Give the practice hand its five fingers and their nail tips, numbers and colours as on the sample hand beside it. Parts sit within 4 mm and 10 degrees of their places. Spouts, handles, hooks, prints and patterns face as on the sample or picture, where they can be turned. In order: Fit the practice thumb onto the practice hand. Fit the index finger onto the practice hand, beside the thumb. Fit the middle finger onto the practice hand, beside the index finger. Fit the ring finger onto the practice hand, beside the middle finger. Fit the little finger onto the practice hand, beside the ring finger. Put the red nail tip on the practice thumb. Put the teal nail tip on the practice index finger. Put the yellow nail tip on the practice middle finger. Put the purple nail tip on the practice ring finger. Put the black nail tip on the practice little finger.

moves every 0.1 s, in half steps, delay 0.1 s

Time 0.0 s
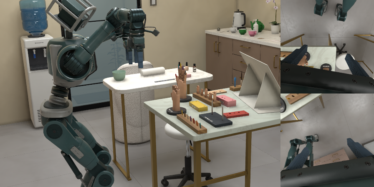C516 R491595701499600500515500401110e464546771 L476614821501600500485500599110e462577893

hold
R500496500 L500496500
R500484500e500484500 L500484500e500484500
R500466500e500466500 L500466500e500466500
R500452500e500454500 L500452500e500454500
R500444500e498452499 L500444500e498450499
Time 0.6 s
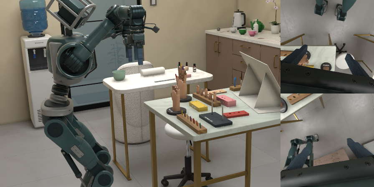C516 R491590701499600500515500401110e464543771 L476609821501600500485500599110e462573893

R500450500e498454499 L500450500e498452499
R500454500e500456500 L500456500e500456500
R500458500e500458500 L500458500e500458500
R500458500e500458500 L500458500e500458500
R500460500e500458500 L500460500e500458500
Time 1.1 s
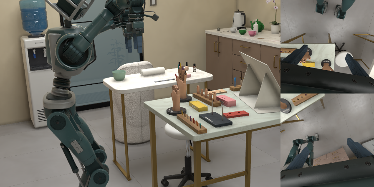C516 R491577701499600500515500401110e464531771 L476596821501600500485500599110e462561893

R500464500e502458501 L500464500e502460501
R500474500e503462502 L500474500e502466501
R500488500 L500488500
hold
hold
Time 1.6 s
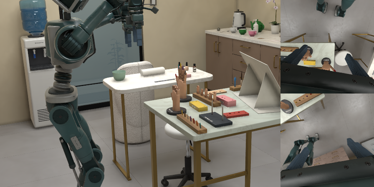C516 R490571701499600500515500401110e464522771 L476590821501600500485500599110e462552893

hold
hold
B500500499
B501501495
B502503486
B504506476
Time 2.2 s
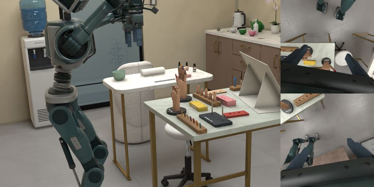C516 R490570700499600500514500401110e464522770 L477590821501600500486500599110e464552892

B506509466
B507511458
B508512449
B510514441
B512515434
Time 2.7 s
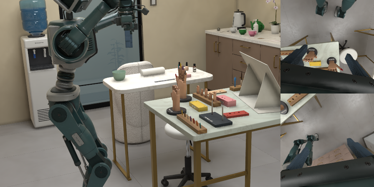C516 R478570693499600500502500400110e461522766 L480590815501600500498500600110e475552888

B512517429
B513518424
B514519420
B515519417
B515520415
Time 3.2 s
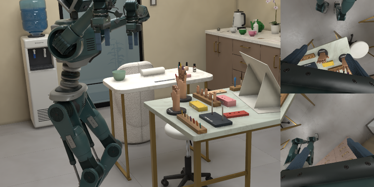C516 R451570683500600500475500403110e453522758 L484590800501600500524500597110e499552872

L500500500 B515520415
B515520416
B514519418
B513518421
B513517424
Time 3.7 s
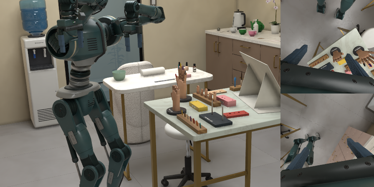C516 R418570681500600500447500415110e443522752 L485590782501600500552500585110e520552846

B512517429
B511516436
B510514443
B509511451
B507509459
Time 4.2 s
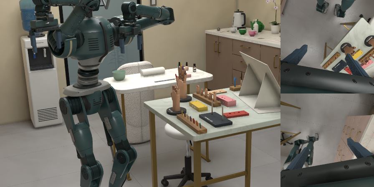C516 R391570687500600500428500430110e433522749 L481590769501600500572500570110e531552822

B505508468
B503506478
B502503488
hold
hold
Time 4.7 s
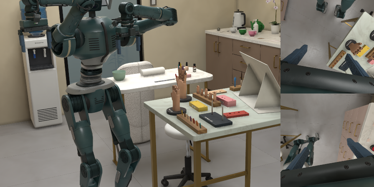C516 R380570691500600500421500439110e428522749 L478590763501600499579500562110e534552810

hold
hold
hold
hold
L513506506500498500460e509492515
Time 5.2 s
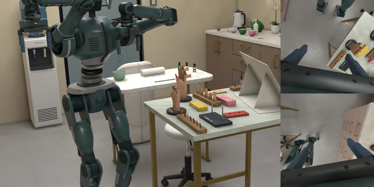C516 R380570691500600501421500438110e428522749 L478590763501600499579500562110e534552810

L526512515500496500460e518484531
L542520523498486499460e531496544
L556528532498476499460e539508554
L572538540498462496460
L583542545498452496460
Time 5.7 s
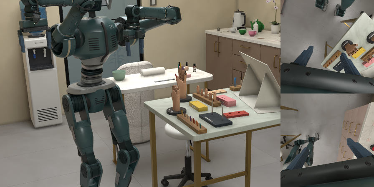C516 R380570691500600501421500438110e428522749 L490596769502600498567500574070e542552823

L590546549496444495462
L592548549497436493500
L592548549498430492500
L592548549500426493500
L591548551501422491500e518522579
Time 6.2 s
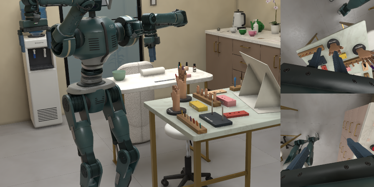C516 R380570691500600501421500438110e428522749 L514608782508600499515500599032e551560845

L591550551501420491500e510520572
L591548548502418489500e508520565
L592550549504416491500e505526558
L592550549504414491500e502526552
L591550548506414492500e500524543
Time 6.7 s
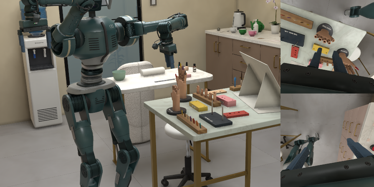C516 R380570691500600501421500438110e428522749 L535620794513599508450499587032e553565859

L588550548507418493500e498518532
L588550548509420494500
L589552547509422494500
L587552546508426496500
L585552546507430497500
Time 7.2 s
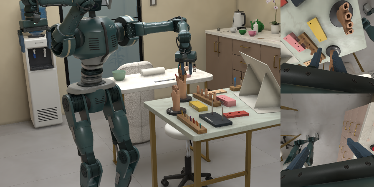C516 R380570691500600501421500438110e428522749 L561635808505597524403499524032e553571869

L585554546507434497500
L583556545506440499500
L582558542506446499500
L576556538504456501500
L565556533504466501500
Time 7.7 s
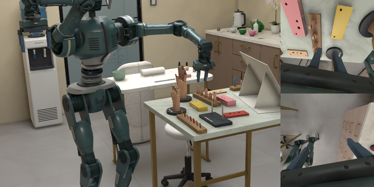C516 R380570691500600501421500438110e428522749 L580648819493596529403500475032e553576869

L548548525503480499500
L532540516501492498500
L519532508498498499500
L509524504
L504512501
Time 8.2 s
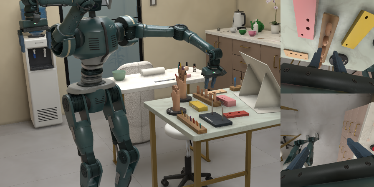C516 R380570691500600501421500438110e428522749 L590659824488595529407500463032e553581864

hold
L500500500
hold
L500502500
L503512502
L504524505
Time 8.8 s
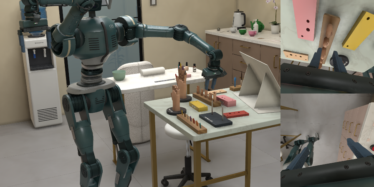C516 R380570691500600501421500438110e428522748 L590660824489595528407500463032e553581864

L506538506503500499500
L507544504
L503542502
L502534501
L500526500
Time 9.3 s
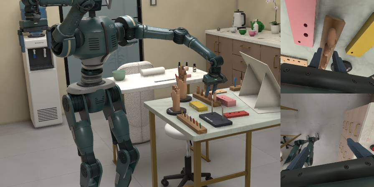C516 R380570691500600501421500438110e428522749 L592670825489595530407500463032e553586860

L500518500
L500510500
hold
hold
L500500500498500499468
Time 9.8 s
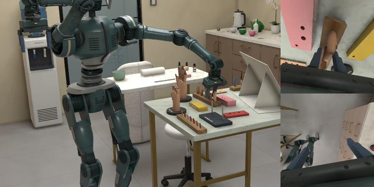C516 R380570691500600501421500438110e428522749 L592673825489595529407501463032e552588859

hold
L500498500500500500500
hold
hold
hold
hold
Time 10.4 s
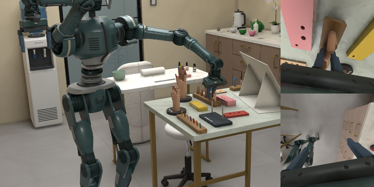C516 R380570691500600501421500438110e428522749 L592673825489595529407501463019e552588859

hold
L500486500
L498472499
L485454497497500498500
L467446495492502497500
L440444489484504495500
L417450484480506494500
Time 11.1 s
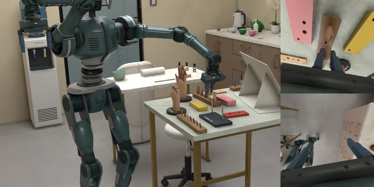C516 R380570691500600501421500438110e428522748 L587663824491596525407501464019e552581870

L402458481474506492500
L395462481471508493500
L393466480468508491500
L392468479467508492500
L390472478468508494500
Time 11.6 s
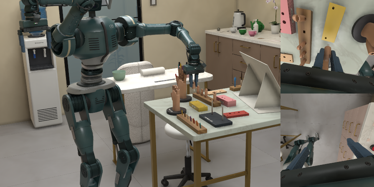C516 R380570691500600501421500438110e428522748 L564654820500600504405501469019e547577888

L393476477470508495500
L407482477476506496500
L424486481482504498500
L443494481489504498500
L459500485492502497500
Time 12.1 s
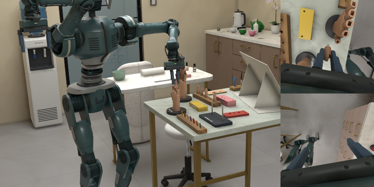C516 R380570691500600501421500438110e428522748 L539648814505598480403500475019e542576898

L478508486
L492510490
L499508494
hold
hold
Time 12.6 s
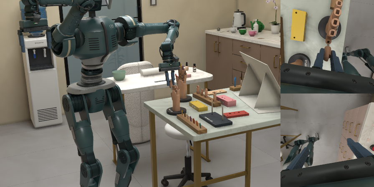C516 R380570691500600501421500438110e428522749 L534649811506597477403500475019e543577896

hold
L503506495500502500500
L504512491500504500500
L504514491
L503514492
L500512493
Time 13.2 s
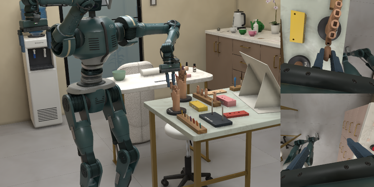C516 R380570691500600501421500438110e428522749 L535651810506597477403500477019e545578893

L500510493
L503512492
L503516492
L504518491e508500484
L504522491e508500481
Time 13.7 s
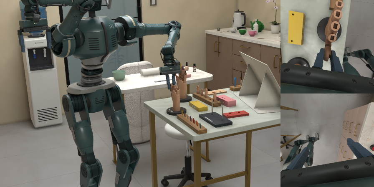C516 R380570691500600500421500438110e428522749 L535654808506597477403500477019e545579891

L503524488
L503526488
hold
hold
L502508497
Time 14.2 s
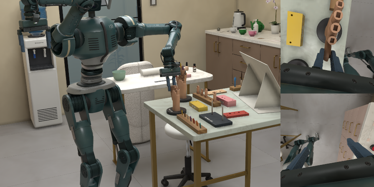C516 R380570692500600500421500438110e428522749 L535656807507597477403501477019e547579889

L502498501
L502496501
hold
hold
hold
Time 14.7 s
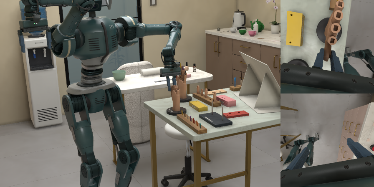C516 R380570691500600501421500438110e428522749 L535656807506597477403500477019e546579890

L500496500500500500513
hold
hold
hold
L499500502
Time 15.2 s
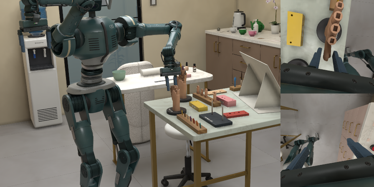C516 R380570691500600501421500438110e428522749 L535655807506597477403500477032e546578890

L497490508
L497476515
L503460524500498500500
L513448528503498499500
L540446526504498501500
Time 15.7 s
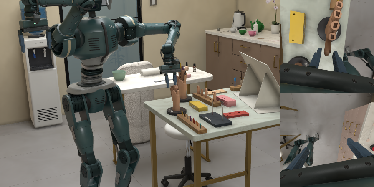C516 R380570691500600501421500438110e428522749 L535649811506597477403500476032e543576896

L568452523506496502500
L592468520508496503500
L600482518508496503500
L603498522509494501500
L603510529511494502500
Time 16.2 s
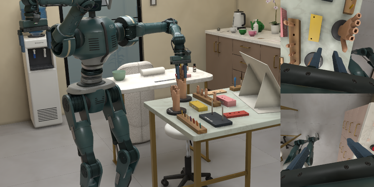C516 R380570691500600501421500438110e428522749 L556640817505598483404500473032e541575899

L596520544511494502500
L585526556511494502500
L571534571511492502500
L556540582509492501500
L536542591509494501500
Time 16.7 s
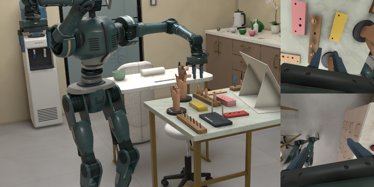C516 R380570691500600501421500438110e428522749 L577646831502600493405500467032e541576900

L519542594509496501500
L504540589508496503500
L494536578506496502500
L490532558
Re502500501 L491526542503498499500e483504518
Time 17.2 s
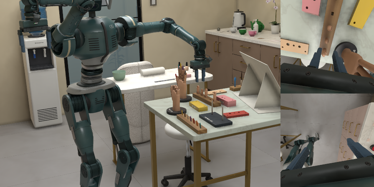C516 R380570691500600501421500438110e428522749 L580656852501600499407500464032e536575907

L492522526
L497516512
L498510506
hold
L500500500
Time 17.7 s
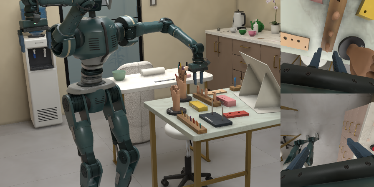C516 R380570691500600501421500438110e428522749 L579661858501600500407501463032e533575910

hold
L500502500
L498514499
L498528499
L498538499
L500538500
L500530500
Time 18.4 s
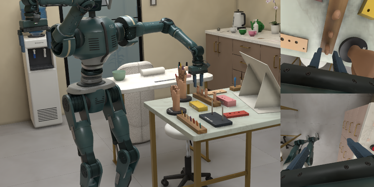C516 R380570691500600501421500438110e428522749 L579667858501600500407501463032e535575907

L500520500
L499512502
L500504500
hold
L500498500500500500468
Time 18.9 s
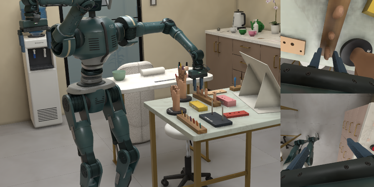C516 R380570691500600501421500438110e428522748 L579671858501600500407501463032e536576906

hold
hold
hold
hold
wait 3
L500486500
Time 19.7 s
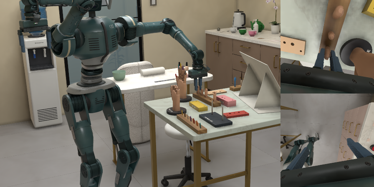C516 R380570691500600501421500438110e428522749 L579671858501600500407501463017e536576906

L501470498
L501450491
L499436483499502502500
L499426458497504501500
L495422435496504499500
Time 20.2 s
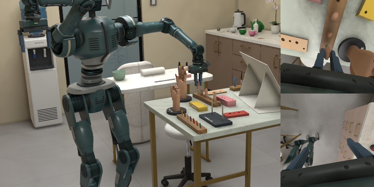C516 R380570691500600501421500438110e428522749 L579659856501600499407500464017e534575909

L488428416497504498500
L482436407495504497500
L471446402494506498500
L461450403493506500500
L449456407493506500500
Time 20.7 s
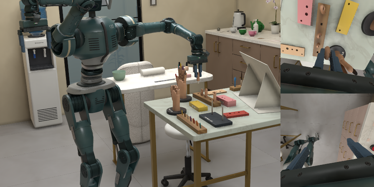C516 R380570691500600501421500438110e428522749 L575643835503600495405501467017e539575903

L440460410492506497500
L430466418492506497500
L421468424494506498500
Re498500499 L414474431494506498500e520492458
L410480441494506498500e520490458
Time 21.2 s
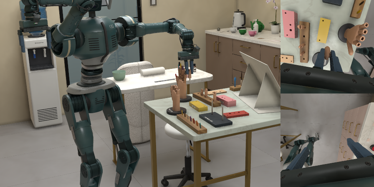C516 R380570691500600501421500438110e428522749 L557632811504599489404501473017e546574890

L417488455e515492462
L428496467496502502500
L446506476497502501500
L462512485
L479516491
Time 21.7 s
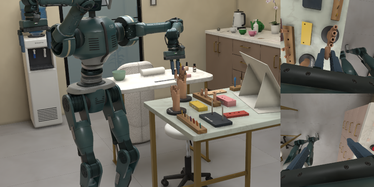C516 R380570691500600501421500438110e428522749 L538631801505599485403501476017e549574882

L493516496
hold
hold
hold
L502506501499502502500
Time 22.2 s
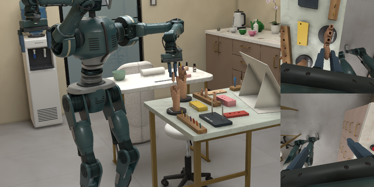C516 R380570691500600501421500438110e428522749 L537634800505599485403501476017e550574881

L503510502
L502510501498502499500
L501508498
L501510498
L501512498
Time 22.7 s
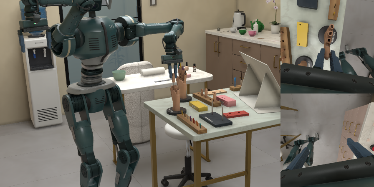C516 R380570691500600501421500438110e428522749 L537636800505599484403501477017e549575882

L501514498
L501516498
L501522498
L502528497502500501500
L502530497
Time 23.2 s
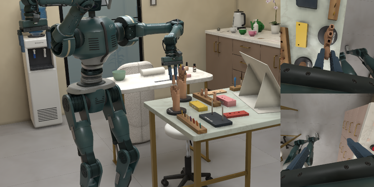C516 R380570691500600500421500438110e428522749 L537638800505599484403501477017e550576882

L502530497
L501524498
L501522498
L500512500
L502500501
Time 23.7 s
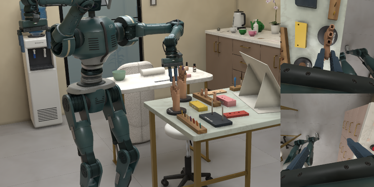C516 R380571691500600501421500438110e428522748 L537640799505599484403501477017e550576881

L501498503
hold
hold
hold
L500498500500500500516
hold
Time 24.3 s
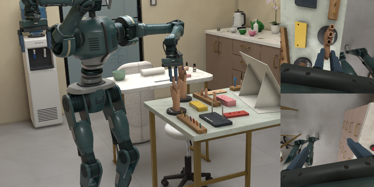C516 R380570691500600501421500438110e428522749 L537640799504599484403500477017e550576881

hold
hold
L500498500
L499488502
L499472504
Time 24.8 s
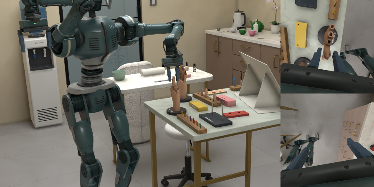C516 R380570691500600501421500438110e428522749 L537639799504599484403500477033e550576881

L506456509503498499500
L519448515
L549460520504496501500
L578480523503496502500
L594506524506494502500
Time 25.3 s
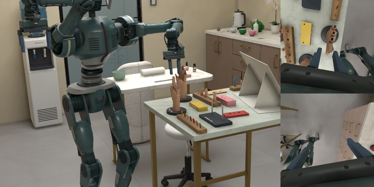C516 R380570691500600501421500438110e428522748 L542629802505599486403501476033e548574885

L598526522506494502500
L595540519508494503500
L594546517509492501500e507502486
L593550516509492501500e510502478
L593552516507494500500e511506469
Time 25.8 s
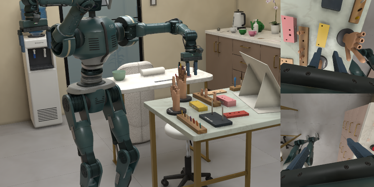C516 R380570691500600501421500438110e428522748 L569637808502600493405500469033e549575884

L588556515506494502500e511512464
L586558516506494502500e512512460
L576556512504494501500
L564552509504496501500
L546546506503496499500
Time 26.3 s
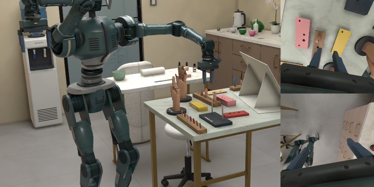C516 R380570691500600501421500438110e428522749 L589650812500600498406500465033e551577876

L531538504
L519528503501500498500
L511520502501500498500
hold
L500504500
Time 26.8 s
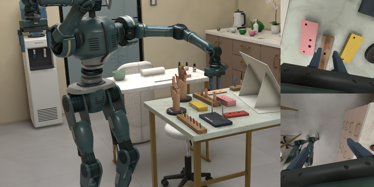C516 R380570691500600501421500438110e428522749 L596659814500600500407500463033e552581870

hold
hold
L501514498
L501528498
L500536500
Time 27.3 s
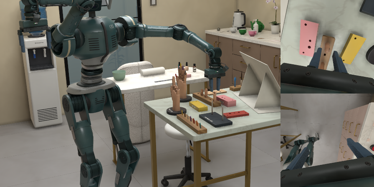C516 R380570691500600501421500438110e428522749 L597662813501600500407501463033e552582869

L499536502
L498528499500498500500
L500520500
L500510500
L500504500
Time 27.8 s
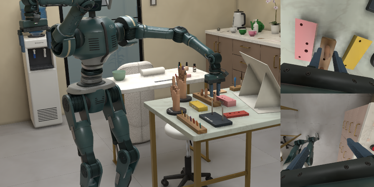C516 R380570691500600501421500438110e428522749 L597668813501600500407501463033e552585867

hold
L500500500500500500468
hold
hold
hold
hold
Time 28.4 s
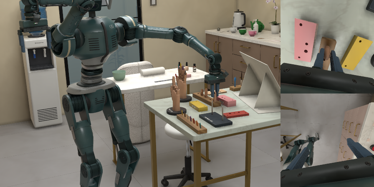C516 R380570691500600501421500438110e428522749 L596669813501600500407501463018e552585867

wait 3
L500486500
L498472499
L491454496500502500500
L477444492
L453436484500504500500
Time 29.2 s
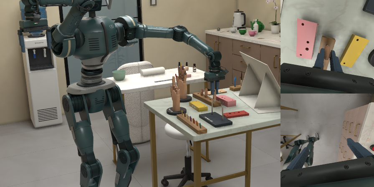C516 R380570691500600501421500438110e428522749 L595662813501600500407501463017e552582870

L432434477500504500500
L421434472500506500500
L414438470499508502500
L410440469499508502500
L408444468499506502500e501480503
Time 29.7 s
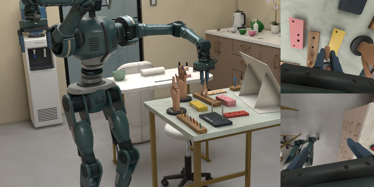C516 R380570691500600501421500438110e428522749 L576645806501600499405501468017e551577877

L408446468499508502500
L407448467499508502500
L407452467500506500500
L411456468500506500500
L422466473
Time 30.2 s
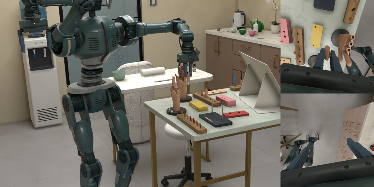C516 R380570691500600501421500438110e428522748 L553632798502600498404501474017e552573873

L435476479501504503500
L452492483
L466504487500502500500e502492482
L481514492
L494514498
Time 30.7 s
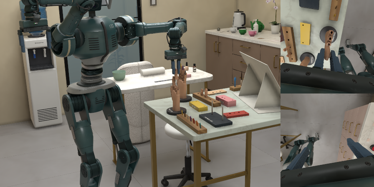C516 R380570691500600501421500438110e428522749 L539628793501600498403501476017e553572868

L500510500
hold
hold
hold
L501504498
L501508498499502502500
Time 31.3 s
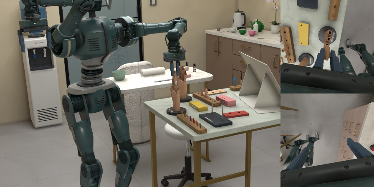C516 R380570691500600501421500438110e428522749 L539630793501600498403501476017e553572867

L500510500
L500510500
L500510500
L500512500
L500514500
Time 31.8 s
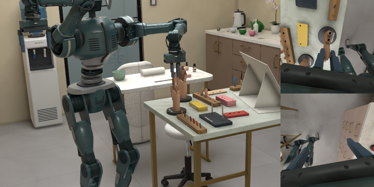C516 R380570691500600501421500438110e428522749 L539633793500600498403500477017e553573867

L500516500
L500522500
L501526498
L501528498
L500528500
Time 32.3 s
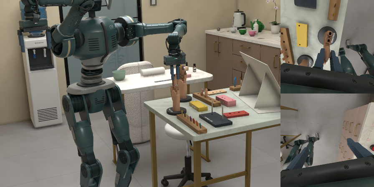C516 R380570691500600501421500438110e428522749 L539636793501600498403500477017e553574867

L500522500
L500520500
L500510500
L500498500
L500496500
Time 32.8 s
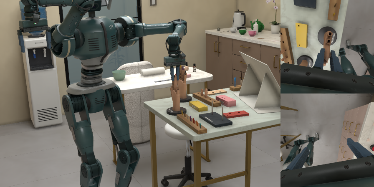C516 R380571691500600501421500438110e428522749 L539637793501600498403500477017e553574867

hold
hold
hold
L500496500500500500515
hold
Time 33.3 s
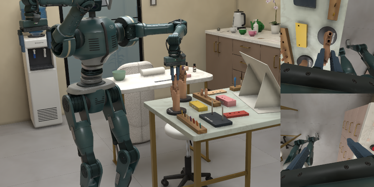C516 R380570691500600501421500438110e428522749 L539637793500600498403500477017e553574867

hold
hold
L500498500
L500486500
L502472501
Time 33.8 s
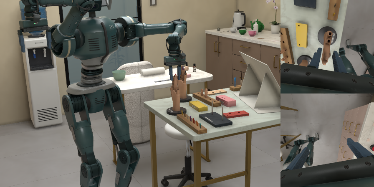C516 R380570691500600501421500438110e428522749 L539636793501600498403500477032e553574867

L509454508
L521446519500498500500
L543464540500496500500
L567490558502494501500
L577518568503494499500
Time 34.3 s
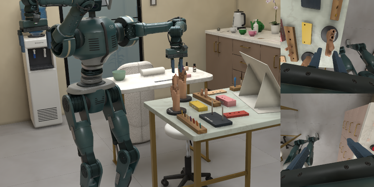C516 R380570691500600501421500438110e428522749 L543626797501600498403500476032e552572873

L579534569501494498500
L576546567501494498500
L575552564502492501500
L574556563502492501500
L574558563501492498500
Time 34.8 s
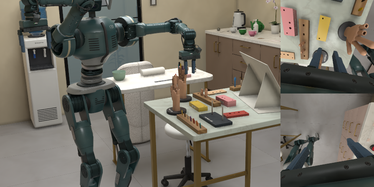C516 R380570691500600501421500438110e428522749 L563634814500600499405500470032e547575888

L570560561501494498500
L567562558500494500500
L561560552500494500500
L554556545501496498500e503502499
L540548534501498498500e504500493
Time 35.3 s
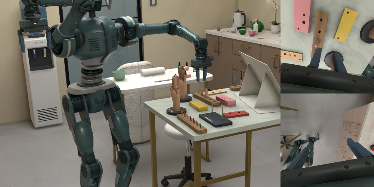C516 R380570691500600501421500438110e428522749 L582652831500600500407500464032e545577893

L529538521
L516530513500498500500
L507522507
L502512504
L500504500
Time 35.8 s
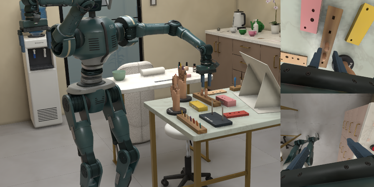C516 R380570691500600501421500438110e428522749 L588660836500600500407500463032e546578891

hold
hold
L500514500
L500530500
L500538500
L500536500
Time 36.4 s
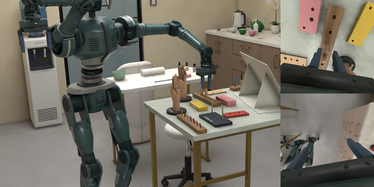C516 R380570691500600501421500438110e428522749 L588663836500600500407500463032e546578890

L500530500
L500522500
hold
L500504500
hold
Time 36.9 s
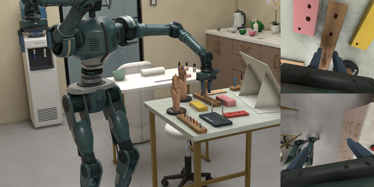C516 R380570691500600501421500438110e428522749 L588670836500600500407500463032e547580888

L500500500501500498468
hold
hold
hold
hold
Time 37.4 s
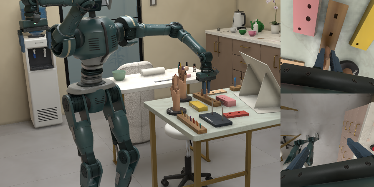C516 R380570691500600501421500438110e428522749 L588670836501600501407501463016e547580888

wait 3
L500486500
L498472499
L496452492500502500500
L490440482
L478432464502504501500
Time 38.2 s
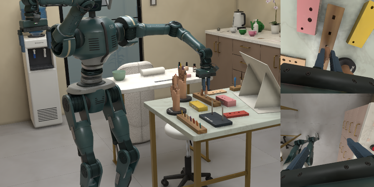C516 R380570691500600501421500438110e428522749 L587663834501600501407501464016e546579890

L466430446503504502500
L456432433505504503500
L449438428505506503500
L444442425503506502500e519486457
L440446424504506501500
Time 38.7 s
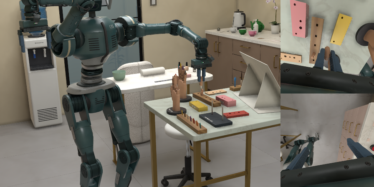C516 R380570691500600501421500438110e428522749 L577646819499600504405501468016e548576886

L437448425506506502500
L433452427505506503500
L430456428505506503500
L426458430505506503500
L425464432506506502500e508482429
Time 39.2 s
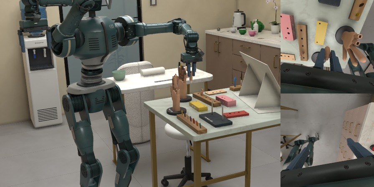C516 R380570691500600501421500438110e428522749 L560633800498600508404501472016e552573872

L425470436504506501500e505480431
L431484448
L443498460502502501500
L460512476
L474522488502502501500
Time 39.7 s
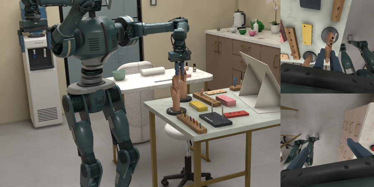C516 R380570691500600501421500438110e428522749 L543628786498599512403501476016e553570855

L488524497
L496518499
L500510500
L502504501
hold
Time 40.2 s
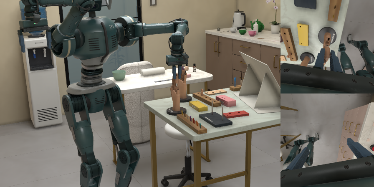C516 R380570691500600501421500438110e428522749 L540632785498599512403501477016e553572852

hold
L499504502
L499508502
L499510502
L500508500
L502510501
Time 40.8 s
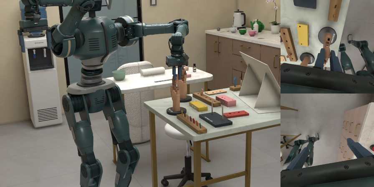C516 R380570691500600501421500438110e428522749 L540634785498599512403501477016e553572853

L501512503
L499514502
L499516502
L499524504
L499528504
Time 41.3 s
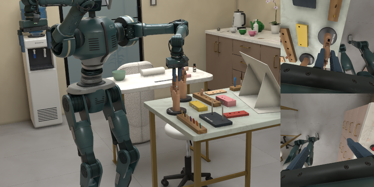C516 R380570691500600501421500438110e428522749 L540636786499599512403501477016e553574853

L499530504
L499530504
hold
hold
L501512503
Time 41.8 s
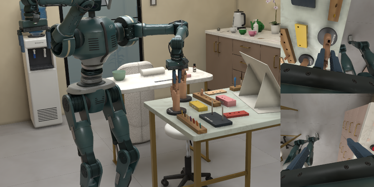C516 R380570691500600500421500438110e428522749 L540639786499599512403501477016e553574853

L502500501
L500498500
hold
hold
hold
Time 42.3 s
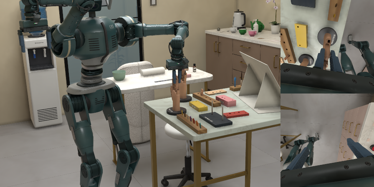C516 R380570691500600501421500438110e428522749 L540639786498599512403501477016e553574853

L500498500500500500516
hold
hold
hold
L500498500
L501486498
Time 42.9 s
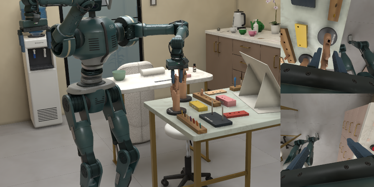C516 R380570691500600501421500438110e428522749 L540638786498599512403501477032e553574853

L501468498
L507448500500498500500
L513438509
L532446535498498499500e500476540
L551466565497496498500
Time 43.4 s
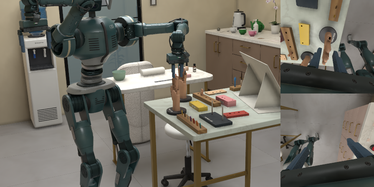C516 R380570691500600501421500438110e428522749 L542629786498599512403501476032e553571854

L561496581496494499500
L563522587496496499500
L561540586496496499500
L558548583496494499500
L556552582497494498500
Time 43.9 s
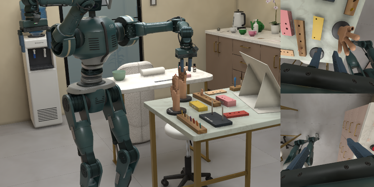C516 R380570691500600501421500438110e428522748 L556629806498600508404501472032e551572877

L556554582497494498500
L554556581496494499500
L554560578494494498500
L552564577495494497500
L550564576497494498500
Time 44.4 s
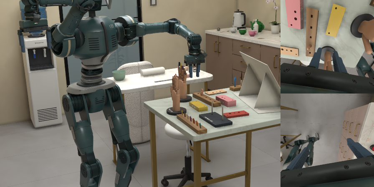C516 R380570691500600501421500438110e428522748 L570643827499600503406500467032e544575894

L546562569497496498500
L540560560497496498500
L530550546
L521540533
L514530519
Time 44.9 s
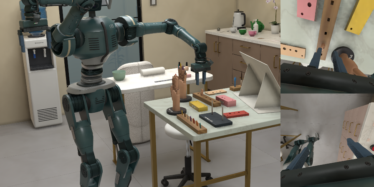C516 R380570691500600501421500438110e428522748 L581659844500600501407500463032e540576901

L506522509
L502512504
hold
hold
hold
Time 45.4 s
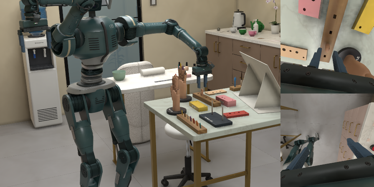C516 R380570691500600501421500438110e428522748 L583664847500600501407501463032e541576900

L499514497
L499528497498500499500
L499538497
L500536500
L500530500
L500520500
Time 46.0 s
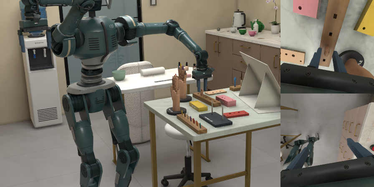C516 R380570691500600501421500438110e428522748 L583670847501600500407501463032e542578898

L502510501
hold
L500500500
L500500500500500500468
hold
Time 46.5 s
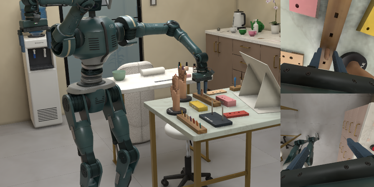C516 R380570691500600501421500438110e428522748 L583673847501600500407501463032e543578896

L500500500
hold
hold
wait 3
L500486500
L499472497
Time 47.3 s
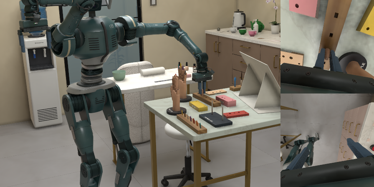C516 R380570691500600501421500438110e428522748 L583673847501600500407501463015e543578896

L500454488502500501500
L502444475
L503440449503502502500
L501442426507504504500
L495446410509504504500e535496437
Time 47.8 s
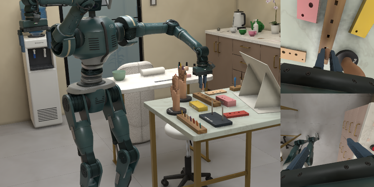C516 R380570691500600501421500438110e428522749 L583662841500600501407501464015e543577897

L486450405509504504500e535492425
L480454403511506502500e530490422
L472458405511506502500e528490418
L465462405509506504500
L458464408511504505500
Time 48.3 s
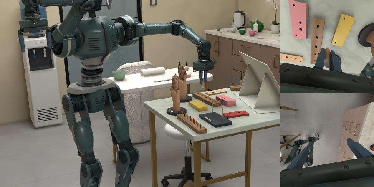C516 R380570691500600501421500438110e428522749 L580649817498599510405501468015e551575878

L451464410512504503500
L442466414512506503500
L434468418509506504500
L428472424509506504500
L424476431509504504500
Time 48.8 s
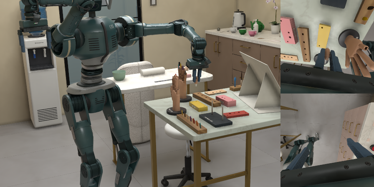C516 R380570691500600501421500438110e428522749 L564639792495598521404501473015e553573851

L421480438509504504500
L427486452506504502500
L435494467504502501500
L450502481e493494474
L463510490502500501500
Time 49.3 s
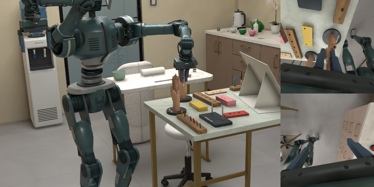C516 R380570691500600501421500438110e428522749 L546635779494596527403501476015e551572838

L481514497502502501500
L492514502
L499510502
hold
hold
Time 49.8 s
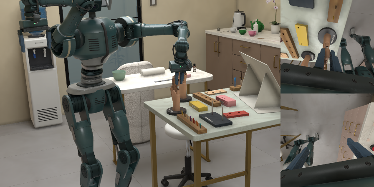C516 R380570691500600501421500438110e428523749 L542638778494596528403501477015e551572837

hold
L501504503
L499508504
L499510504
L499510504
L499510504
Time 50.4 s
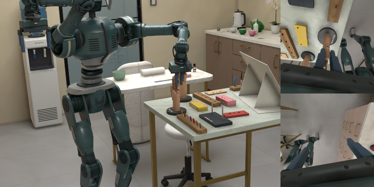C516 R380570691500600501421500438110e428523749 L542639779494596528403501477015e551573837

L499510504
L499514504
L499518504
L498520506
L500524507
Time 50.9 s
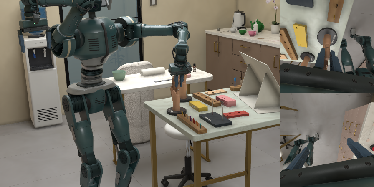C516 R380570691500600501421500438110e428522749 L542642780494596528403501477015e551574838

L499528509
L499528509
hold
hold
L501510503
L500498500
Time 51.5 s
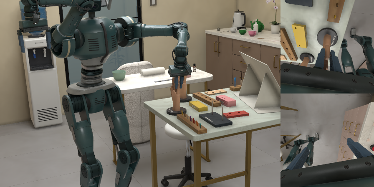C516 R380570691500600501421500438110e428523749 L542644780494596528403501477015e551575838

L500496500
hold
hold
hold
L500496500501500498517
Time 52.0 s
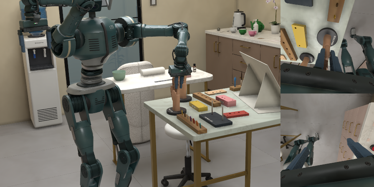C516 R380570691500600501421500438110e428523749 L542644780494596528403500477015e551575838

hold
hold
hold
L501500498
L501488496
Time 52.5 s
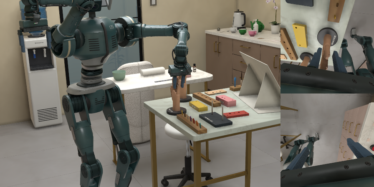C516 R380570691500600501421500438110e428523749 L542643780494596528403501477032e551575838

L504474491
L509462482497504501500
L518460473493510500500
L530474469488518500500
L541494467487526498500
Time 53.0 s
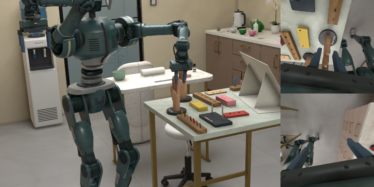C516 R380570691500600501421500438110e428523749 L545635775496597524401500483032e550572836

L545512475484530499500
L547524483483530501500
L550530493482530502500
L552534498483530503500
L552534505487522501500
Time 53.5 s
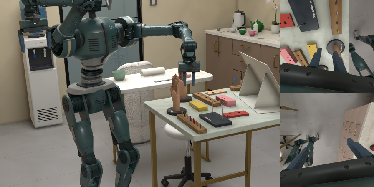C516 R380570691500600501421500438110e428523749 L557640771500599512400499508032e551574838

L547534509493512500500
L537526513497506501500
L527518510
L513510506
hold
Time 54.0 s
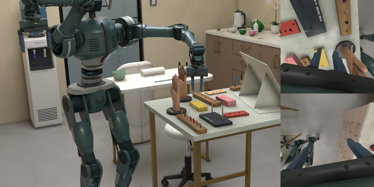C516 R380570691500600501421500438110e428523749 L566647774500600508401498517032e552578842

L500500500
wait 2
B501499501
B502496503
B503493504
B504491506
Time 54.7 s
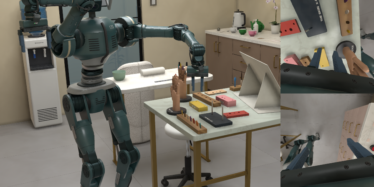C516 R381570690500600500421500438110e428523748 L567647774500600508401499516032e552578842

B505488508
B506486510
B507483511
B509481512
B510478514
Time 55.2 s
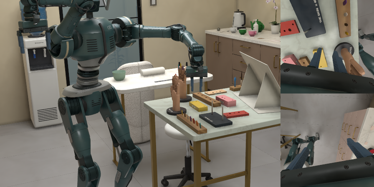C516 R381570683500600501423500436110e427523742 L565647772500600508401499513032e548578839

B511476516
B512474518
B513472519
B514470520
B515468521
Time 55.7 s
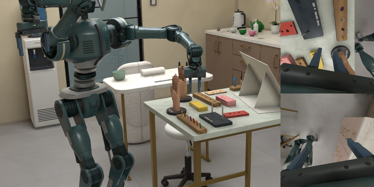C516 R384570668500600500427500431110e426523730 L562647768499600508400499508032e541578834

B516467523
B516465524
B517464524
B518462525
B518461526
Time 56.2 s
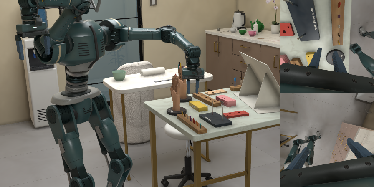C516 R389570648500600500433500426110e426523713 L558647762499600507400499499032e532578826

B518460527
B519460527
B520459527
B520459527
B519459528
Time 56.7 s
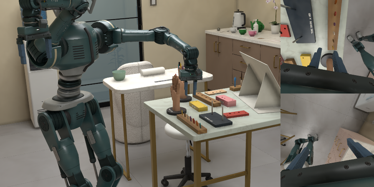C516 R398570622499600500441500419110e428523689 L554647754498600507401499489032e520578814

B519459528
B519458528
B520459528
B520459527
B519460527
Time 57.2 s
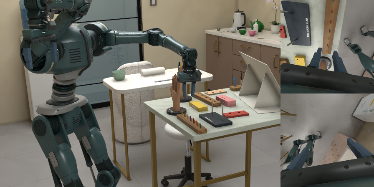C516 R409570599500600500450500413110e433523669 L551647746497600507402499479032e511578802

B518461526
B518462526
B517463525
B517464524
B516466523
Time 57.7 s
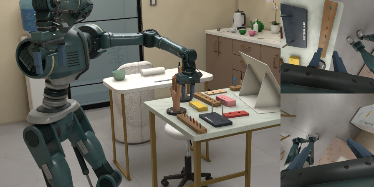C516 R420570581499600500457500409110e437523654 L549647739497600507405499470032e505578793

B515468522
B514469521
B513471519
B513473518
B512475516
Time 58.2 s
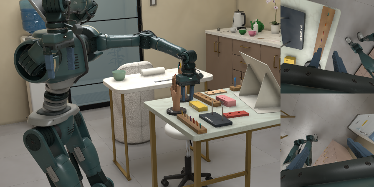C516 R432570565499600500465500406110e443523639 L548647733496600507407499463032e500578783

B510477515
B509479514
B508482512
B507485510
B506487509
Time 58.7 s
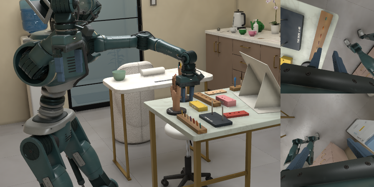C516 R440570554499600500470500405110e447523629 L547647728496600506409499458032e497578776

B505489507
B504492505
B502495503
hold
hold
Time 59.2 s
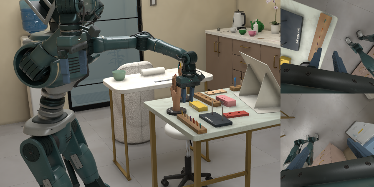C516 R445570550499600500472500404110e450523625 L547647726495600506410499456032e496578773

hold
hold
hold
L509506504500502500484
L519516508498504499500
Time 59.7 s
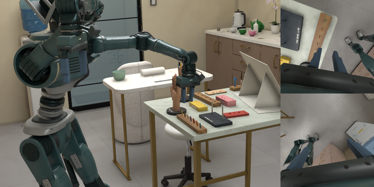C516 R444570550499600500472500404110e450523625 L548648726496600506410499456030e496578772

L529530510497506498500
L534542510495510497500
L531554511493512496500
L525558509493514496500
L516554505495512497500
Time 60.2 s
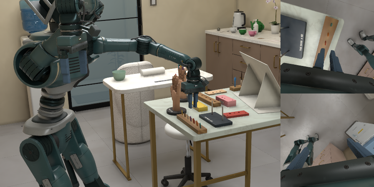C516 R444570550499600500472500404110e450523625 L555657729498600503407499463016e497583770

L508542503497508498500
L503530502498504496500
L502520501
L500512500
hold
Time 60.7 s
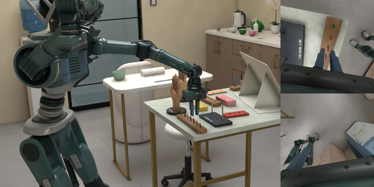C516 R444570550499600500472500404110e450523625 L556666729500600500405500469016e496588768

hold
hold
L499512502
L496524502498500499500
L497526501
L498520499
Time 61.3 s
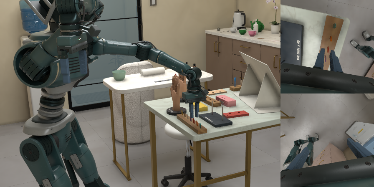C516 R444570550499600500472500404110e450523625 L556670730501600500405501469016e496590768

L500514500
L500510500
L500506500
hold
hold
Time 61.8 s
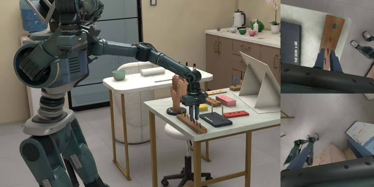C516 R444570550499600500472500404110e450523625 L556672729501600500405501469016e496591767

L500500500500500500484
hold
hold
hold
hold
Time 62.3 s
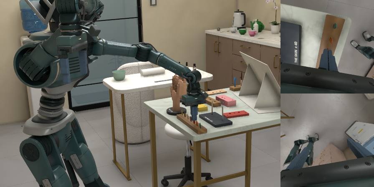C516 R444570550499600500472500404110e450523625 L556672729501600500405501469000e496591767

hold
L500486500
L499472502
L493454507498500499500
L482444517495502497500
L467438536492502497500
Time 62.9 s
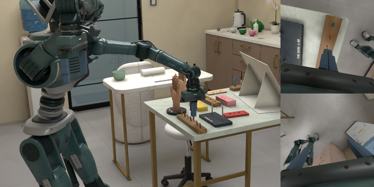C516 R445570550499600500472500404110e450523625 L554664731502600498405501469000e494587773

L453438550488502497500
L447444563485502497500
L444450574485502497500
L447458580483502496500
L449462584482502495500
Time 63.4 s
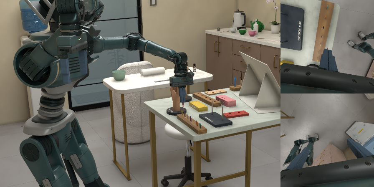C516 R444570550499600500472500404110e450523625 L541650748506599486404501471000e478580798

L453468589482504495500
L459472591482504495500
L466476595482504495500
L469476597482502495500
L477478600482502495500
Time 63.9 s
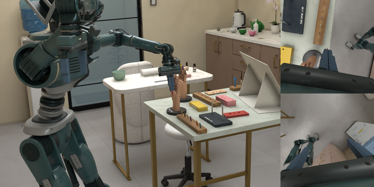C516 R444570550499600500472500404110e450523625 L531643769509595471404501473000e459577811

L483480602483502496500
L489484603483504496500
L495486602483504496500
L504490603485502497500
L509492599488502497500
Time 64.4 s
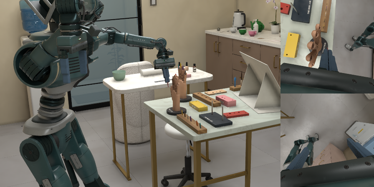C516 R444570550499600500472500404110e450523625 L528639796512589456403501475000e447575815

L514498584489502498500
L516502566492502497500
L517508547
L513512530498500499500
L509516511
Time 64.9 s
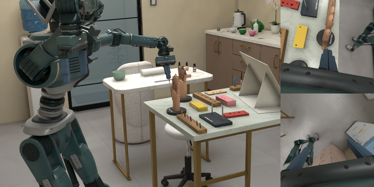C516 R444570550499600500472500404110e450523625 L531639814513585449403501476000e455577812

L504514501
L502508497
L501504498
hold
hold
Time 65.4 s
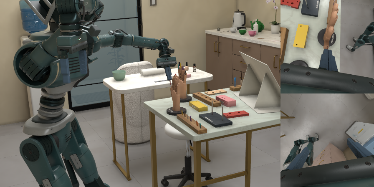C516 R444570550499600500472500404110e450523625 L532641814513585449403501476000e458578811

L497506501498500499500
L496510499497500498500
L497514498
L502512494
L504510493
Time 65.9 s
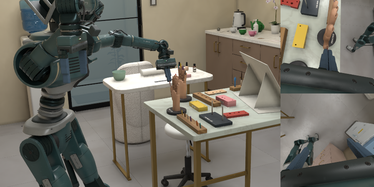C516 R444570550499600500472500404110e450523625 L532644813514584448403501476000e458579811

L503508495
L502508497
L502508497
L503508495
L502508494
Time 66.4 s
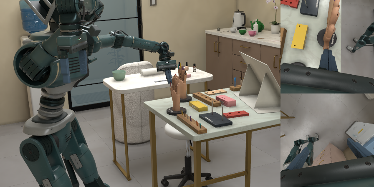C516 R444570550499600500472500404110e450523625 L532646812514584448403501476000e459579811

L501506496
hold
hold
L502512494
L502520489
L502518489
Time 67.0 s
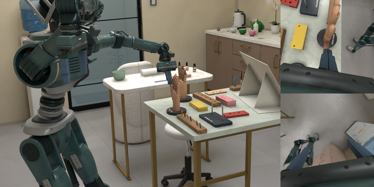C516 R444570550499600500472500404110e450523625 L533647811514584448403502476000e459580810

hold
L501504496
L500500500
hold
hold
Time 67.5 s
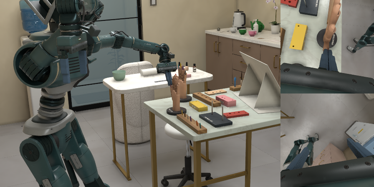C516 R444570550499600500472500404110e450523625 L533648811514584448403502476000e459580810

L501500498500500500516
hold
hold
hold
hold
hold
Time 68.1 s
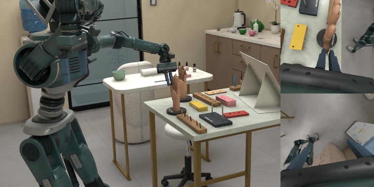C516 R444570550499600500472500404110e450523625 L533648811514584448403501476015e459580810

L499498502
L497486508
L493474510
L481464497503500499500
L466462475506500502500
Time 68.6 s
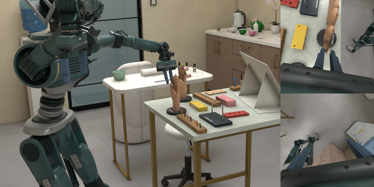C516 R444570550499600500472500404110e450523625 L532645812514584448403501476016e458579811

L458470444508498503500
L459484418511498502500
L465498400511498502500
L472506393511500505500
L482514392513500506500
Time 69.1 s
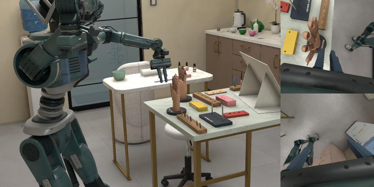C516 R444570550499600500472500404110e450523625 L522640791513589457403502475016e442573817

L492518392514498504500
L501520393514498504500
L508522393516498505500
L516524396516496505500
L524526398516496505500
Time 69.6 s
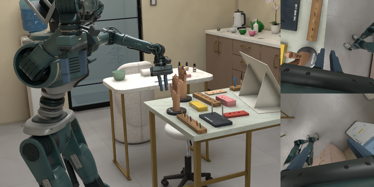C516 R444570550499600500472500404110e450523625 L523645763510595470404501473016e452576814

L533526402516498505500e592528455
L539528404516498505500
L547528407517496504500
L549530410517496504500
L558530416514498504500
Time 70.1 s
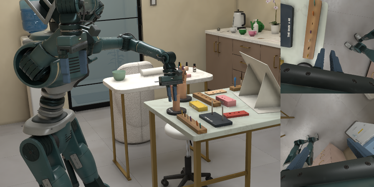C516 R444570550499600500472500404110e450522625 L532652741506598483404501471016e472583802

L563532419514498504500
L568532423514498504500
L573532426512498503500
L572532437511498502500
L566532448509498501500
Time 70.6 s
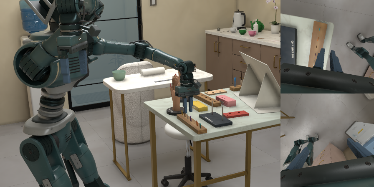C516 R444570550499600500472500404110e450522625 L551661719502600496405500469016e495591770

L554528461506500502500
L542524473504500501500
L529520485
L516518494
L507512497
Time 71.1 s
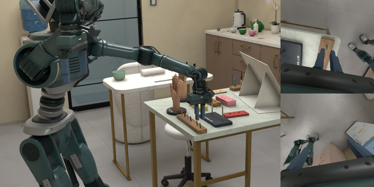C516 R444570550499600500472500404110e450522625 L561666713500600500405500469016e499594753

hold
L500500500
hold
hold
L500510500
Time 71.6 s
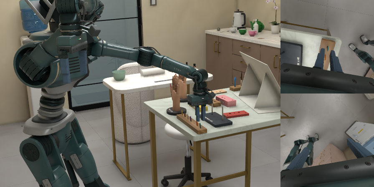C516 R444570550499600500472500404110e450522625 L561667712501600500405501469016e499594752

L499518502501502498500
L499522502
L502518501
L501514498
L500510500
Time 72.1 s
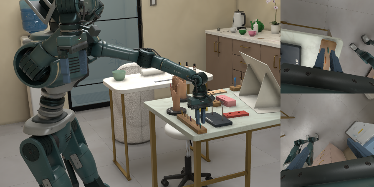C516 R444570550499600500472500404110e450522625 L561672713502600500405502470016e499596751

L500506500
hold
hold
L500500500500500500484
hold
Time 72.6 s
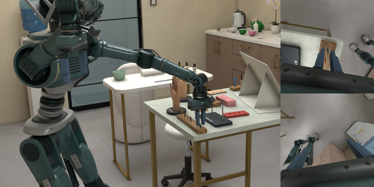C516 R444570550499600500472500404110e450522625 L561673713502600500405502470016e499597750

hold
hold
hold
hold
L500486500
L499468502
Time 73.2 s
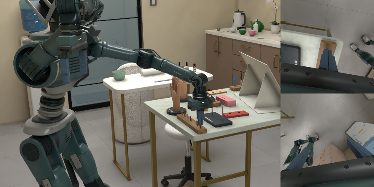C516 R444570550499600500472500404110e450522625 L561673713502600500405502470000e499597750

L497448512498500499500
L492434523
L487422544497500501500
L482420560497502501500
L478422577496502499500
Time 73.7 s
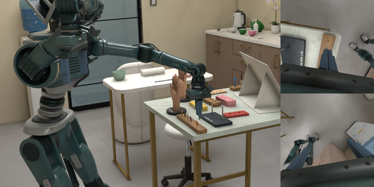C516 R444570550499600500472500404110e450522625 L560659717502600499405502470000e498590761

L475426584496502499500e469456590
L474432591494502501500e463460586
L473436592494504501500e457470580
L472440594
L472444597497502501500
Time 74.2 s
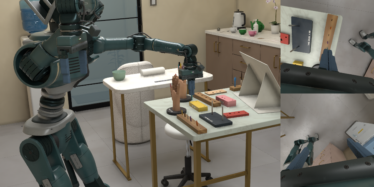C516 R444570550499600500472500404110e449523625 L553640739503600494404501472000e489580784

L472444597496504499500
L471448598496504499500
L473450599496502499500
L472454601494502501500
L471458603496502499500
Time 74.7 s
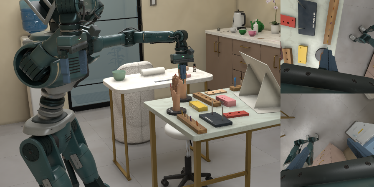C516 R444570550499600500472500404110e449523625 L546626765503600491403501474000e475576800

L469462604496502499500
L469468604496502499500
L471476603497502501500
L476496592497502501500
L480514571
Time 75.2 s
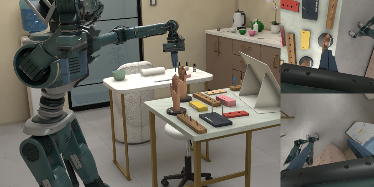C516 R444570550499600500472500404110e449523625 L538617792504599486403500476000e462574809

L489528543
L494534520
L498530506
L500522500
hold
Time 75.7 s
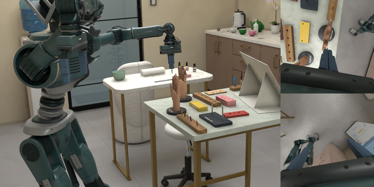C516 R444570550499600500472500404110e449523625 L534623802503599485403500477000e458575811

L499504497
hold
hold
L500504500498502499500
L500510500
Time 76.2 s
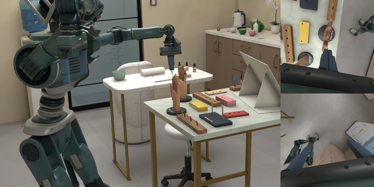C516 R444570550499600500472500404110e449523625 L534624802503599485403500477000e458575811

L501514498
L503514499
L504512498
L503510499
L501508498
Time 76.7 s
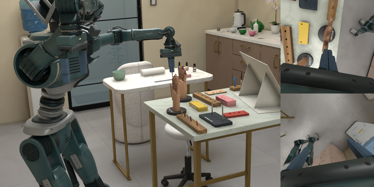C516 R444570550499600500472500404110e449523625 L535627802503599485403500478000e458576811

L501508498
L501508498
L501510498
hold
hold
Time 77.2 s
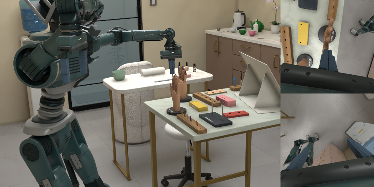C516 R444570550499600500472500404110e449523625 L535630801503599485403500478000e458576811

hold
L501512498
L499522497
L499520497
hold
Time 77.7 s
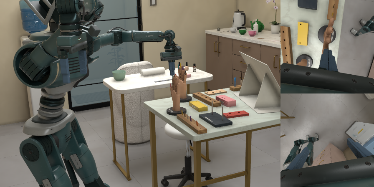C516 R444570550499600500472500404110e449523625 L535632801504599485403500477000e458576811

L500504500
L500498500
hold
hold
hold
L500498500500500500516
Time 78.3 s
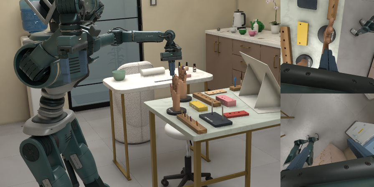C516 R444570550499600500472500404110e449523625 L535632801503599485403500478000e458576811

hold
hold
hold
L499492502
L499478502
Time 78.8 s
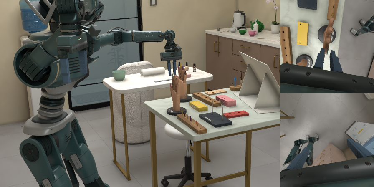C516 R444570550499600500472500404110e449523625 L535631801503599485403500478016e458576811

L488472492502500501500
L473478472506498502500
L461498450512498503500
L461522431517498504500
L471546421518496505500
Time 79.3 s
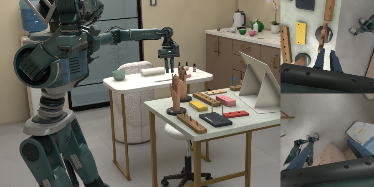C516 R444570550499600500472500404110e449523625 L530627796503599489403500477016e455575813

L488562420521496504500
L506570422523496505500e561510473
L523574429524496507500
L539574437524494507500
L548578445523494505500
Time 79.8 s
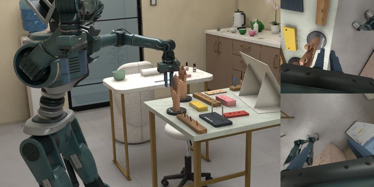C516 R444570550499600500472500404110e450522625 L529642776498600509404501473016e465578807

L553574456521496504500
L551570466517498504500
L543560478512498503500
L532550485509498501500
L520538492507498500500
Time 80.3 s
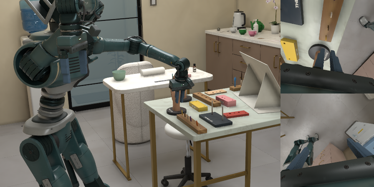C516 R445570550499600500472500404110e450522625 L542661765493596526405501470016e485586789

L511528498
L504516501
L500508500
hold
L500500500
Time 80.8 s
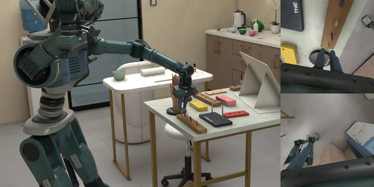C516 R444570550499600500472500404110e450522625 L544667764492595529405502469016e488590784

hold
L500504500502500501500
L499514502503500502500
L499522502
L500520500
L500516500
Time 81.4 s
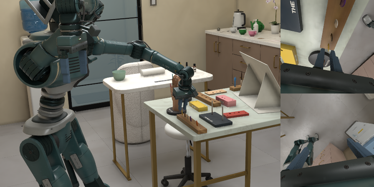C516 R444570550499600500472500404110e450522625 L544670765491595530405501469016e488591783

L500512500
L500508500
L500504500
hold
L500500500500500500484
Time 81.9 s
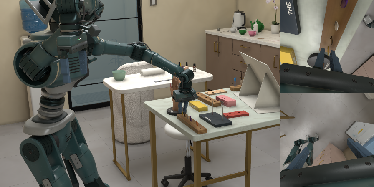C516 R444570550499600500472500404110e450522625 L544673765491595530405501469016e488592782

hold
hold
hold
hold
hold
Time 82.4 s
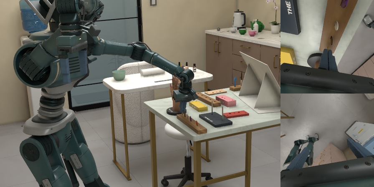C516 R444570550499600500472500404110e450522625 L544673765491595530405501469000e488592782

L500486500
L499470502
L492450504
L485438509500502500500
L473422518
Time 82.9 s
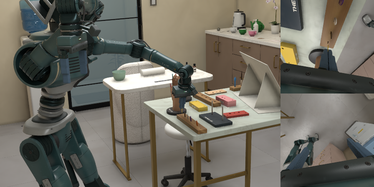C516 R444570550499600500472500404110e450522625 L543665765492595530405501469000e488590784

L465412527499504502500
L464406536499504502500
L467404543499504502500
L473406549499504502500
L480406556499506502500
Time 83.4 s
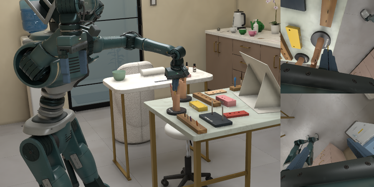C516 R444570550499600500472500404110e450522625 L535642774493595530404501473000e478580797

L491410561
L500416562500504500500
L509432556
L515448550500502500500
L517472540
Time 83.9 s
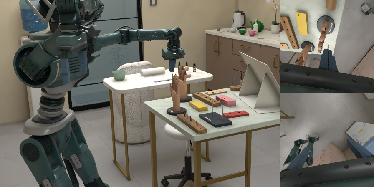C516 R444570550499600500472500404110e450522625 L534620790493595529403501476000e470574804

L516492530e503492495
L511508517e505494496
L506512506
L500510500
hold
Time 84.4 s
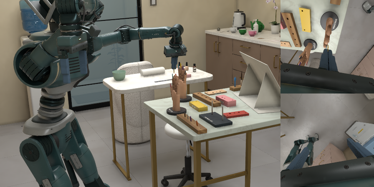C516 R444570550499600500472500404110e450523625 L537620794493595529403500476000e470573804

hold
hold
L501506498
L501510498
L503512499
L503512499
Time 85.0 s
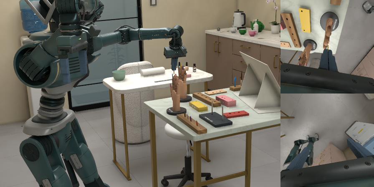C516 R444570550499600500472500404110e449523625 L537622794493595529403500476000e470574804

L503514499
L502512501
L502510501
L502508501
L501508498
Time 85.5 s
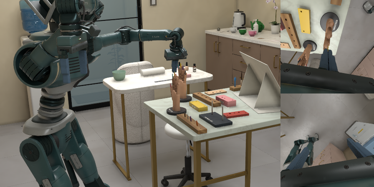C516 R444570550499600500472500404110e449523625 L537625794493595529403500476000e470574804

L501510498
L500508500
hold
L500502500
hold
L500504500
L500512500
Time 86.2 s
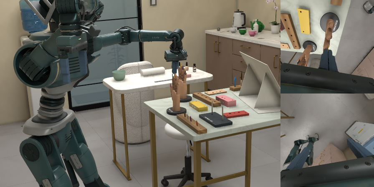C516 R444570550499600500472500404110e450523625 L537626794493595529403501476000e470575804

L499520502
L499518502
hold
L500502500
L501498498
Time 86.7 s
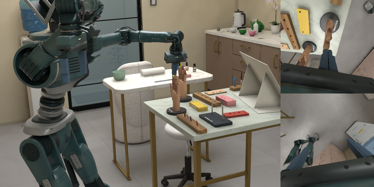C516 R444570550500600500472500404110e450523625 L537628794494595530403501476000e470575804

L501498498500500500500
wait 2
L500502500
L502508501
L500506500
L501502498500500500516
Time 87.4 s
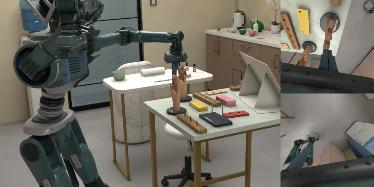C516 R444570550499600500472500404110e450523625 L537628794494595530403501476000e470575804

hold
hold
hold
L500498500
L501486498
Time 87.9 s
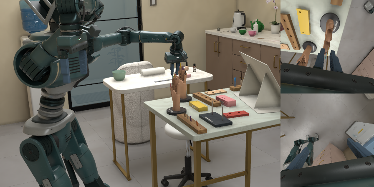C516 R444570550499600500472500404110e449523625 L537628794494595530403501476016e470575804

L504478491
L509488465497500501500
L515510441494500498500
L521532421491498499500
L526546409488496497500
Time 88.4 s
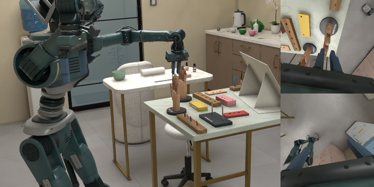C516 R444570550499600500472500404110e449523625 L539626787494596528403501476016e473575802

L526556402486496496500
L525562404484496495500
L526564407483496496500
L526568409483496496500e536518457
L523570410484496495500e530526458
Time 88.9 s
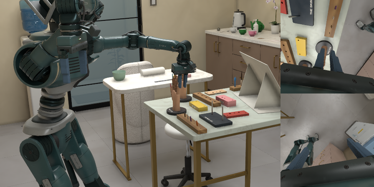C516 R444570550499600500472500404110e450523625 L546641763496599516404501473016e483580792

L523572414484496495500e530532455
L519574424486496496500
L517570437491498496500
L511560457492498497500
L508548474
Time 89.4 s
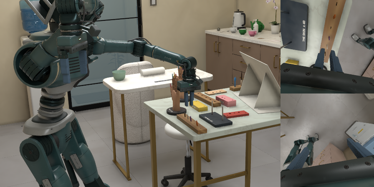C516 R444570550499600500472500404110e450523625 L552661741500600503405501470016e491589779

L504534486497500498500
L502524494
L501512498498500499500
hold
L500500500
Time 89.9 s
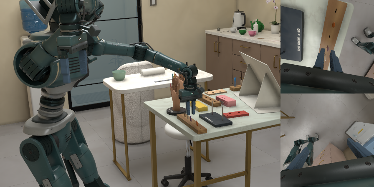C516 R444570550499600500472500404110e450523625 L553668738501600501405501469016e492592777

hold
L500502500
L500508500
L500514500
L500518500
L500518500
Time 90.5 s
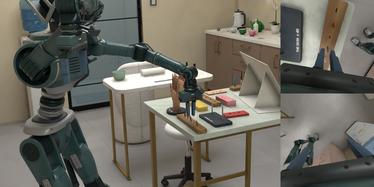C516 R444570550499600500472500404110e450523625 L553671738500600501405501469016e492593776

L500514500
L500510500
L500506500
hold
hold
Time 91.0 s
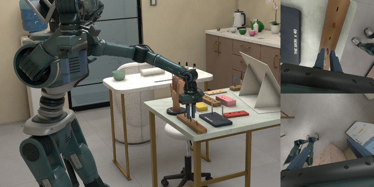C516 R444570550499600500472500404110e450523625 L553673738501600501405501469016e492594775

L500500500498500499484
hold
hold
hold
hold
hold
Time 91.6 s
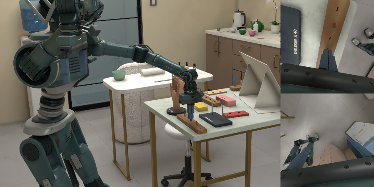C516 R444570550499600500472500404110e450523625 L553673738501600500405501469000e491594776

L500486500
L499472502
L498454506502500501500
L495442516
L492428531504502501500
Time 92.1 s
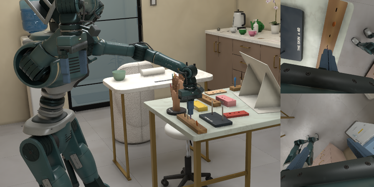C516 R444570550499600500472500404110e450523625 L552664740501600501405501469000e491591779

L485422548504502501500
L483418558505504503500
L480418566505504503500
L481420569506504502500
L479422572508504503500
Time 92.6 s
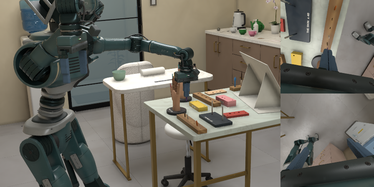C516 R444570550499600500472500404110e450523625 L548643755500600505404501472000e484581791

L478426574507504504500
L477428576507504504500
L478434577506504502500
L479438575506504502500
L480452566
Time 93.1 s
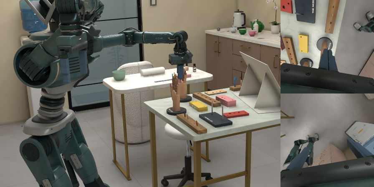C516 R444570550499600500472500404110e450523625 L542625774498599511403501476000e475576800

L484466557503502502500
L489486543
L492500531
L495510518
L497512508
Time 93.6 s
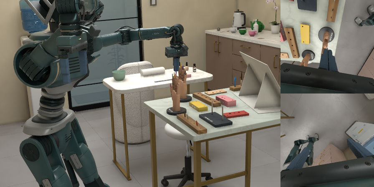C516 R444570550499600500472500404110e450523625 L539621784497599512403500477000e471575804

L499510502
hold
hold
hold
L501504498
L503510499501500503500
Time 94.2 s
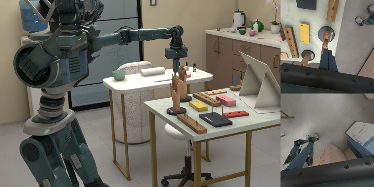C516 R444570550499600500472500404110e450523625 L539623785497599512403500477000e470575804

L502514501
L502512501
L502510501
L502510501
L502510501
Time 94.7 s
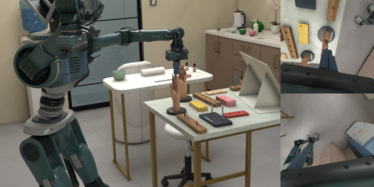C516 R444570550499600500472500404110e450523625 L539626785496599513403499476000e471576804

L502510501
L499510502
L499510502
hold
hold
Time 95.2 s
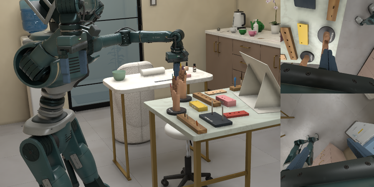C516 R444570550499600500472500404110e450523625 L539628785496599513403499477000e471576804

L500502500
hold
L500504500
L499512502
L501522503
L501520503
hold
L500502500
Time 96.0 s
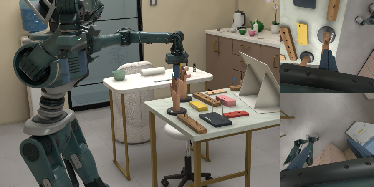C516 R444570550500600500472500404110e450522625 L539630786496599513403499477000e470577804

L500498500
hold
hold
hold
L500502500
L500508500
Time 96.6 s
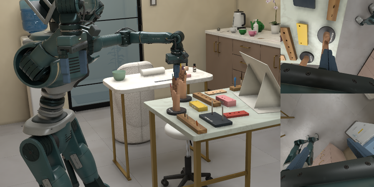C516 R444570550499600500472500404110e450523625 L539630786496599513403499477000e470577804

L500506500
L500502500500500500516
hold
hold
hold
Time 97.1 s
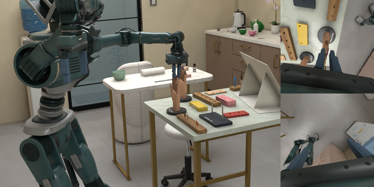C516 R445570550499600500472500404110e450523625 L539631786496599513403499477016e470577804

L500496500
L502486497
L502478489e504488498
L508488469498498499500
L514506449497498498500
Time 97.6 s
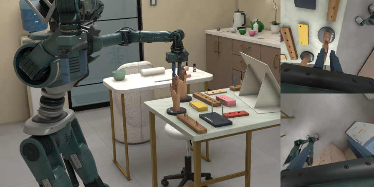C516 R444570550499600500472500404110e450522625 L539628784496599513403499476016e471576804

L517536434496498499500
L518554428494496498500
L518570428492494497500
L519578431491494496500
L516586439492494494500
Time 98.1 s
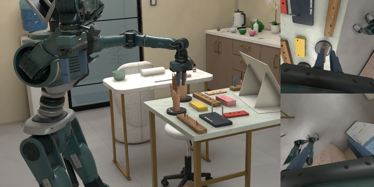C516 R444570550499600500472500404110e450522625 L544640767498600507404500473016e478579798

L514588447493496496500
L509584461495496497500e517522478
L508576474495496497500e516524479
L505560484495498497500e509522487
L501548491
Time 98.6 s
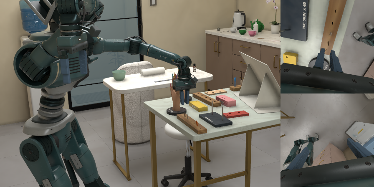C516 R445570550499600500472500404110e450523625 L547661756501600502405501469016e483586791

L499534497498500499500
L501522498
L501512498
hold
hold
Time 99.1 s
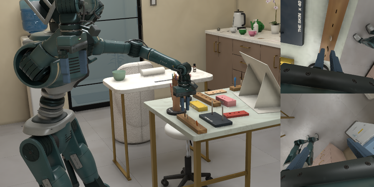C516 R444570550499600500472500404110e449523625 L547668755501600501405501469016e484589789

hold
L500506500
L499514502500498500500
L499520502
L502518501
L500514500
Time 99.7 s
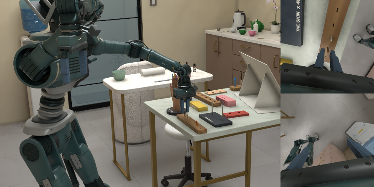C516 R444570550499600500472500404110e449523625 L547671755501600501405501469016e484590789

L500510500
L500506500
hold
hold
L500500500500500500484
hold
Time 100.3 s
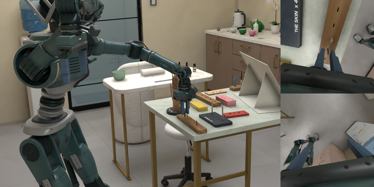C516 R444570550499600500472500404110e449523625 L547673755501600501405501469016e485591788

hold
hold
hold
hold
L500486500
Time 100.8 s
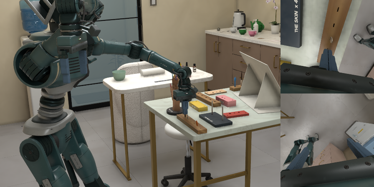C516 R444570550499600500472500404110e449523625 L547673755501600501405501469000e485591788

L500472500
L499452504502502501500
L497438508508502503500
L495420516511504505500
L491408525516504505500
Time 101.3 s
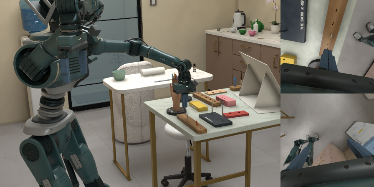C516 R444570550499600500472500404110e449523625 L547662756500600504405501470000e484588790

L490402537520504506500
L488400540522506507500
L486404546521506509500
L485410548519506508500
L486426546516504505500
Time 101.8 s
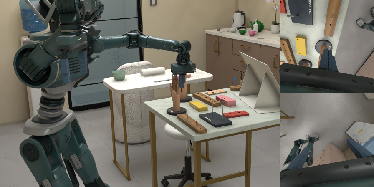C516 R444570550499600500472500404110e449523625 L544636766495598521403500474000e482579793

L489446543512502503500
L491472535508502503500
L493494529
L495508518503500499500
L496512509503500499500
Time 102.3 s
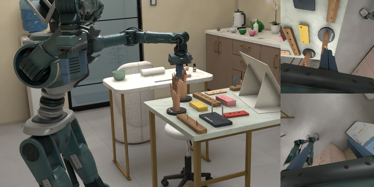C516 R444570550499600500472500404110e449523625 L541628776493596529403500476000e479575797

L498508503
L500504500
hold
hold
L500506500499502497500
L500510500498504496500
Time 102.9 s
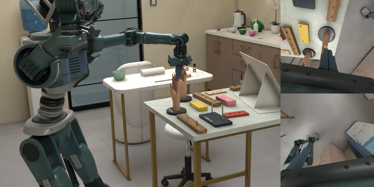C516 R444570550499600500472500404110e449523625 L541629776493595529403501476000e479576797

L501512503
L501512506
L502512504
L502510504
L501508503
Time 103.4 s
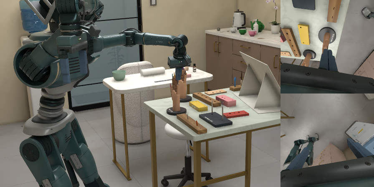C516 R444570550499600500472500404110e449523625 L541632777495596529402502478000e478577798

L501508503
L499510502
L499510502
L499508502
hold
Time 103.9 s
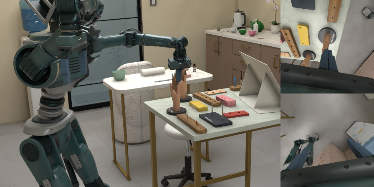C516 R444570550499600500472500404110e449523625 L541634778495596529402502478000e478577798

hold
L499514504e499496502
L498522506
L498518506
hold
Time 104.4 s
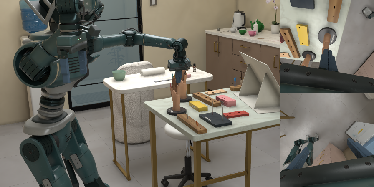C516 R444570550499600500472500404110e450522625 L541636778496596529402502478000e477577798

L501504503
L500500500
L500498500
hold
hold
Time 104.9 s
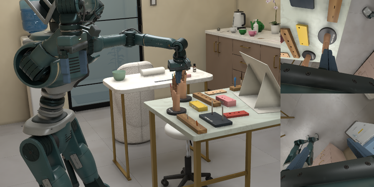C516 R445570550499600500472500404110e450523625 L541636779495596529402502478000e477577798

hold
L500498500501500498516
hold
hold
hold
hold
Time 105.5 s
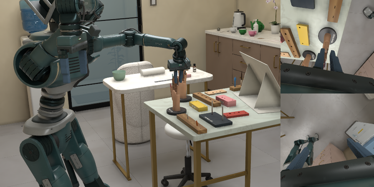C516 R444570550499600500472500404110e450522625 L541636779496596529402503478016e477577798

hold
L501494498
L502482494
L494468484
L482458473
L462456463500500500534
L443460455
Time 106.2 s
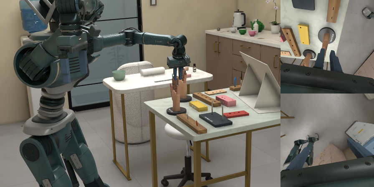C516 R444570550499600500472500404110e450522625 L539630775496596529402503478016e477575798

L435468453
L439478458
L452484468
L465490477
L478494486
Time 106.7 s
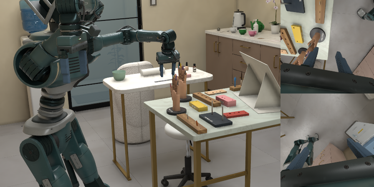C516 R444570550499600500472500404110e450523625 L525622765497596529402503478050e474574801

hold
hold
hold
L500500500
hold
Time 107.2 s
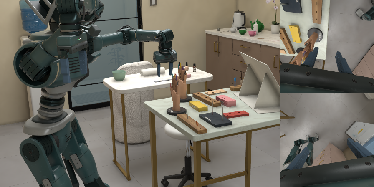C516 R444570550499600500472500404110e450522625 L522621763496596529403503478050e473574802

hold
hold
hold
hold
hold
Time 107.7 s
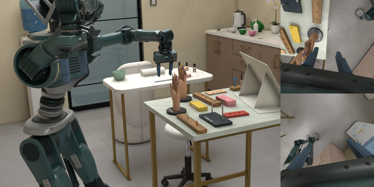C516 R444570550499600500472500404110e450522625 L522621763496596529403503478050e473574802

hold
hold
hold
hold
hold
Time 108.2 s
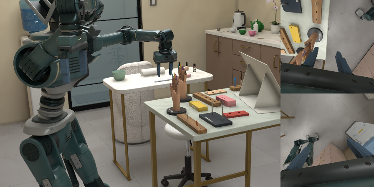C516 R444570550499600500472500404110e450522625 L522621763496596529403503478050e473574802

done
